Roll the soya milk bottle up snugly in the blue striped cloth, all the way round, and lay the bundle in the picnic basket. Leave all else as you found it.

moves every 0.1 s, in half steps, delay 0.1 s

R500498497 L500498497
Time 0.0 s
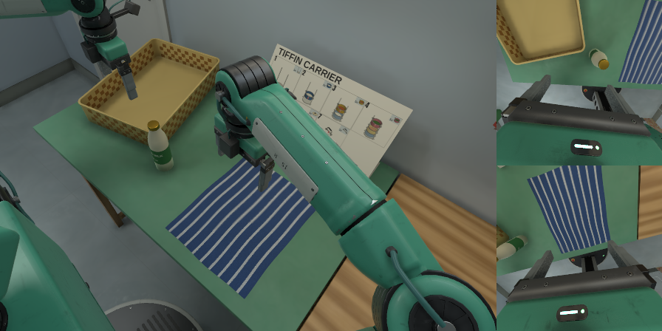C554 R502631343500600500568499427110e550588265 L426626402500600501569501427110e335575383

R487508506501510510500 L493508498502500496500
R466526519500526524500 L483524496502500490500
R454538529500536534500 L476536497503500485500
R451538532500538537500 L475540498501500483500
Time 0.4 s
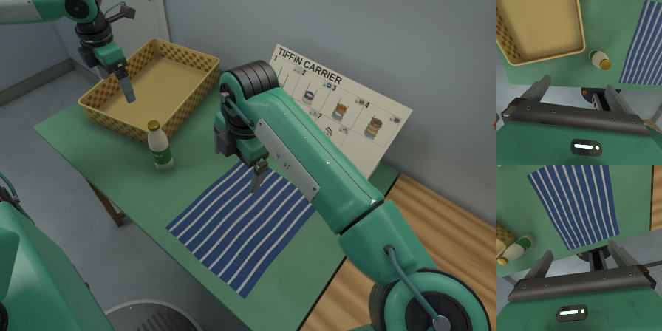C554 R497635346489599500558507419110e550591266 L424629402504600502569498427110e332580383

R452536530499538538500 L476538497501500483500
R454536532499540538500 L475538495503500485500
R454536532500540537500e512550505 L475538495503500485500
R454534532501538538500e511550504 L476538497503502485500
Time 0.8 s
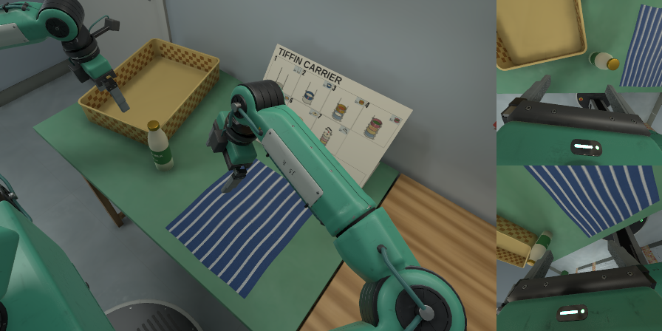C554 R487644354463593506528518406110e552602270 L418638402517598503568491427110e320600385

R453534535501538538500 L478538495503502485500
R456536535500538537500 L480538496503500485500
R456534535500538537500 L479536497503500485500e529674496
R456532535500538537500 L476536497502500487500e514632477
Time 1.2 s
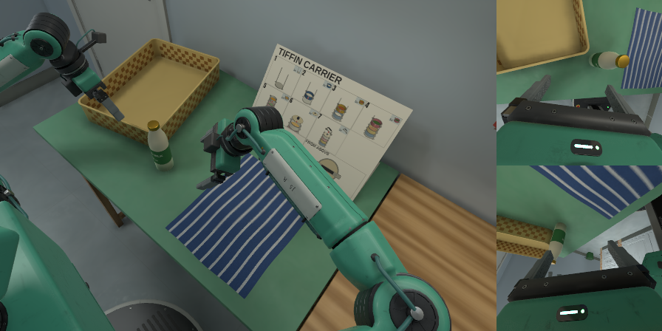C554 R477652362442579520495521402110e555613270 L414647402530595505566483427110e320640389

R458532534500540537500 L472536495502500487500e501606462
R459532535500540537500 L473538497503500485500e492590451
R459532535500538537500 L475538498503500485500e484576445
R460534537502538536500 L475536498503500485500e482566442
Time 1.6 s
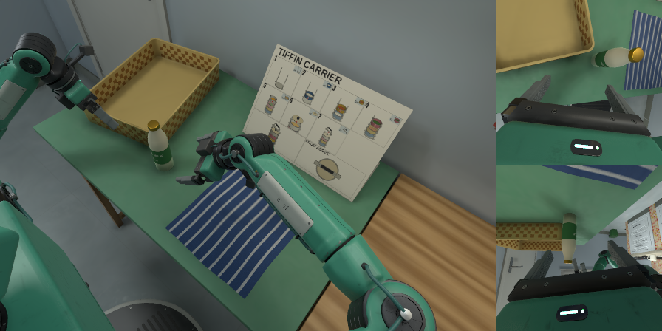C554 R468659370431562539461514409110e556624271 L408655402540591506564477427110e321666381

R460532537502536536500 L480526499502500490500e485544455
R462532535500534531500 L490510498502500496500e493516480
R465530533501524523500
R465530530502512511500
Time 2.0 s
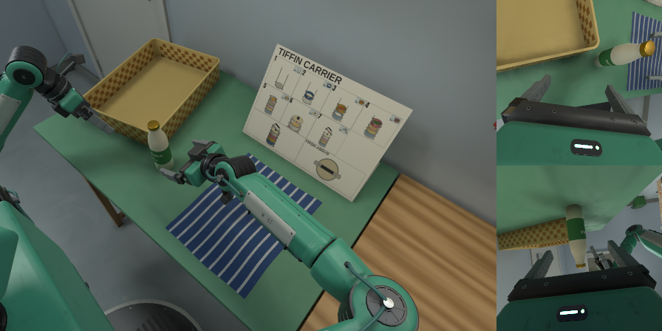C554 R459667378431545556437502422110e554630273 L405660402546588508562474426110e319676372

R474520519
R488508508500502500500
hold
hold
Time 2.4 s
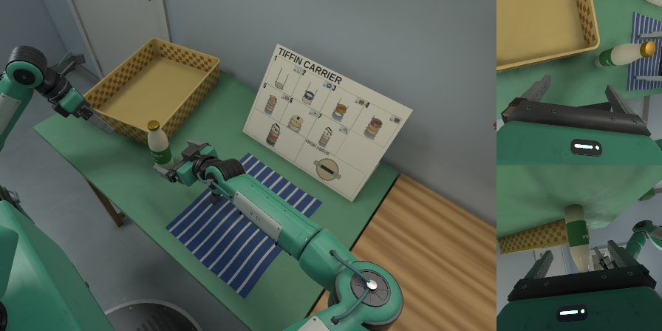C554 R455671382431542559435500424110e550631279 L405660402546588508562474426110e319676372

hold
hold
R499496496
L499496496
R500496494
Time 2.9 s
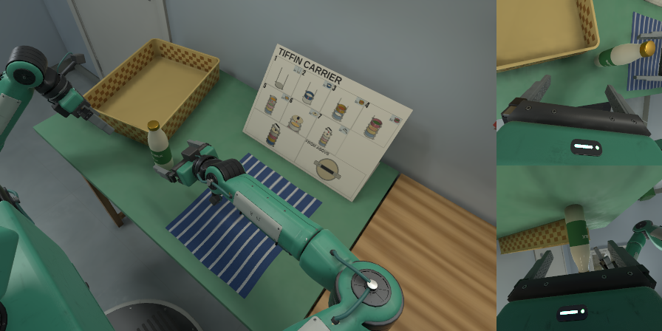C554 R455671382431543559435500424110e550630279 L405660402546589508562474426110e319676372

hold
hold
R494500502500500500478
R474514522
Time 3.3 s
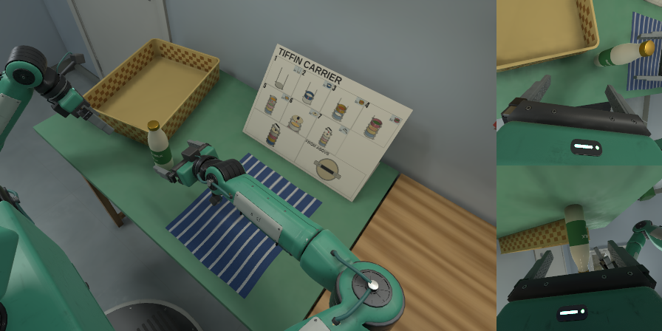C554 R455670382432543559435500424110e551630279 L405660402546588508562474426110e319676372

R453532540
R445538547
R450534543501500502500 L500498497
R459526535
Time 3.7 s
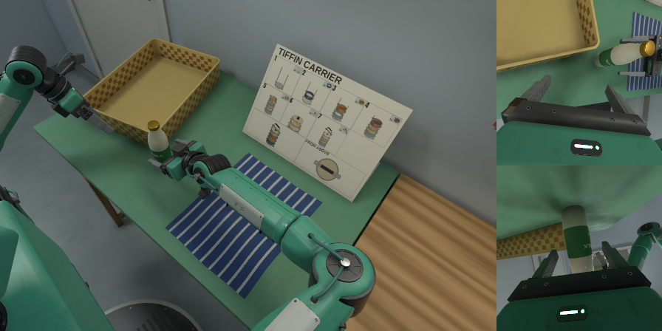C554 R445677391431543559435500424088e543633288 L405660402546589508562474426110e319676372

R467518526
R482508513
R494502502
R500498497500500500500
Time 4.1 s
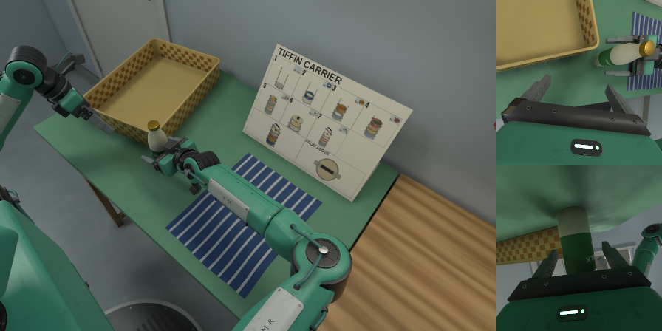C554 R440681396431542559435500424088e537638294 L405660402546589508562474426110e319676372

hold
hold
R500498497500500500460
R500498497500500500460
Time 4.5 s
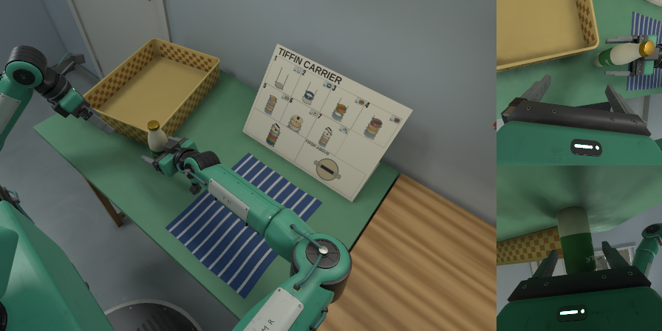C554 R440681396431542559435500424088e536638294 L405660402546588508562474426110e319676372

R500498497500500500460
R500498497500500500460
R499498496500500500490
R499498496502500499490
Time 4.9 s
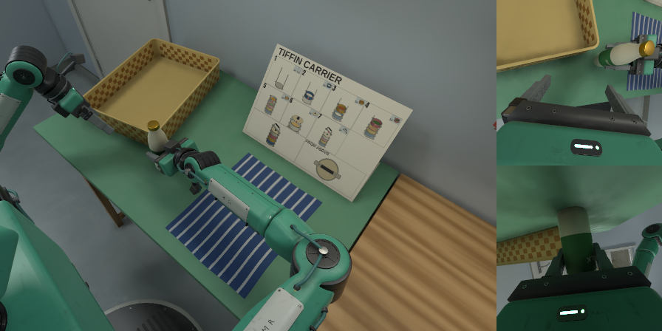C554 R440681396431542559435499424053e536638294 L405660402546588508562474426110e319676372

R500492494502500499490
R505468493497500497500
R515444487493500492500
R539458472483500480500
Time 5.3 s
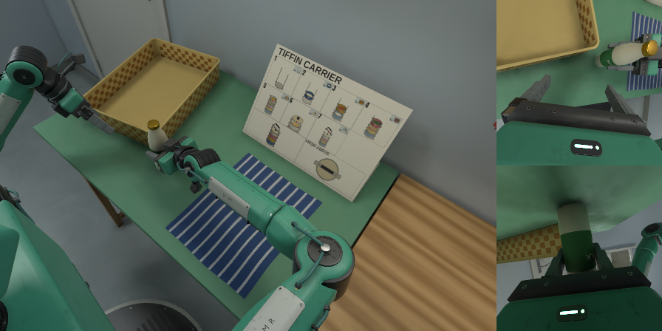C554 R440677395432544558435500424054e537635294 L405660402546589507562474426110e319676372

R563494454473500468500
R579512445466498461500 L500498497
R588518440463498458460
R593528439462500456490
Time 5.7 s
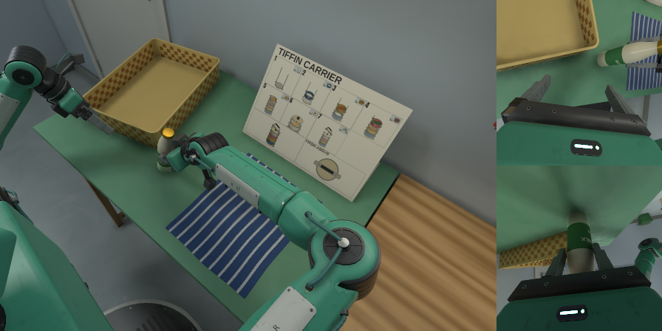C554 R454674386444569546436499424053e540615290 L405659402546588508562474426110e319676372

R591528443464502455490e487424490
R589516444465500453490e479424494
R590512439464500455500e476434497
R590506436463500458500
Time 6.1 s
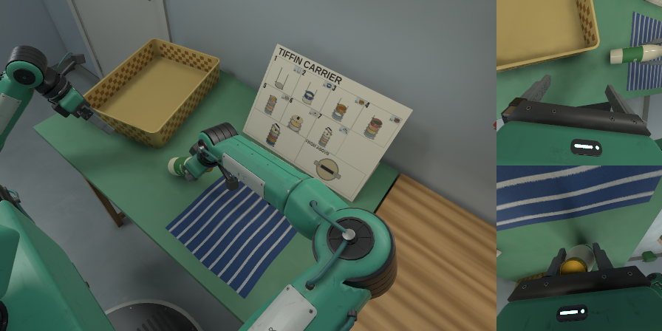C554 R474679374471593524435500424053e539600287 L405660402546588507562474426110e319676372

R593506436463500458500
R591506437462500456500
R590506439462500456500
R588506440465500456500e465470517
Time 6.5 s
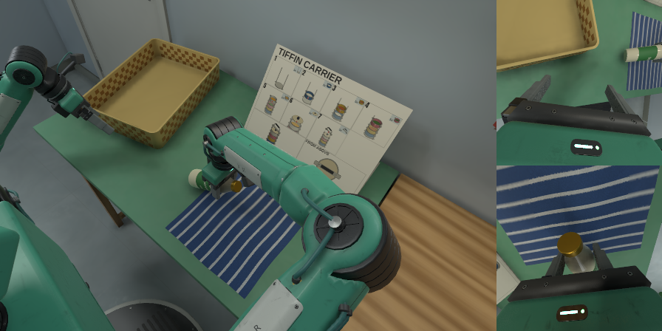C554 R493681360502600497435499424053e534590286 L405660402546589508562474426110e319676372

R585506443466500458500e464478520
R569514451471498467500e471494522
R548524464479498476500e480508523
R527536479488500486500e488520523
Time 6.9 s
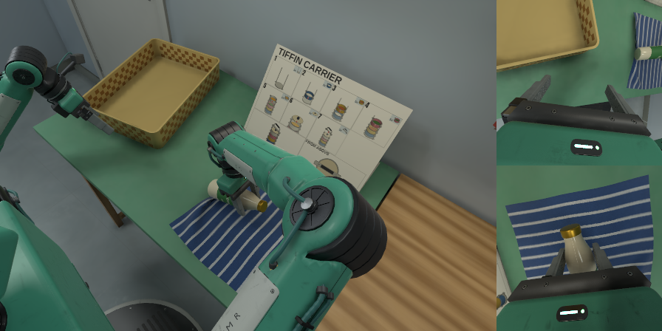C554 R510684350528593476435500424052e528585289 L405660402546589508562474426110e319676372

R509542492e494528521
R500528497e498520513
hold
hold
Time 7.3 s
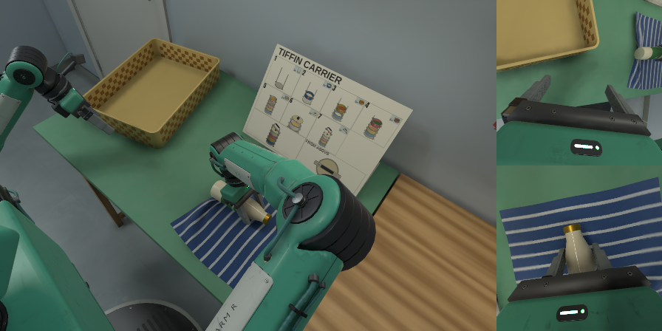C554 R512691348532591472435500424052e527589293 L405660402546589507562474426110e319676372

hold
hold
R490498506
R481500514
R476500518
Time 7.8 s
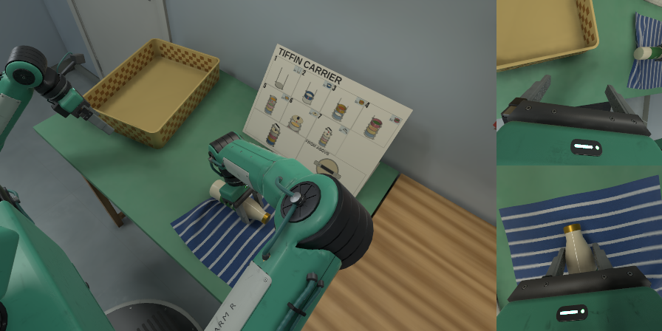C554 R511691349532591472435500424052e526589293 L405660402546589508562474426110e319676372

R476500518e493524516
R476500515e502534514
R478500514e499528514
R487498509
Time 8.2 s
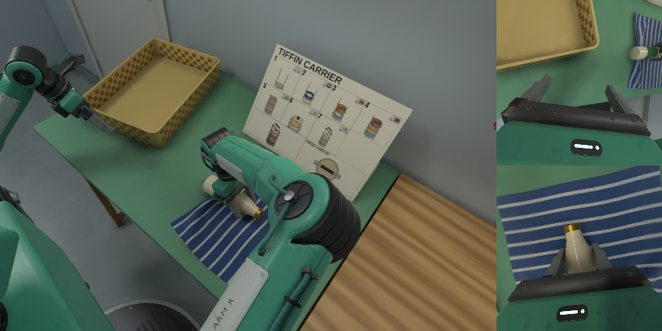C554 R506692353532591472435500424052e525594297 L405660402546589508562474426110e319676372

hold
R499496498
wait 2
R500500497
R500504497
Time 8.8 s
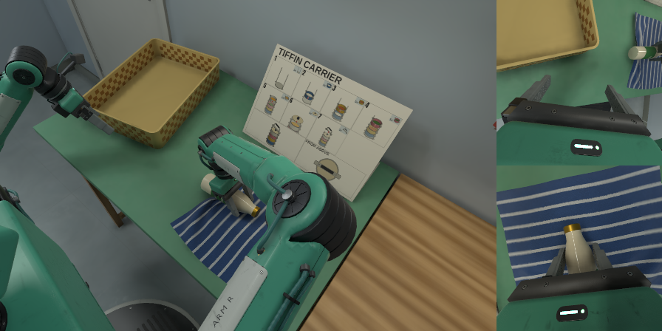C554 R505692354532591472435500424052e524595298 L405660402546589508562474426110e319676372

R500508497
R499508498
hold
hold
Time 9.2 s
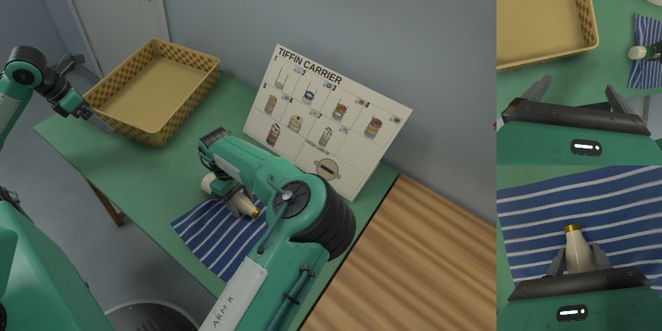C554 R505693354532591473435500424052e524596298 L405660402546588508562474426110e319676372

hold
R500498497
hold
hold
hold
R500496497
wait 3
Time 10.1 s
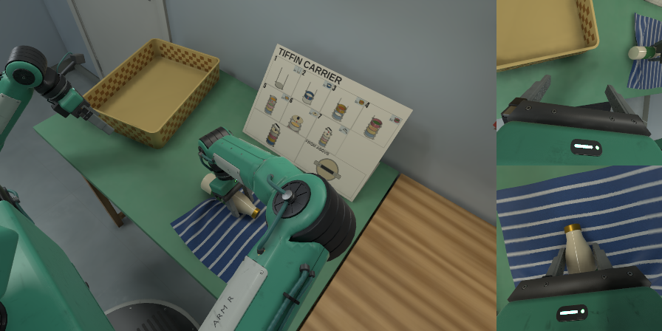C554 R505693354532591472435500424052e524596298 L405660402546589508562474426110e319676372

R500498497500500500518
hold
hold
hold
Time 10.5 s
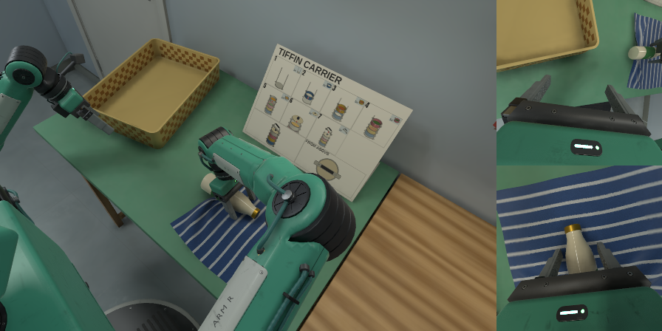C554 R505693354532591472435500424070e524596298 L405660402546588508562474426110e319676372

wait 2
R497500500
R487498506500496500500
R475498514500494500500
R466498522500492500500
R463498524500492500500e480524523
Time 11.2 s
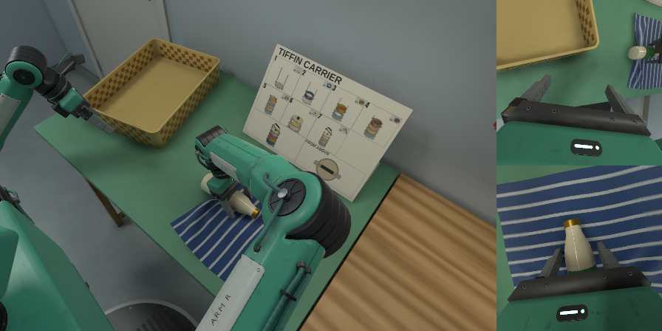C554 R502693356533591473437500422070e522597300 L405660402546589508562474426110e319676372

R463498524500492500500e486534520
R466498522501492502500e483528520
R479498513e488516513
R491498502502498499500
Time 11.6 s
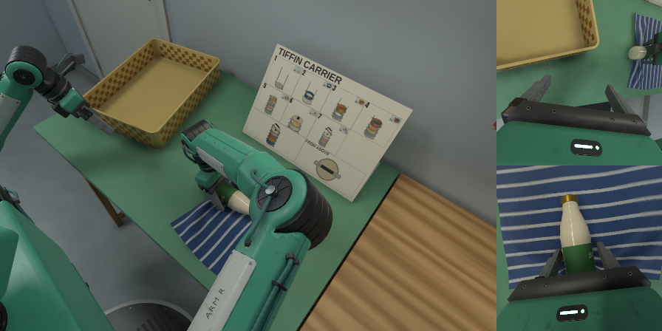C554 R494693362534591475442499419070e518602304 L405660402546589508562474426110e319676372

hold
hold
R503498497500500500460
R502498499500500500460
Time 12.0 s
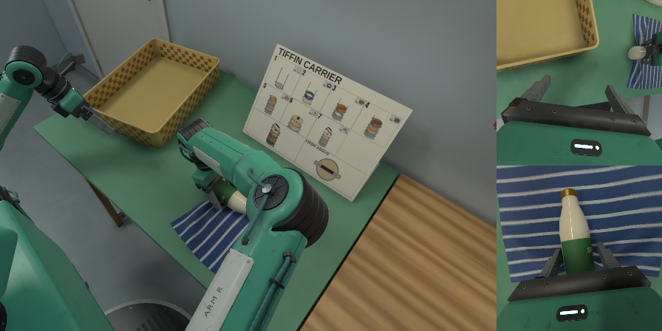C554 R493693363535591476442500418070e518602304 L405660402546588508562474426110e319676372

R500498497500500500460
R500498497500500500490
R502494496500500500490
R505476493500500500490
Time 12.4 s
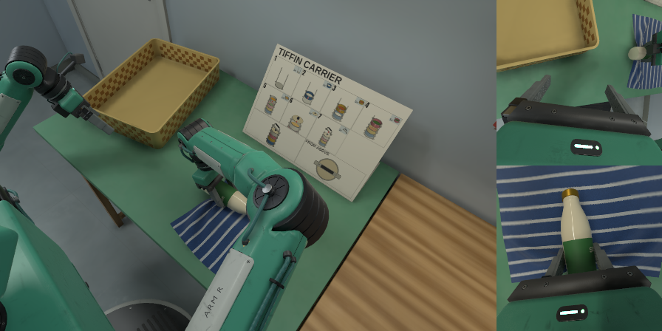C554 R493693363534591475442500418053e518602304 L405660402546588508562474426110e319676372

R512460487500502500500
R529464475500506500500
R545480464500510500500
R554488459500512500500
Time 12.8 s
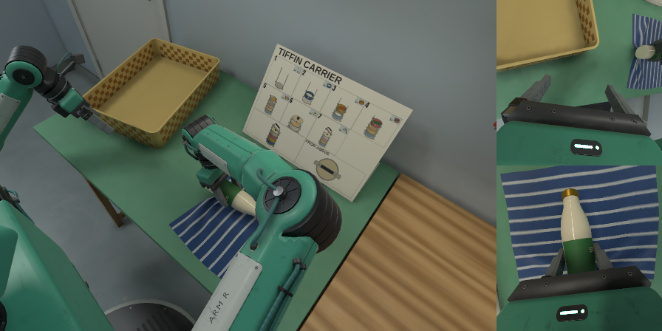C554 R498688359534591474440500420053e521598301 L405660402546588508562474426110e319676372

R548492461502512499500
R527494477
R508496491
hold
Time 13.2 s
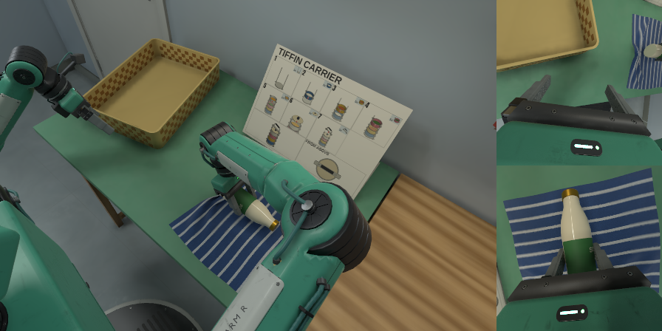C554 R506687353532591473435500424053e529596294 L405660402546589508562474426110e319676372

hold
hold
hold
hold
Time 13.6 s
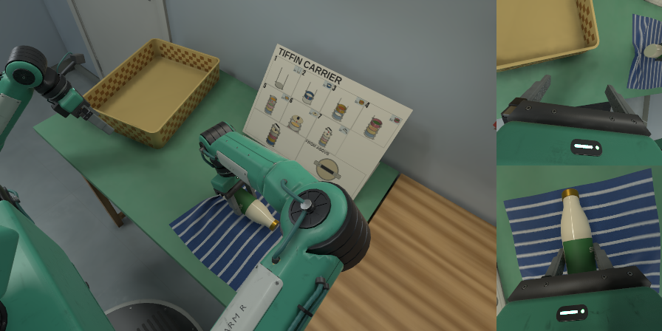C554 R506687353532591473435500424053e529596295 L405660402546589508562474426110e319676372

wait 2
L502498496
L508500493497502500500
L515500493496502498500e511502509
L519502492496502498500e516506513
L525502489496502498500e517506514
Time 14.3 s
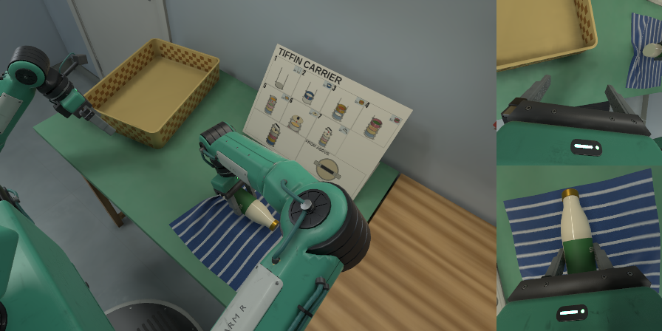C554 R506687353532591473435500424053e529596295 L406660401546588506562472426110e319676373

R500494497 L529502485493504498500e520504517
L535502483493506498500e524504519
L540502482493506498500e527502522
L543502479492504499500e532502525
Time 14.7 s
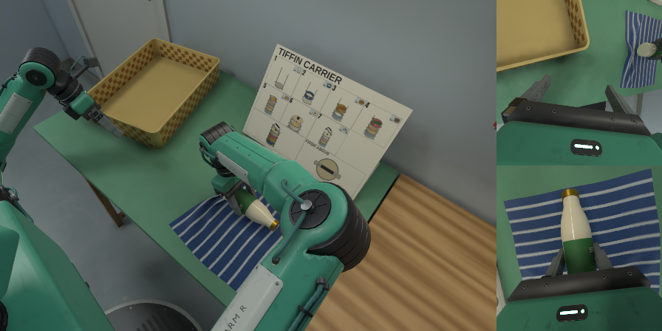C554 R506687353532591473435500424053e529596294 L413661399547588500559468426110e324677376

L546502476490506501500e535500528
L547502475490508501500e536498530
L549502471490506501500e539496530
L550502470491506502500e540494531
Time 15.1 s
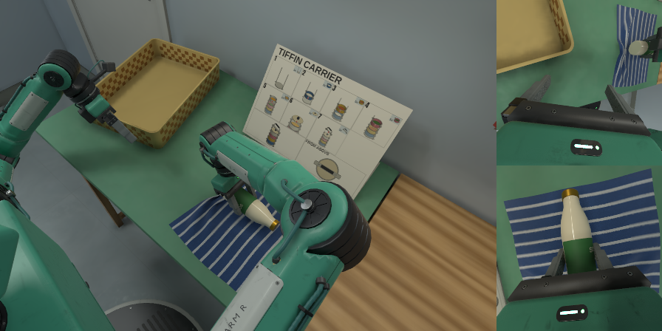C554 R506687353532591473435500424053e529596294 L423662395547588492556463426110e331676382

L551500467493508504500e541490533
L549500465491508505500
L550500463491508508500
L547500462492506509500e544478536
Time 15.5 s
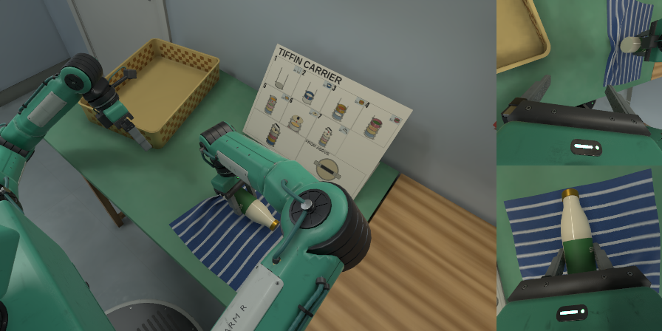C554 R506687353532591473435500424053e529596294 L434663389543589483553460425110e340674390

L544500462495506510500e543472534
L538502465495506510500e542472530
L535504464495504512500e539468530
L532504467497502515500e540462531
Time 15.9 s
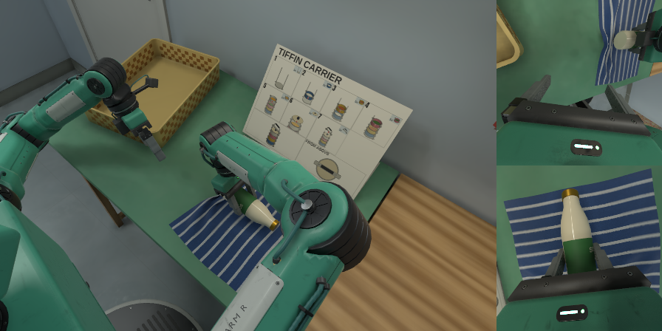C554 R506687353532591473435500424053e529596294 L444664381536591477553460425110e350668397

L526504469500502516500e536456530
L522506470500500516500e531456526
L516506476500498516500e530456522
L511506480503498516500e528454521
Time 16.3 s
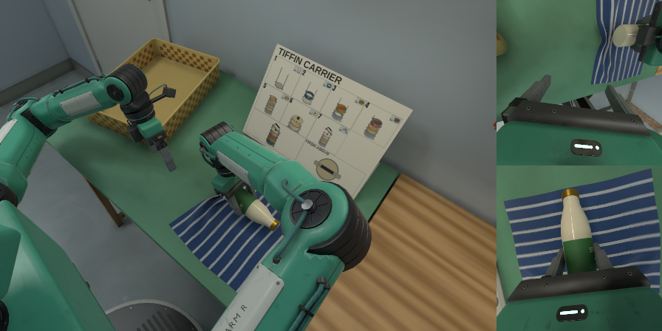C554 R506687353532591473435500424053e529596294 L450666375524594476556466425110e358659404

L510508484504496517500e527452519
L507508486504496517500e523452517
L502508490504494517500e520454514
L498508494506492516500e518456511
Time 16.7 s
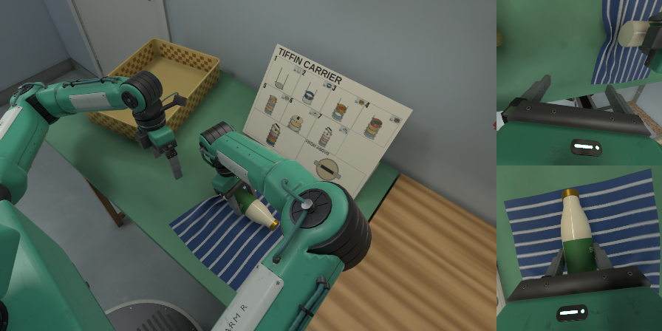C554 R506687353532591473435500424053e529596295 L453668372512597479562476425110e363649408

L496508495506492513500e515456508
L494506500506492513500e507456508
L494506502506492513500e508460506
L493506504506492513500e510462505
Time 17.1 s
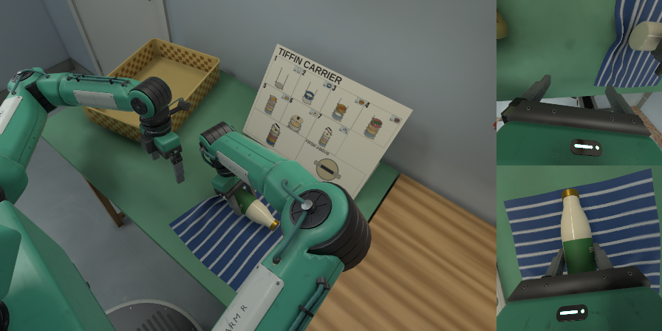C554 R506687353532591473435500424053e529596294 L452670372502599483569486429110e366639410

L491504502506492510500e505468503
L493502504505492509500e507472502
Re495500504 L493502504504494507500e504478502
L493500504504496507500e504480502
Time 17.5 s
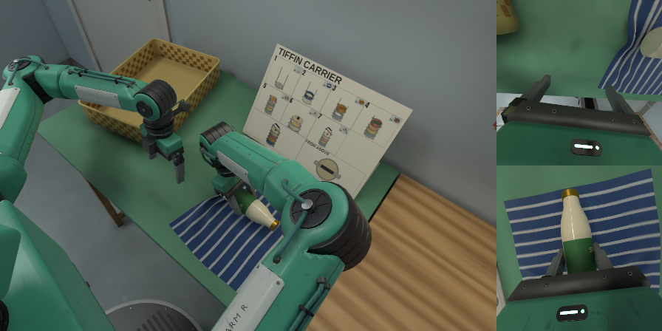C554 R506687353532591473435500424053e529596294 L451671373495599487574495432110e367631411

L494500502504496505500e503484500
L496500501503496503500e504492502
L497498500e503496500
L499498498501500502500e503498500
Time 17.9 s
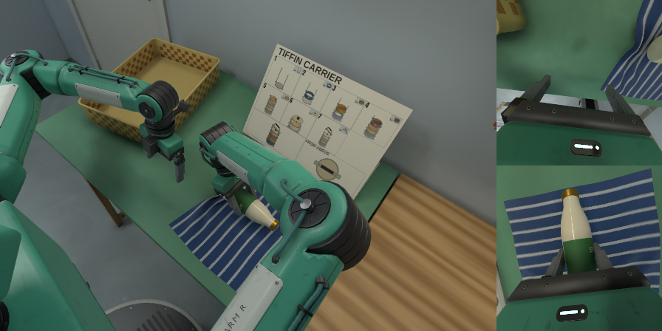C554 R506687353532591473435500424053e528595295 L449672374491599489576499435110e367628411

hold
hold
hold
R524496476 L528512489505500493460
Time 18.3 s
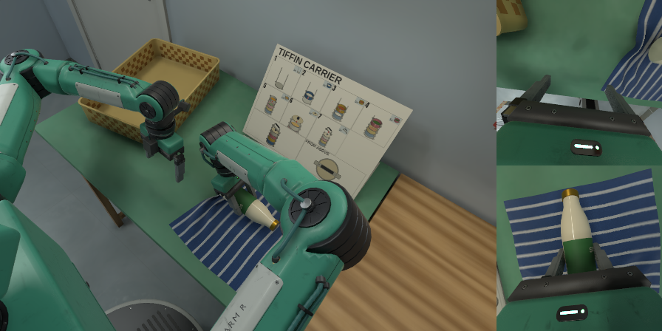C554 R506687353532591473435500424053e528595295 L449672374491599489576500435110e368627411

R549496455 L558524482511498488460
R561496445 L574528479512498487460
R559494446 L572526480511500485460
R558494448 L569526483510500484460
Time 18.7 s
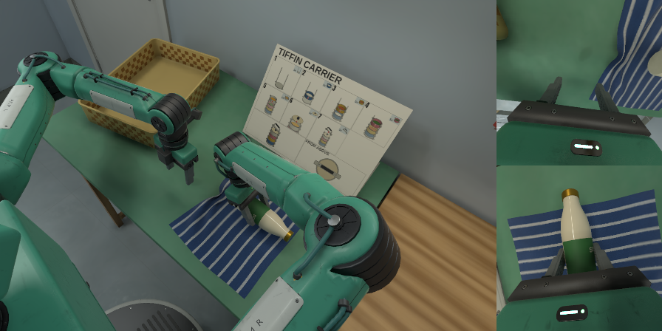C554 R517687344532591473435500424053e535593287 L462677371499600496576498436056e377629412

R558494448e535490452 L567528482513500484460e558510500
R558494448e534490450 L562532481510500487473
R555494450e531492453 L555534479508500491500
R534496468e518498472 L541540478505500493500
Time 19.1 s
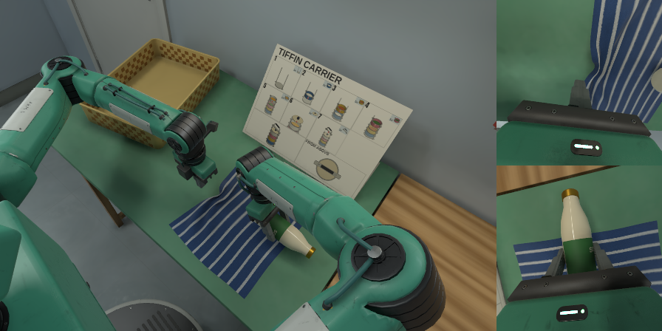C554 R529687333532591473435500424053e544591276 L476684368509600503576495435000e389632412

Re505502493 L529542478
L514526485
L503508495
hold
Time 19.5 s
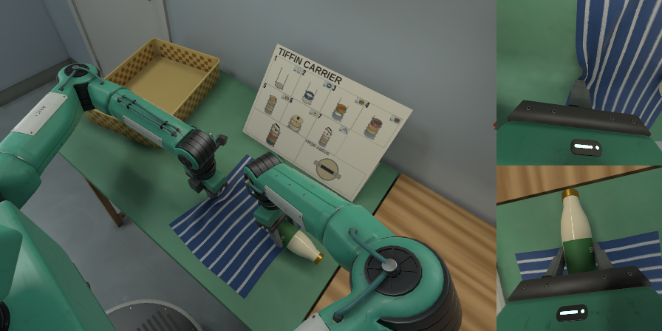C554 R532687331532591473435500424053e546590272 L481691365511599504576495435000e396636411

hold
L500502500
L500508503
L503514500
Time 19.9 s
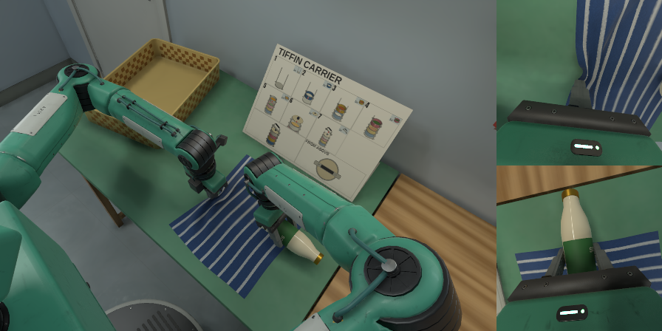C554 R532687331532591473435500424053e546590272 L481692365511599504576494435000e396636411

L506518495
L506516492
L502514493
L502514496
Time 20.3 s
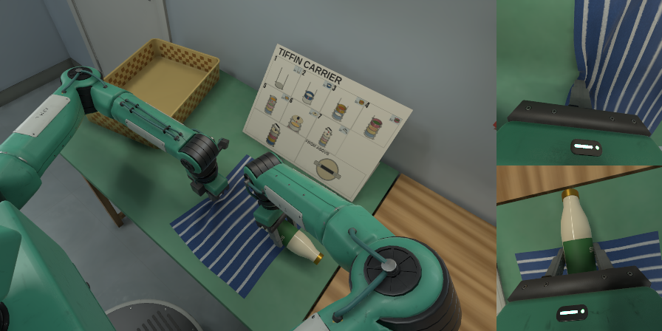C554 R532687331532591473435500424053e546590272 L482695365511599505576495435000e397638410

L503516495
L503518495
hold
hold
hold
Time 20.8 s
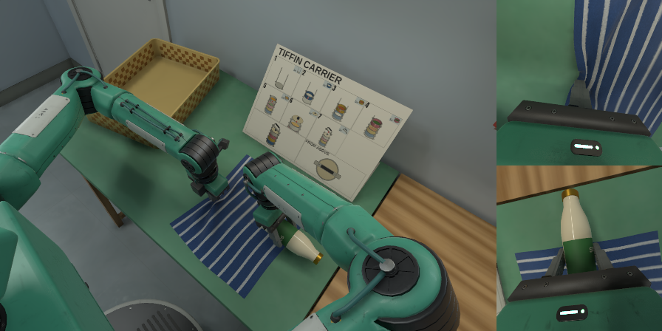C554 R532687331532591473435500424053e546590272 L482695365510599505576495435000e398638410

L500510497
L497504497
L493502501
L487502503
L481502506
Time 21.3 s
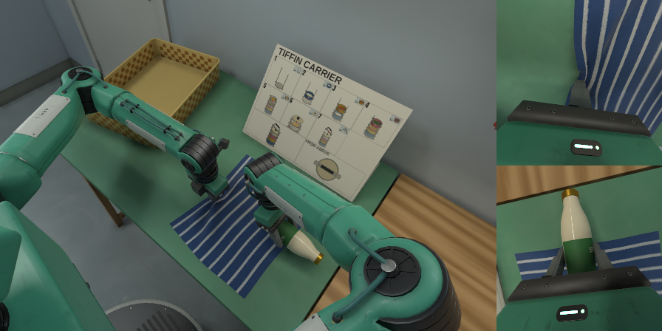C554 R532687331532591473435500424053e546590272 L482695365511599504576495435000e397638410

L480502507
L480502507
L481504506
L487504503
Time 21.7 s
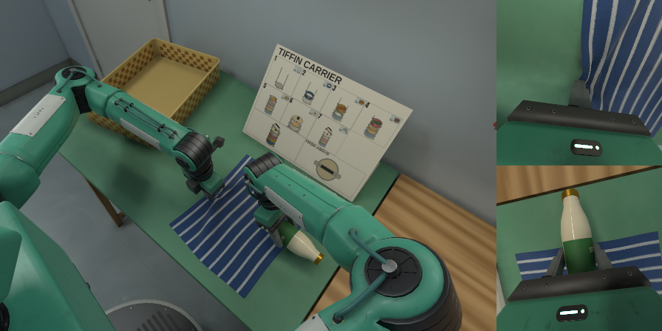C554 R532687331532591473435500424053e546590272 L479695366511599504576494435000e393638411

hold
hold
hold
L489502496
L482500492
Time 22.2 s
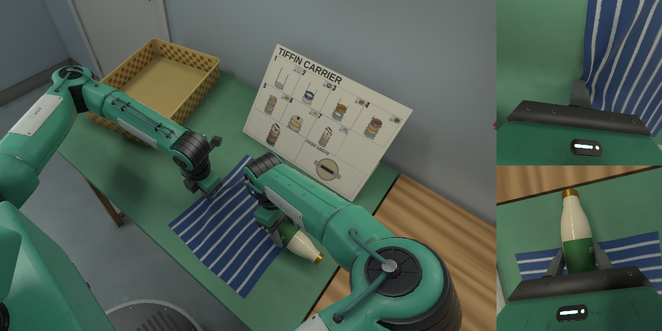C554 R532687331532591473435500424053e546590272 L478695367512599504576494435000e391638411

L474484491
R497494500 L465464493498500504500
R484494509 L444452496494500511500e460472505
R466496524 L422452496487500516500e443468504
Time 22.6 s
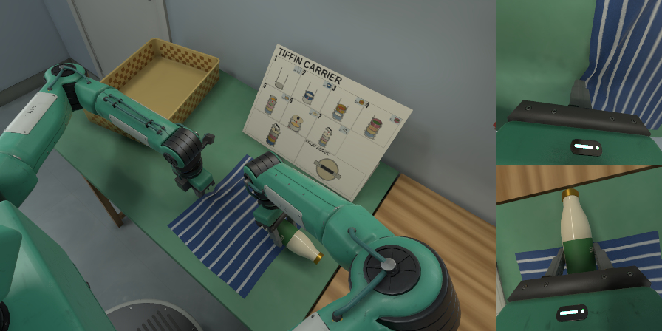C554 R532687332532591473435500424053e546590272 L471690365509600503576495435000e388637412

R440498547 L405454497483500520500
R423498564 L398454498483500523500
R417498569500500500500 L395452498481500524500
R423500564e442518571 L404454496481502524500
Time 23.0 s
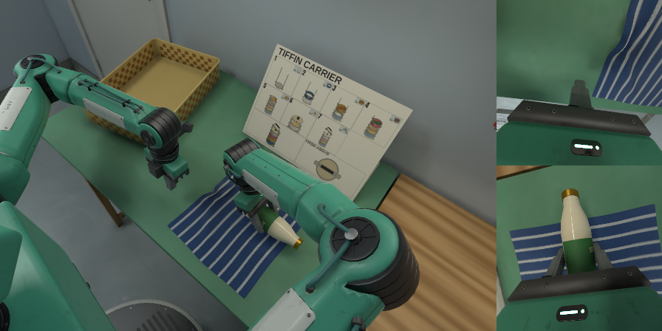C554 R518687343532591472435500424053e539592283 L451681365495600492576499436000e374631412

R437506549e450516556 L439470494489502515500
R455510533
R477506517
L502498499498500501500
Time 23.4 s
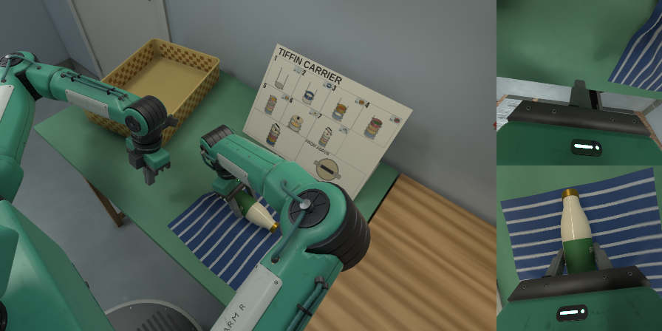C554 R506689353532591472435500424053e529596295 L441676365486598485576501435000e364629410

hold
hold
R505504493
R509512489
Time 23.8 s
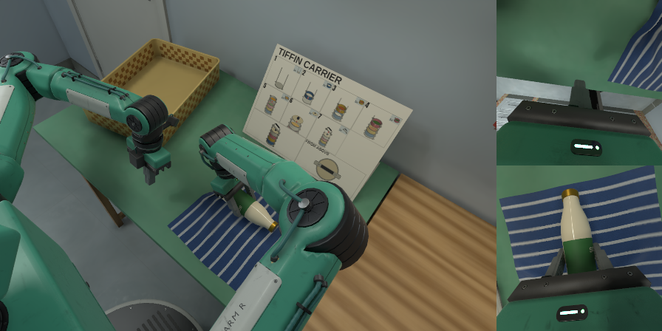C554 R506690353532591473435500424053e528597295 L441676365486598484576500435000e364629410

R510516487500502500500
R508514491
R505512493
R502510496
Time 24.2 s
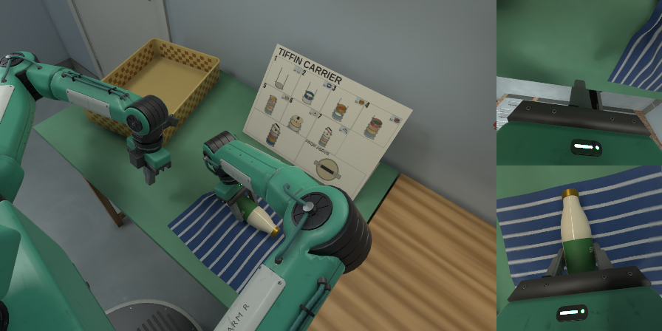C554 R508693351532591472434500425054e530598295 L441676365486598484576500435000e364629410

R500512497
hold
hold
R500496500500500500500
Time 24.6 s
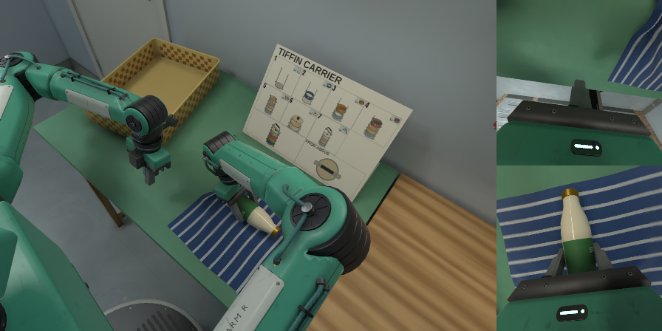C554 R508694351532591472434501425053e530599295 L440676365486598484576500435000e364629410

hold
R500500497
hold
hold
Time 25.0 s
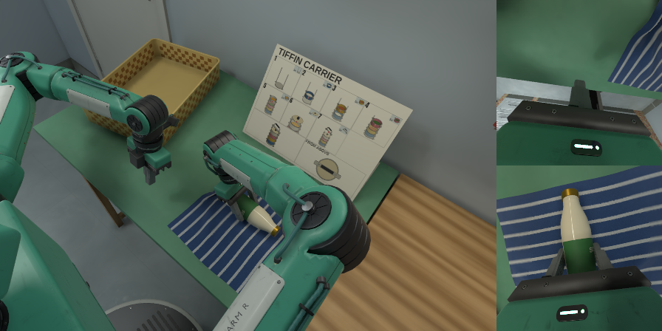C554 R508693352532591472434501425053e530599295 L441676365486598484576500435000e364629410

R500496497
hold
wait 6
R500498497500500500523 L499498496500500500536
hold
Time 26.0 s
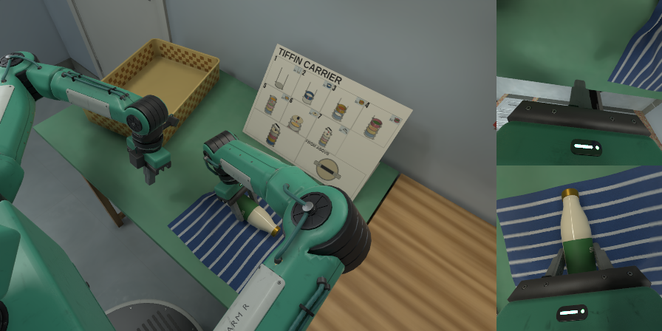C554 R508693352532591472434500425055e530599295 L441676365486598484576500435000e364629410

L500498497
hold
R499498498
R499474496
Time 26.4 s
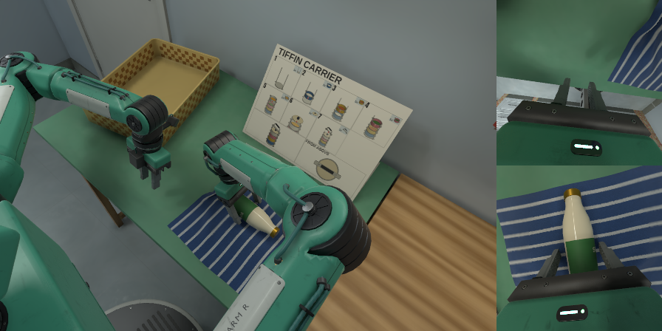C554 R508693352532591472434500425076e530599295 L441676365486598484576500435036e364629410

R499442493
R499424490500494503500
R498426486499486508500
R498446473499472517500
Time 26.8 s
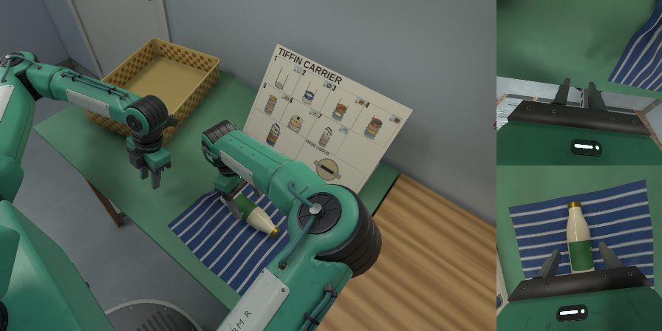C554 R508682350532591473437499423076e530593292 L441676365486598484576500435036e364629410

R496474459498456525500
R495494449498444531500 L508500488
R494502444497438537500e561520437 L518502474500500503500
R494504441497438537500e559524434 L528506462497500505500
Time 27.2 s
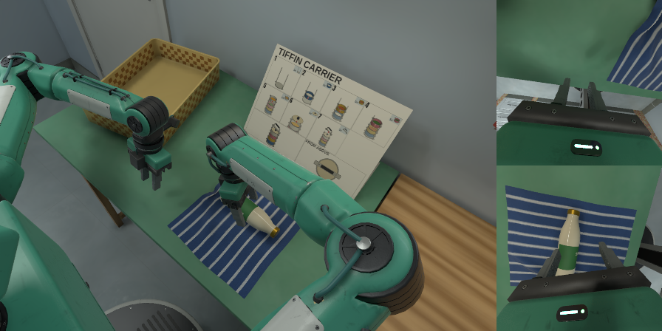C554 R507677342521596481468488406076e540590280 L442676363486598484576500435036e365629410

R493504440497438537500e556534436 L536510453494500505500
R490504440497438537500e555540435 L539510448494500505500
R490504440497436537500e547546441 L540510445494500505500
R492504438497436537500e541548444 L540510445494498505500
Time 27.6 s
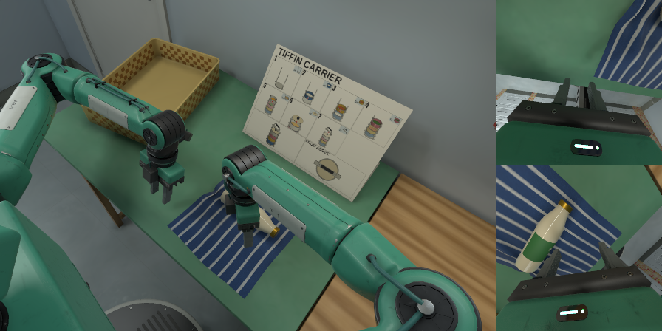C554 R505678329502599484519484403076e553596266 L450678354482596480576501435036e378630412

R493502437496438535500e537548445 L541510446494498505500
R492504438496440535500e529548454 L538512449495500504500
R490510443496444532500e524546461 L535516454494500502500
R487522448498458525500e516542473 L528522462496500501500
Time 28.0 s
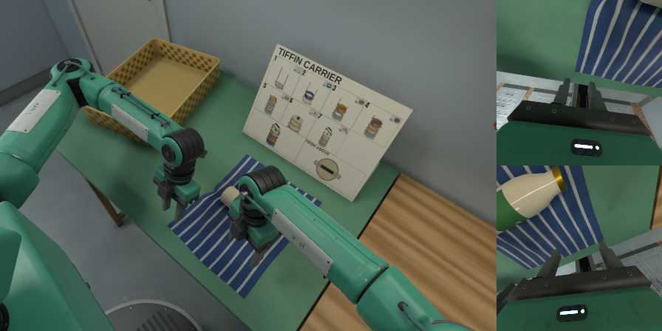C554 R503679316484596478563493423076e561606253 L458681343478595476576501435036e394633411

R482534455499472517500 L525528471
R477546461499484508500 L520532477
R475554468 L517536483500500500500
R482540479 L511526488
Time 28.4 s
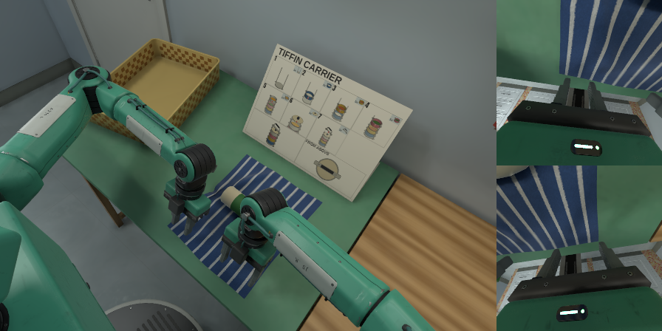C554 R500688307478594474577500436076e564614248 L464688337478594474576501435036e403637410

R491516489 L503510495
hold
hold
L499498498
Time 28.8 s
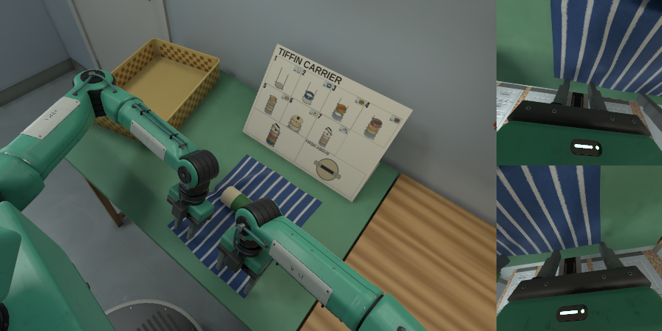C554 R498691305478594474577500436076e565617248 L465690336478594474576501435036e406639409

hold
hold
R498500501
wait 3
R500508500500502500460 L499508498
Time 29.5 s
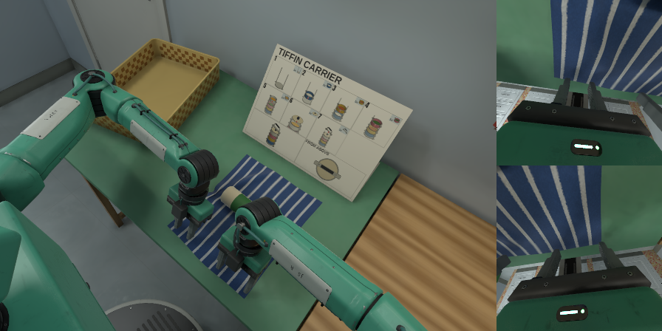C554 R498692306478594474577500436076e565617248 L465690336478594474576500435036e405639409

R500518500 L498516501
R500520500 L498518501
R500514500 L500516500
R500512500 L499514498
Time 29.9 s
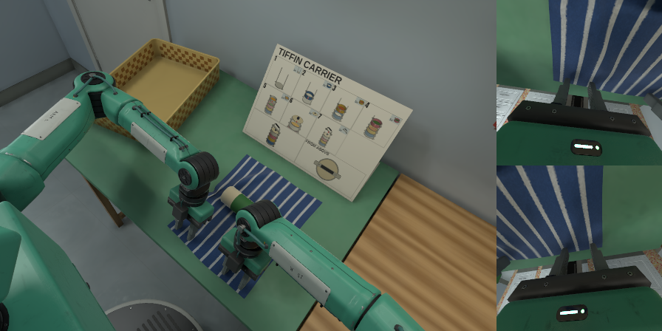C554 R498695306478594474576500435036e565619249 L465693336478594474576500435036e405641409

R499512498 L499512498
R499508498
R499508498500500500497
R499508498500500500496
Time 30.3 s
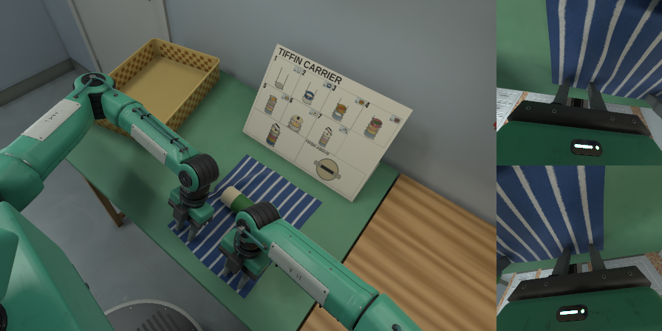C554 R498696306478594474576500435037e565620249 L465694336478594474576500435036e405641409

R499508498500500500509
hold
hold
R497506500500500500490 L500506497500500500490
R496504501500500500490 L502504496500500500490
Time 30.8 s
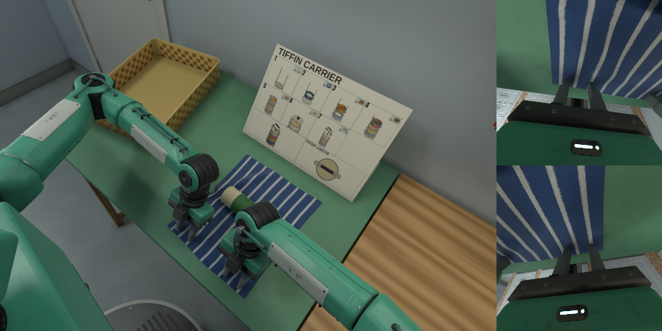C554 R498696306478594474576499435035e564620249 L465694336478594474576500435036e405641409

R496502501500500500490 L502504496500500500490
R496502501501500502490 L502504496500500500490
R496502501501500502491 L500504497500500500490
R497502500500500500492e500496503 L499504496500500500491
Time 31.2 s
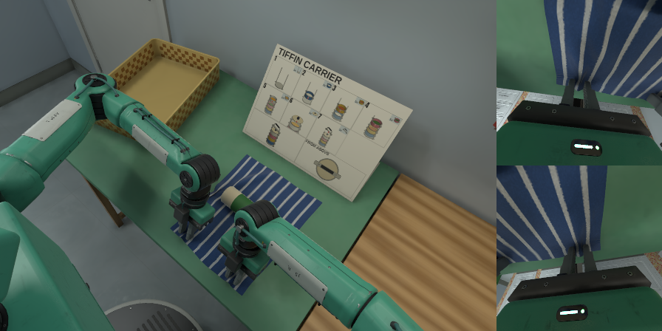C554 R498696307478594474576500435016e564620250 L466694336478594474576500435018e406642408

R497502497500500500495 L497504497500500500492
hold
hold
hold
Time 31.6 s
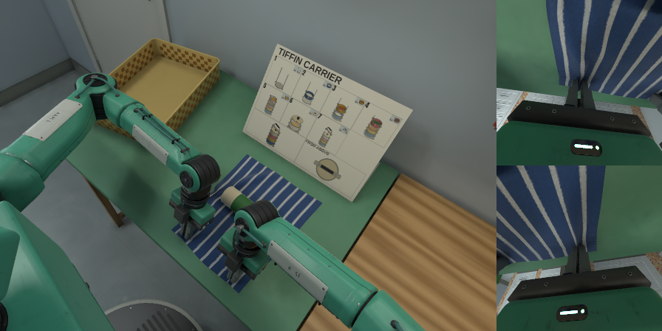C554 R497696307478594474576500435002e564620250 L466694336478594474576500435007e406641408

hold
R513472515 L513472512500500500495
R526444533 L528442529
R536432545 L537432540502500499500
R542438549502500496500 L540438547503500497500
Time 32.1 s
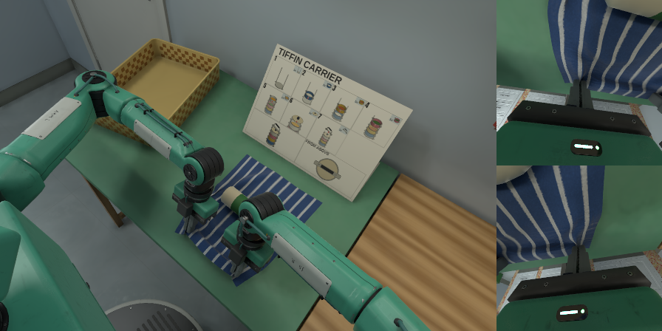C554 R500690311478594474576500435002e564617250 L469689339478594474576500435002e407638409

R548446556505500493500e490468516 L548446556506500495500e513462500
R553454562508500493500e489472520 L555456564508500493500e514464498
R556464565509500492500e488482523 L557466567509500492500
R556476565509500492500e488490526 L558476564511500491500
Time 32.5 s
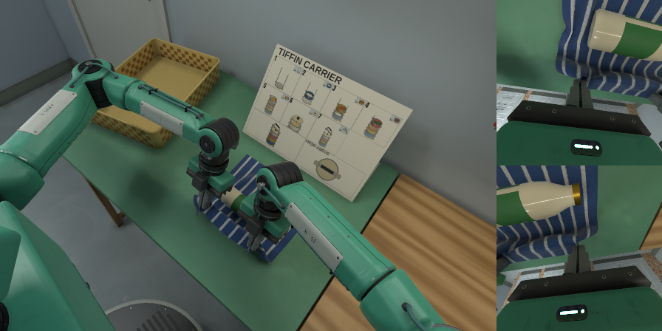C554 R511679323481595477576500435002e562611253 L479677351481595477576500435002e409630409

R555488564509500492500 L555488564509500492500
R552498561509500492500 L553500562509500492500
R548512556508500493500 L547512555508500493500
R543522550506500495500 L540522547506500495500
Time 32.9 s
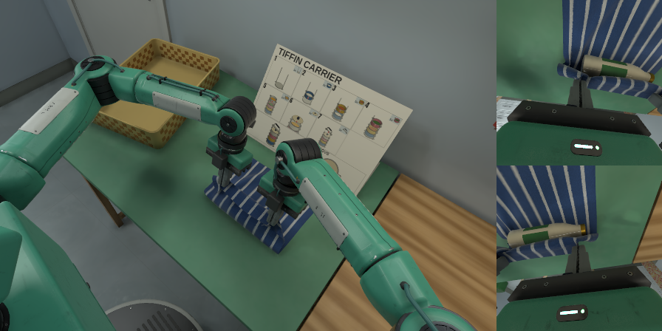C554 R523676337486598483576500435002e560610259 L491674365486598483576500435002e412628408

R534530539505500496500 L534530539505500496500
R526532530 L526532530503500497500
R518534521 L517534520
R512536514e494518518 L510536512502500499500e510512497
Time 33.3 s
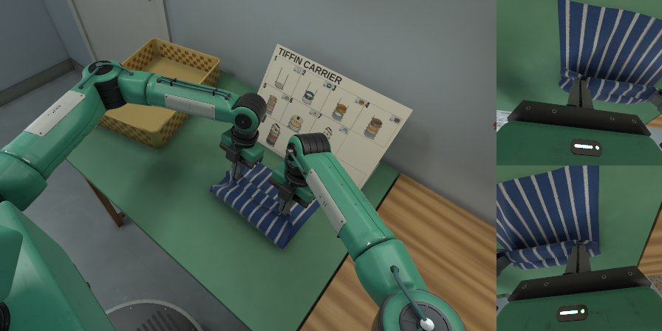C554 R531682347488598486576500435002e558614264 L499680374488598486576500435002e416631406

R504536505 L504536505
R497534497 L499532498
R493532492502500499500 L492534491
R492528491 L491530489
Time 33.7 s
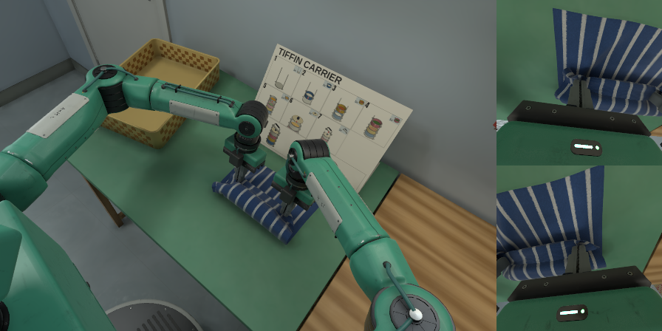C554 R532690348488598486576500435002e557617267 L500688376488598486576500435002e416633406

R494518490 L492518491
L495508494
hold
hold
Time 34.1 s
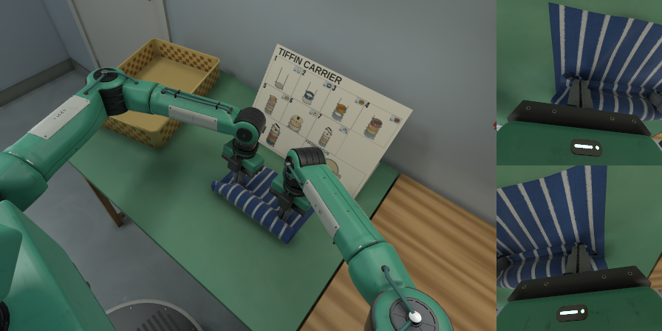C554 R531694347489598487576500435002e558619266 L500692375489598486576499435002e416635406

hold
Le507478499
L496502495e510448499
Re498502504 Le510438497
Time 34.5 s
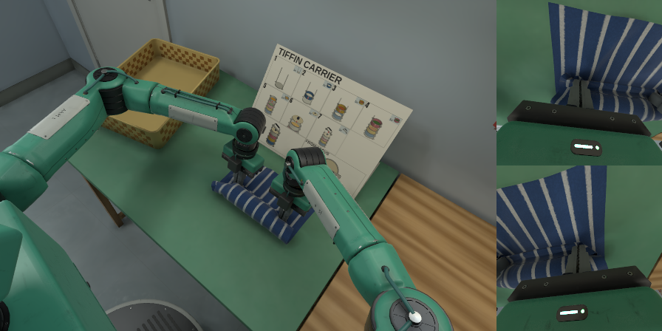C554 R531694347489598487576500435002e558619266 L500692375489598486576499435002e416633406

L495500497e513438494
Le512442492
R497500497500500500534 L496502498500500500540e511444491
R499498498 L496500498e513464491
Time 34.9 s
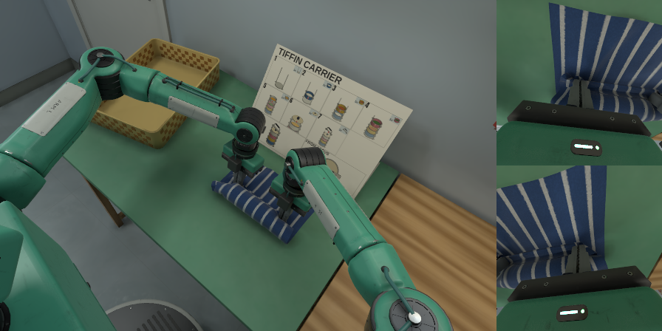C554 R531694347489598487576500435002e558619266 L500692375489598486576499435002e417620406

R500496500 L499496498
R503490503 L503486503
R505482503 L504474507
R512462495 L498452501
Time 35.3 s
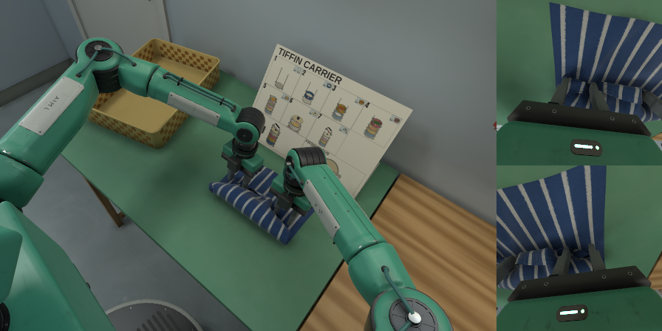C554 R532693347489598487576500435036e558619266 L500691375489598486576500435042e418614405

R515442484 L492430494501496502500
R521432469 L490430482503482500500e492464497
R529432457 L491448471506468500500e493464495
R541440446 L496472459506450500500e502472493
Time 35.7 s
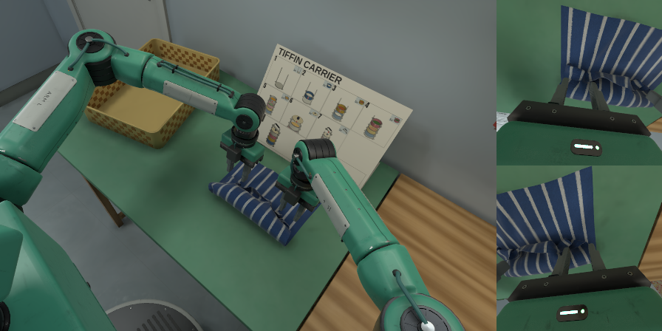C554 R535683345489598487576500435036e559614261 L499679374489599487579500439042e416608404

R553452439 L499490450507436502500e506478492
R560460432 L501500446508430501500e514478488
R562462428 L500500445508428501500e515474487
R561462427 L498498446508428501500e518472484
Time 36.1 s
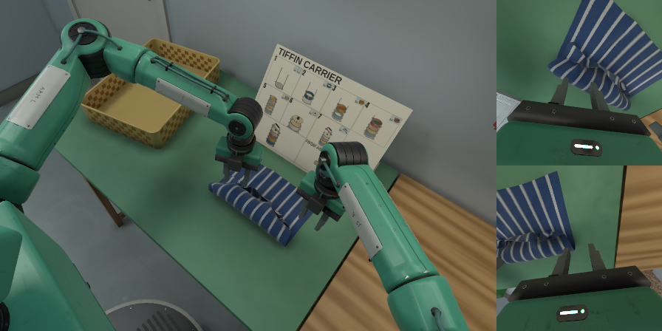C554 R546672332489598487576500435036e563609247 L498676365494599489598503479042e416602403

R561462427 L500500448508428501500e524474482
R561464429500498500500 L500500448508428501500e527472479
R560466432 L498500449508428501500e529468475
R539476456 L498498449508428501500e532466470
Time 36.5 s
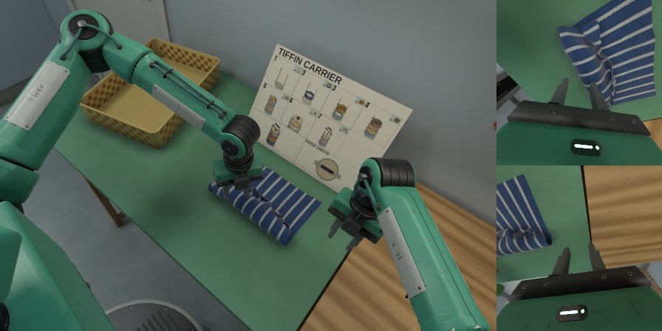C554 R560664317488598487576500435036e566606231 L499676353498600493595504532042e420595399

R513490484 L498500449508430501500e537454460
L493506456506450500500e540396421
L487510469503470500500e536372395
R497498497 L490504485502484499500e520416425
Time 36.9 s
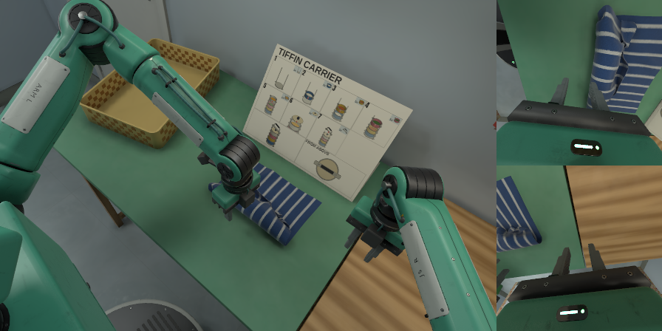C554 R565661311488598487576500435036e566606225 L498678342499600498570502571042e428581388

hold
hold
hold
hold
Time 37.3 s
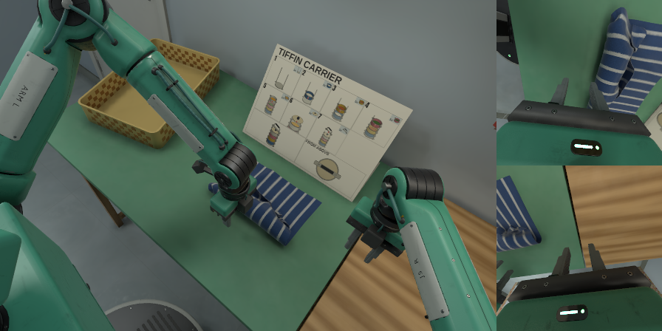C554 R565661311488598487576500435036e566606225 L497678340500600499565501576042e431570378

hold
R496496498 L496498498
R496496498
hold
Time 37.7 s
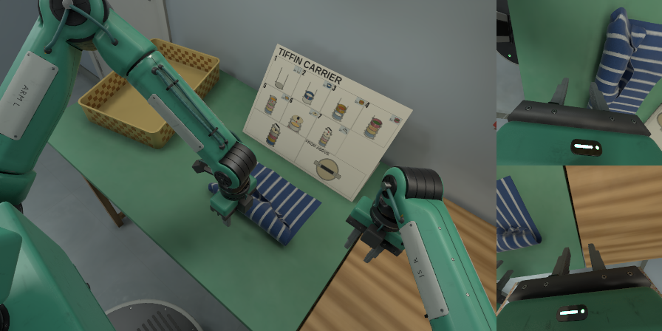C554 R565661311488598487576500435036e566606225 L497678340500600499565501576042e431570378

hold
L502516509502500499500
L507530515503500497500
L509526516
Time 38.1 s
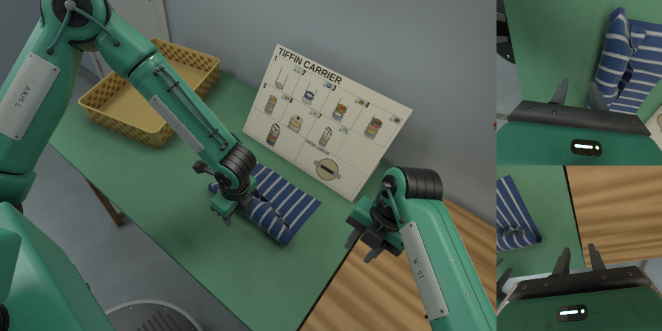C554 R565661311489598487576500435036e566606225 L498681341500600500565500576042e431570378

L512510516
L518498524
L524492534
L531492542
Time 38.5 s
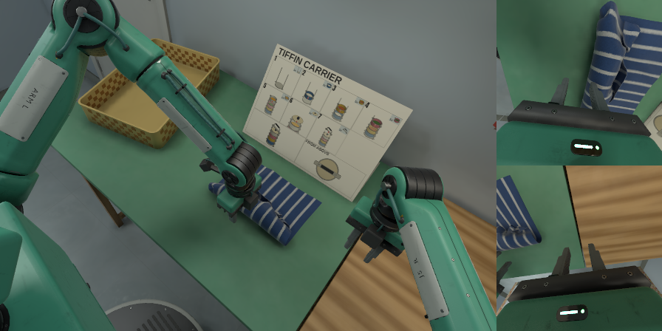C554 R565661311489598487576500435036e566606225 L502683346500600500565499576042e433574379

L535496544e511522509
L535500544
L535502544
L534508542
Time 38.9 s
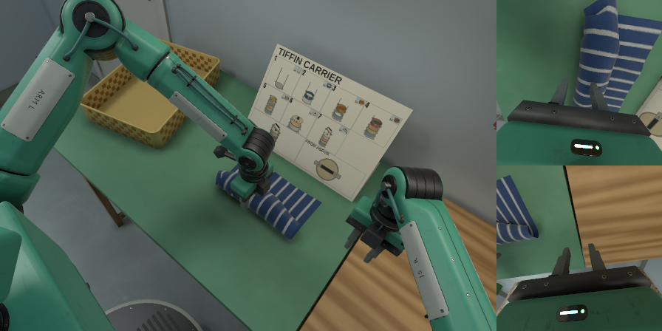C554 R565661311489598487576500435036e566606225 L509682355500600500565500576042e434577382

L532512541
L532506541
L534494539502502499500e520522499
L534492542
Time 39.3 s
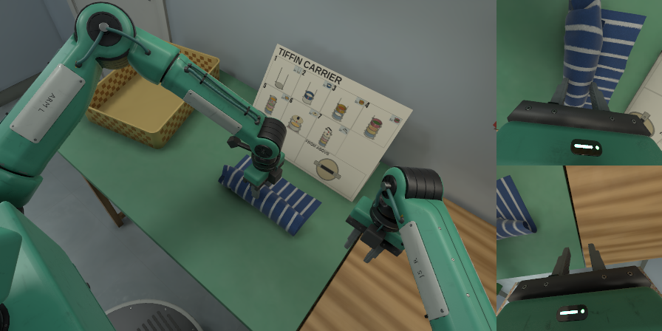C554 R565661311489598487576500435036e566606225 L517683364500600500565500576042e436584384

L535492544
L535496544
L535502544
L535506544
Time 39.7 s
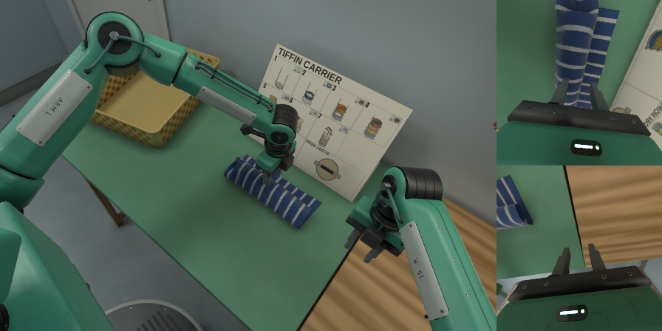C554 R565661311489598487576500435036e566606225 L525682374500600500565500576042e439588384

R497498500 L532506541
L526498533
L515486521e510522502
L493476495e495504507
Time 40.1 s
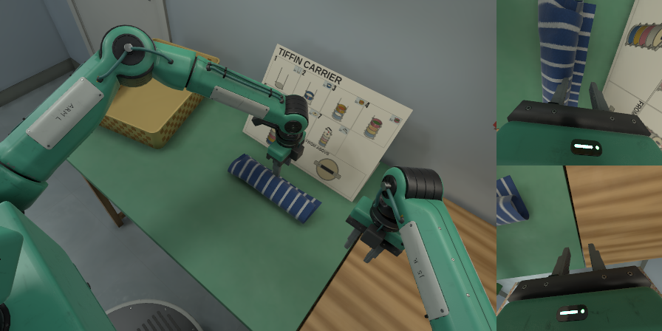C554 R565661311488598487576500435036e566606225 L532682382500600500565500576042e443594384

L470474468
L449482441
L435492427
L428498419e472460501
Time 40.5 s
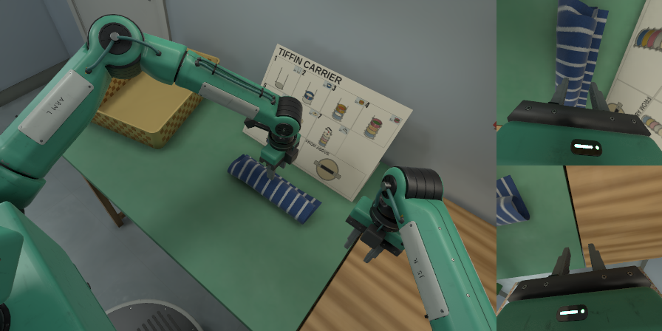C554 R565661311488598487576500435036e566606225 L525678373501600501565499576042e439590386

L432498424e478462495
L455498451
L483498483
L496500498
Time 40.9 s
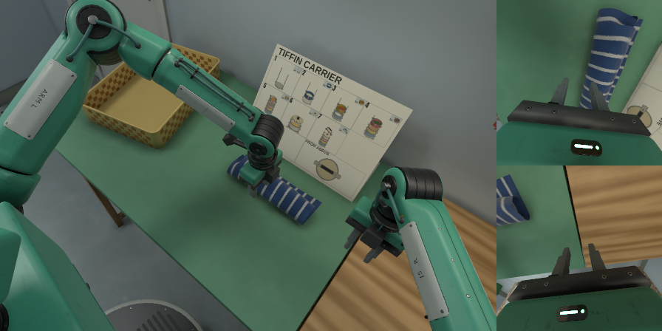C554 R565661311488598487576500435036e566606225 L514678360501600501565498576042e433582386

hold
L500500500
L507510508498498501500
L513522515
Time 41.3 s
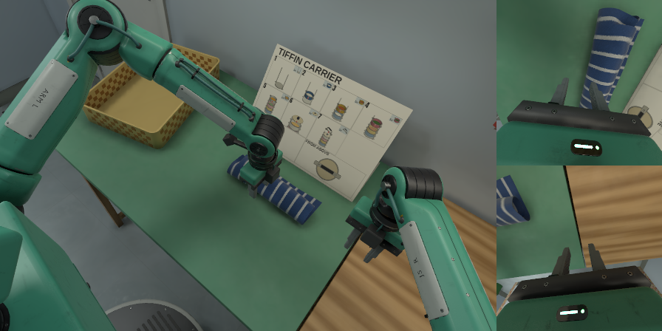C554 R565661311488598487576500435036e566606225 L514678361501600500565499576042e433582386

L513520518
L512510516498500501500
L517502523
L525500529
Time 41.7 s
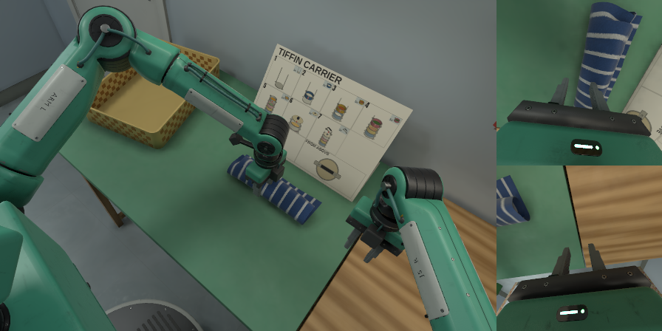C554 R565661311488598487576500435036e566606225 L517682365499600499565501576042e435587387

L528502536502500499500e520522496
L531506539e523522493
L531510539
L530512538
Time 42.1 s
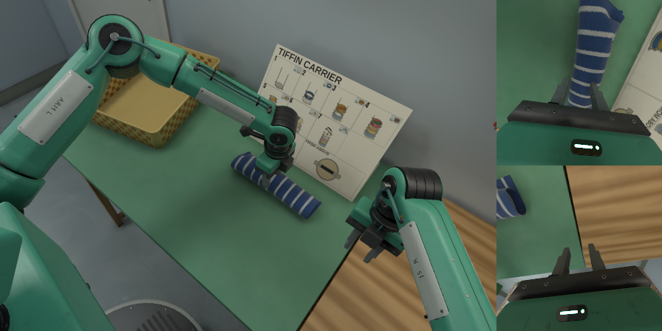C554 R565661311489598487576500435036e566606225 L524682372500600500564500576042e439590386

L528510536
L528504536
L528494536
L528490536
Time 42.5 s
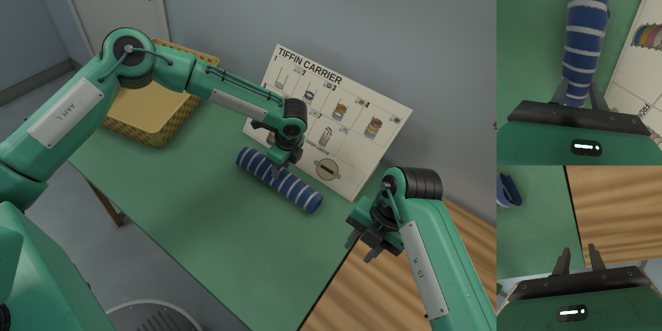C554 R565661311488598487576500435036e566606225 L531683381499600499564501576042e443596386

L530490538
L531494539e533526483
L528494536
L521488527
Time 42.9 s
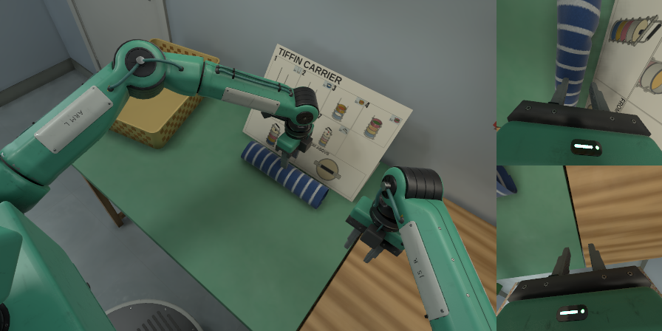C554 R565661311489598487576500435036e566606225 L538682389499600499564502577042e448601383

L502480506
L483476483
L459484456
L441494435e462456514
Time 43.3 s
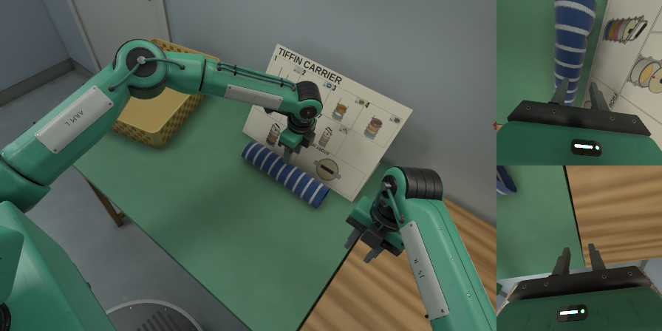C554 R565661311488598487576500435036e566606225 L538678388499600499564501576042e448600383

L429496424e458450512
L433496425e465460509
L457498453
L483500483
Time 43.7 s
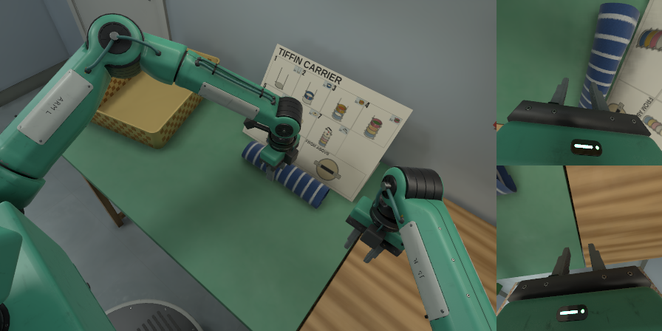C554 R565661311489598487576500435036e566606225 L525678373500600500565500576042e439590386

hold
hold
hold
hold
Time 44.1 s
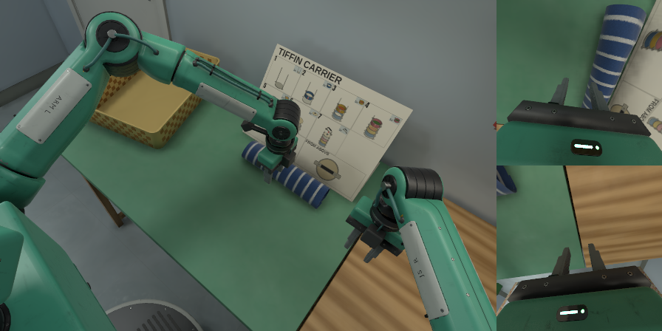C554 R565661311488598487576500435036e566606225 L524678372500600500564501576042e438589386

hold
L497498503
hold
hold
hold
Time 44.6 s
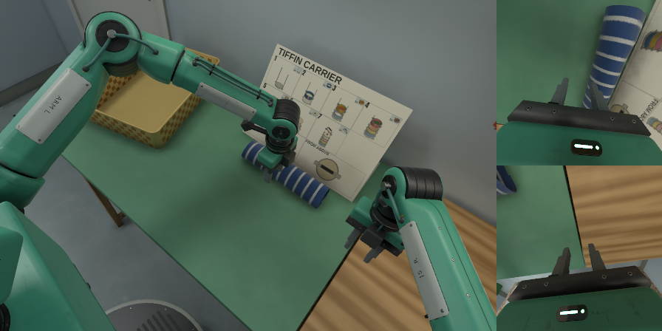C554 R565661311488598487576500435036e566606225 L524678372500600500565501576042e438589386

L514500519500500500540
L531502539
L538506547
L535510541
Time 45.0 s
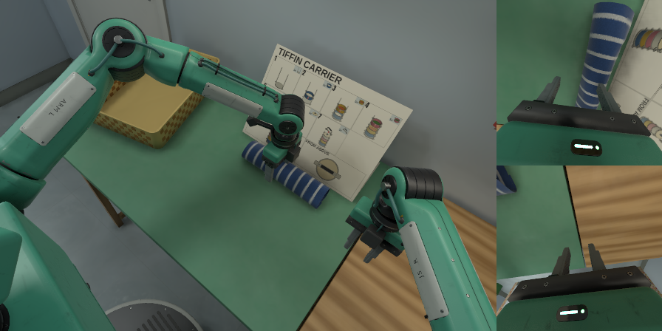C554 R565661311489598487576500435036e566606225 L529678378499600499564501576082e440592386

L523520530e529532491
L514532519
L506544510
L501548504
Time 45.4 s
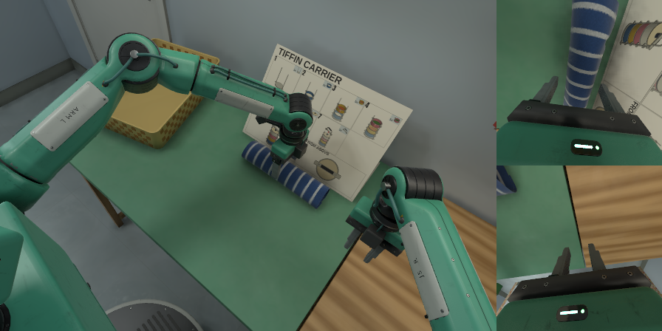C554 R565661311489598487576500435036e566606225 L534684384499600499564501576082e445598385

L497544500
L497532500
L496518498
hold
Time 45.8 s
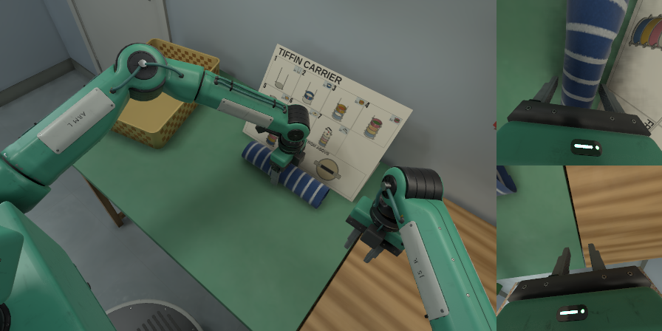C554 R565661311488598487576500435036e566606225 L534693384499600499564501577082e447604385

L497498500
hold
L497498500500500500460
L497498500500500500460
L497498500500500500460
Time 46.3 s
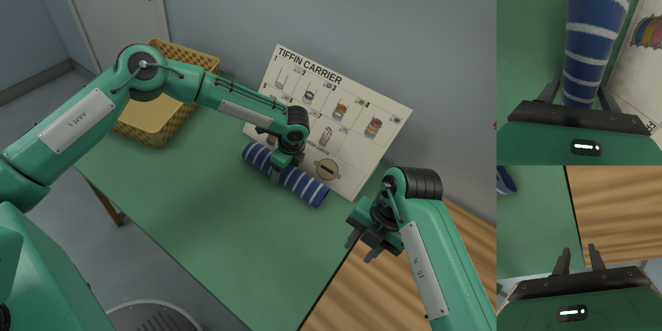C554 R565661311488598487576500435036e566606225 L534693384499600499564501576064e447605385

L497498500502500499490
L496492498502500499490
L493466495500500500490e499482496
L492436491e492464494
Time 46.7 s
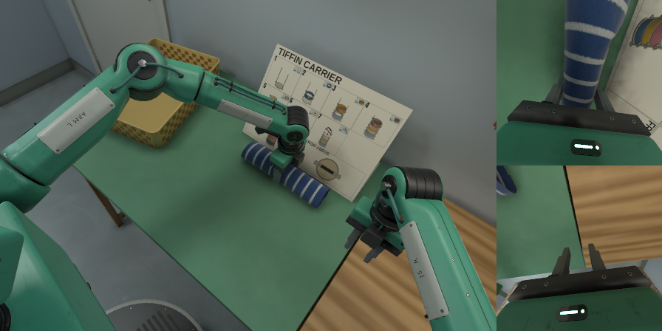C554 R565661311488598487576500435036e566606225 L534693384499600500564501576056e447604385

L490418488e488458495
L487420488e486462496
L490446495
hold
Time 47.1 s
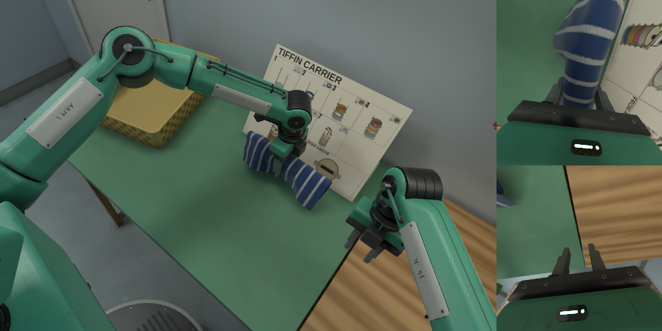C554 R565661311488598487576500435036e566606225 L532677382499600500564500576056e443595385

hold
hold
hold
hold
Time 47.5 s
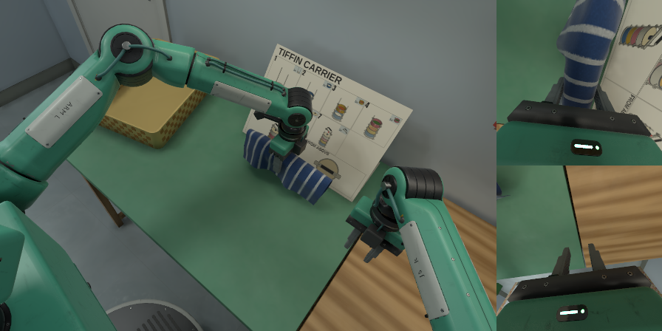C554 R565661311488598487576500435036e566606225 L532677382499600500565501576056e443594385

hold
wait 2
L468466515
L435438529
L419424538499502498500
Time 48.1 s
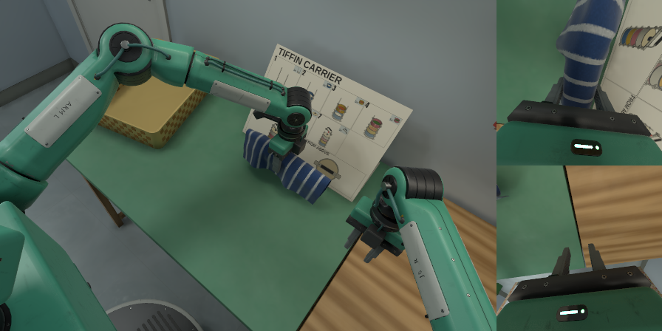C554 R565662311488598487576500435036e566606225 L530675383499600500565501576056e440592386

L419432541500504500500e426462527
L423446545500510500500e429472524
L422460551498516501500e430488529
L422474559498524501500e430502532
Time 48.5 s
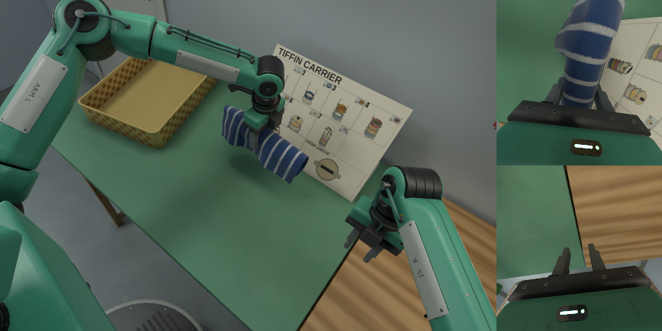C554 R565661311489598487576500435036e566606225 L513662392500600500568500574056e422583392

L421484568500532500500e430508532
L421492571500536500500e429528537
L421494571500536500500e426542540
L421496571501538502500e430538532
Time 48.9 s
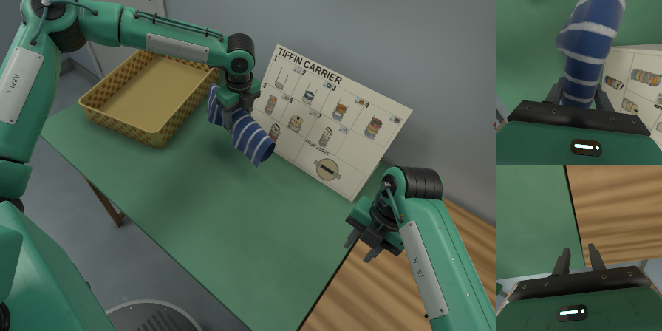C554 R565661311488598487576500435036e566606225 L497658406500600499582500557056e405585400

L422496572501538502500e435528522
L422494572500538500500e439522515
L422494572500538500500e439522512
L422494572500538500500e445522510
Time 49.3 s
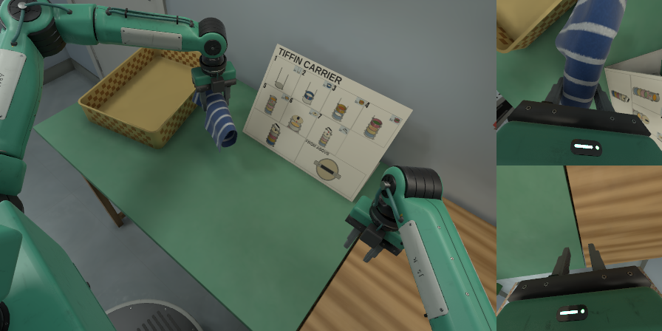C554 R565661311489598487576500435036e566606225 L480659422500600499595500532056e389592405

L421496571500538500500e448522507
L421496571500538500500e451520505
L422494572501536502500e456520504
L424494571501538502500e463520503
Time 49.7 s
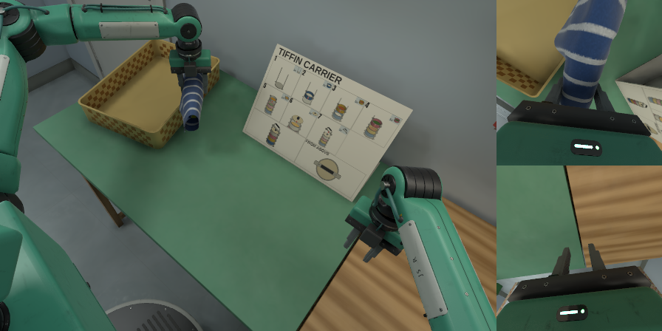C554 R565661311489598487576500435036e566606225 L463659438500600499600500504056e375596407

L424496571502538499500e464520502
L425496570500538500500e469520500
L427498565501536502500e477518501
L438510556501530502500e486518502
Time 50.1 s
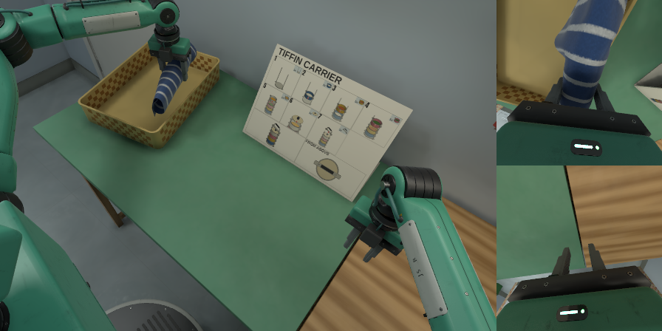C554 R565661311489598487576500435036e566606225 L447659454500600499597499476056e366601407

L448526544500524500500e490522503
L464546528500516500500e497522505
L476562515503508500500e501522507
L487572506503504500500
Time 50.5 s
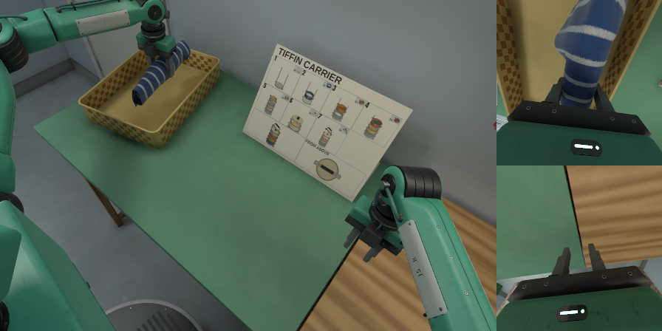C554 R565661311489598487576500435036e566606225 L435666465500600499591499459056e362605407

L493570501
L497544497500500500500
hold
hold
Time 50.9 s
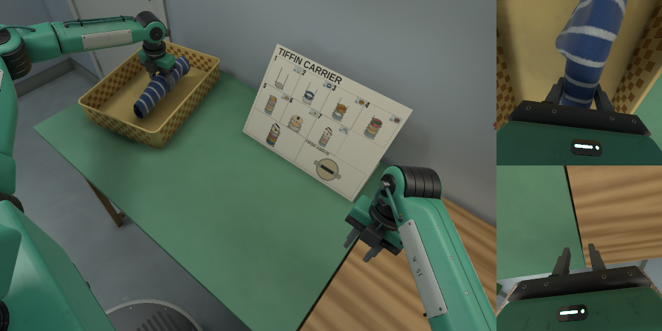C554 R565661311489598487576500435036e566606225 L433681466500600500590500457056e361611408

L499492496
hold
hold
L502494496
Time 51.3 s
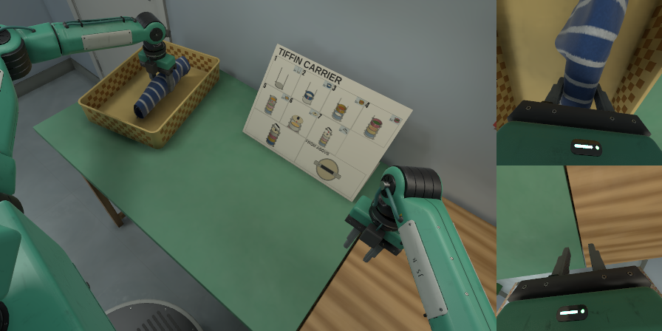C554 R565661311489598487576500435036e566606225 L433681466500600500591500458056e361611408

hold
L502492496
hold
hold
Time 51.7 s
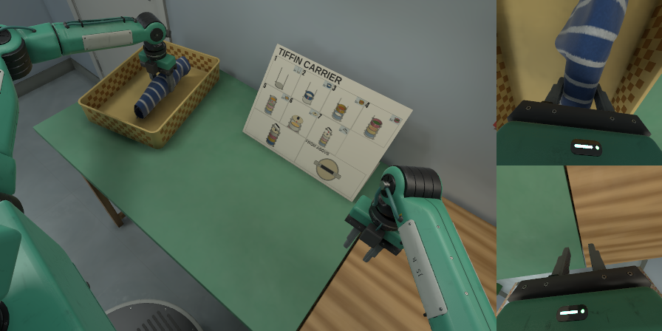C554 R565661311489598487576500435036e566606225 L434681466500600500591500458056e361611408

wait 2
L487506503
L474518509e491526502
L467524510
L468522512
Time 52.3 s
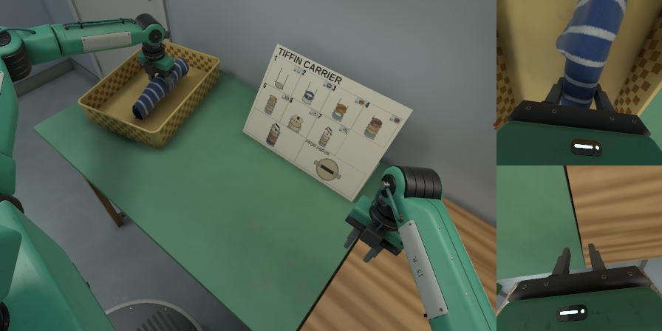C554 R565661311489598487576500435036e566606225 L431683467500600500591500458056e360613408

L471518512
L474516509
L475514508
L478512505
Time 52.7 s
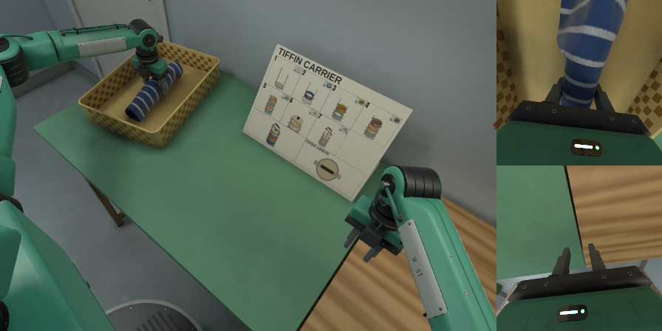C554 R565661311489598487576500435036e566606225 L425689470500600500591500458056e357616408

L484510503
L493508501
L497502500
hold
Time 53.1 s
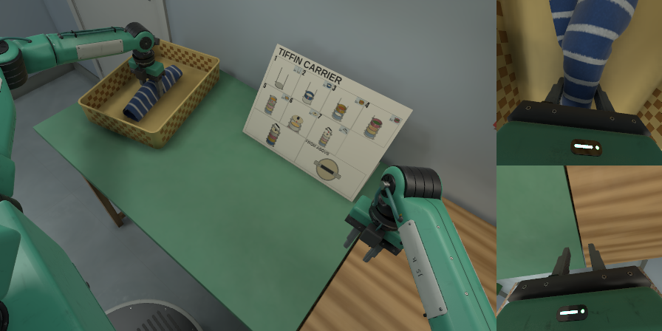C554 R565661311489598487576500435036e566606225 L422692472500600499591499458056e356618408

hold
hold
L499496498
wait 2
L500496497
L500494497
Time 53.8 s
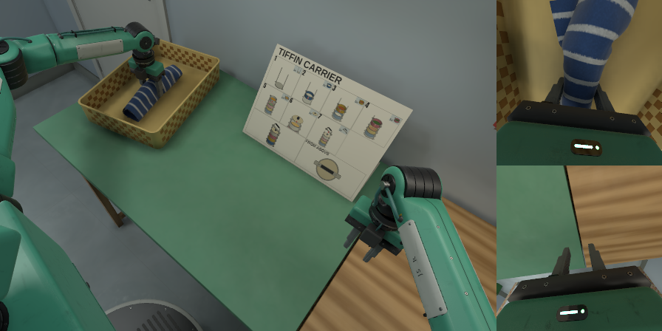C554 R565661311489598487576500435036e566606225 L422692472500600499591500458056e356618408

hold
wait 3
L500498497500500500521
hold
hold
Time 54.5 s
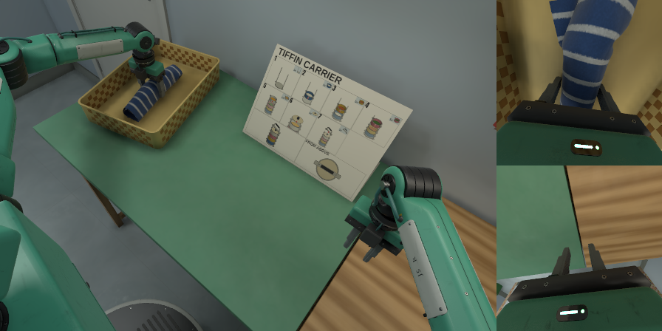C554 R565661311489598487576500435036e566606225 L422692472500600499591500458077e356618408

hold
L497482497
L497456497
L499434496503500500500
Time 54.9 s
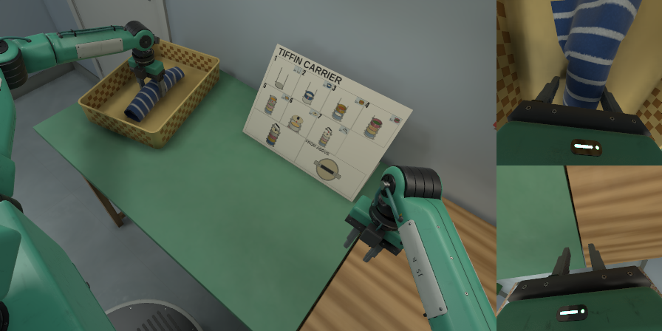C554 R565661311489598487576500435036e566606225 L421689472500600499591500458077e356618408

L501424492
L501420486500500500500
L499420477e492476494
L498418470e487474490
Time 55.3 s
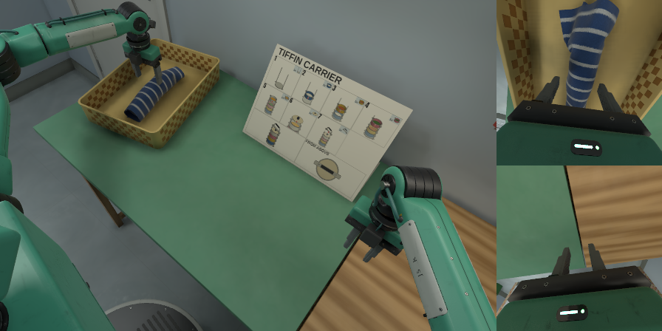C554 R565661311489598487576500435036e566606225 L421673470500600500591500458077e353614406

L499416462e488474492
L499416459
L500416457
L500434466
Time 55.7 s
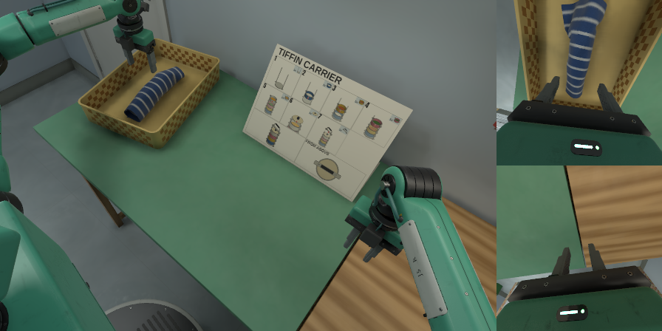C554 R565661311489598487576500435036e566606225 L421656462500600501591500458077e349609404

L500466482
hold
hold
hold
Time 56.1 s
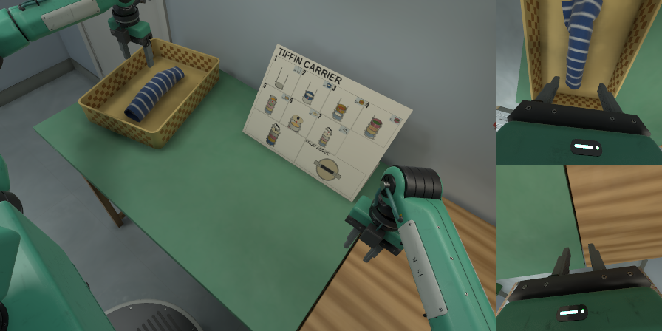C554 R565661311489598487576500435036e566606225 L421650459500600500591500458077e347607403

hold
hold
hold
hold
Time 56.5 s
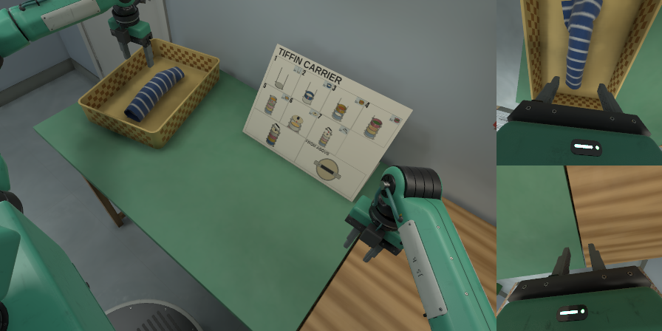C554 R565661311489598487576500435036e566606225 L421650459500600500591500458077e347607403

hold
hold
hold
hold
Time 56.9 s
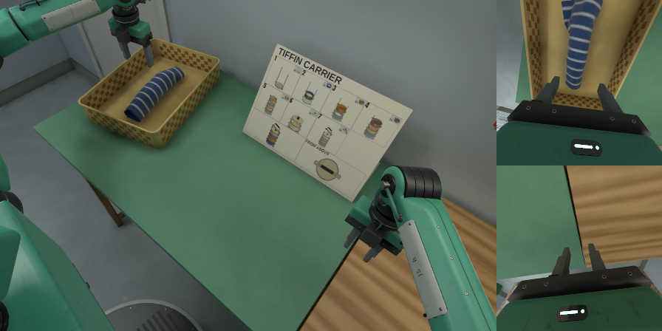C554 R565661311489598487576500435036e566606225 L421650459500600500591500458077e347607403

done
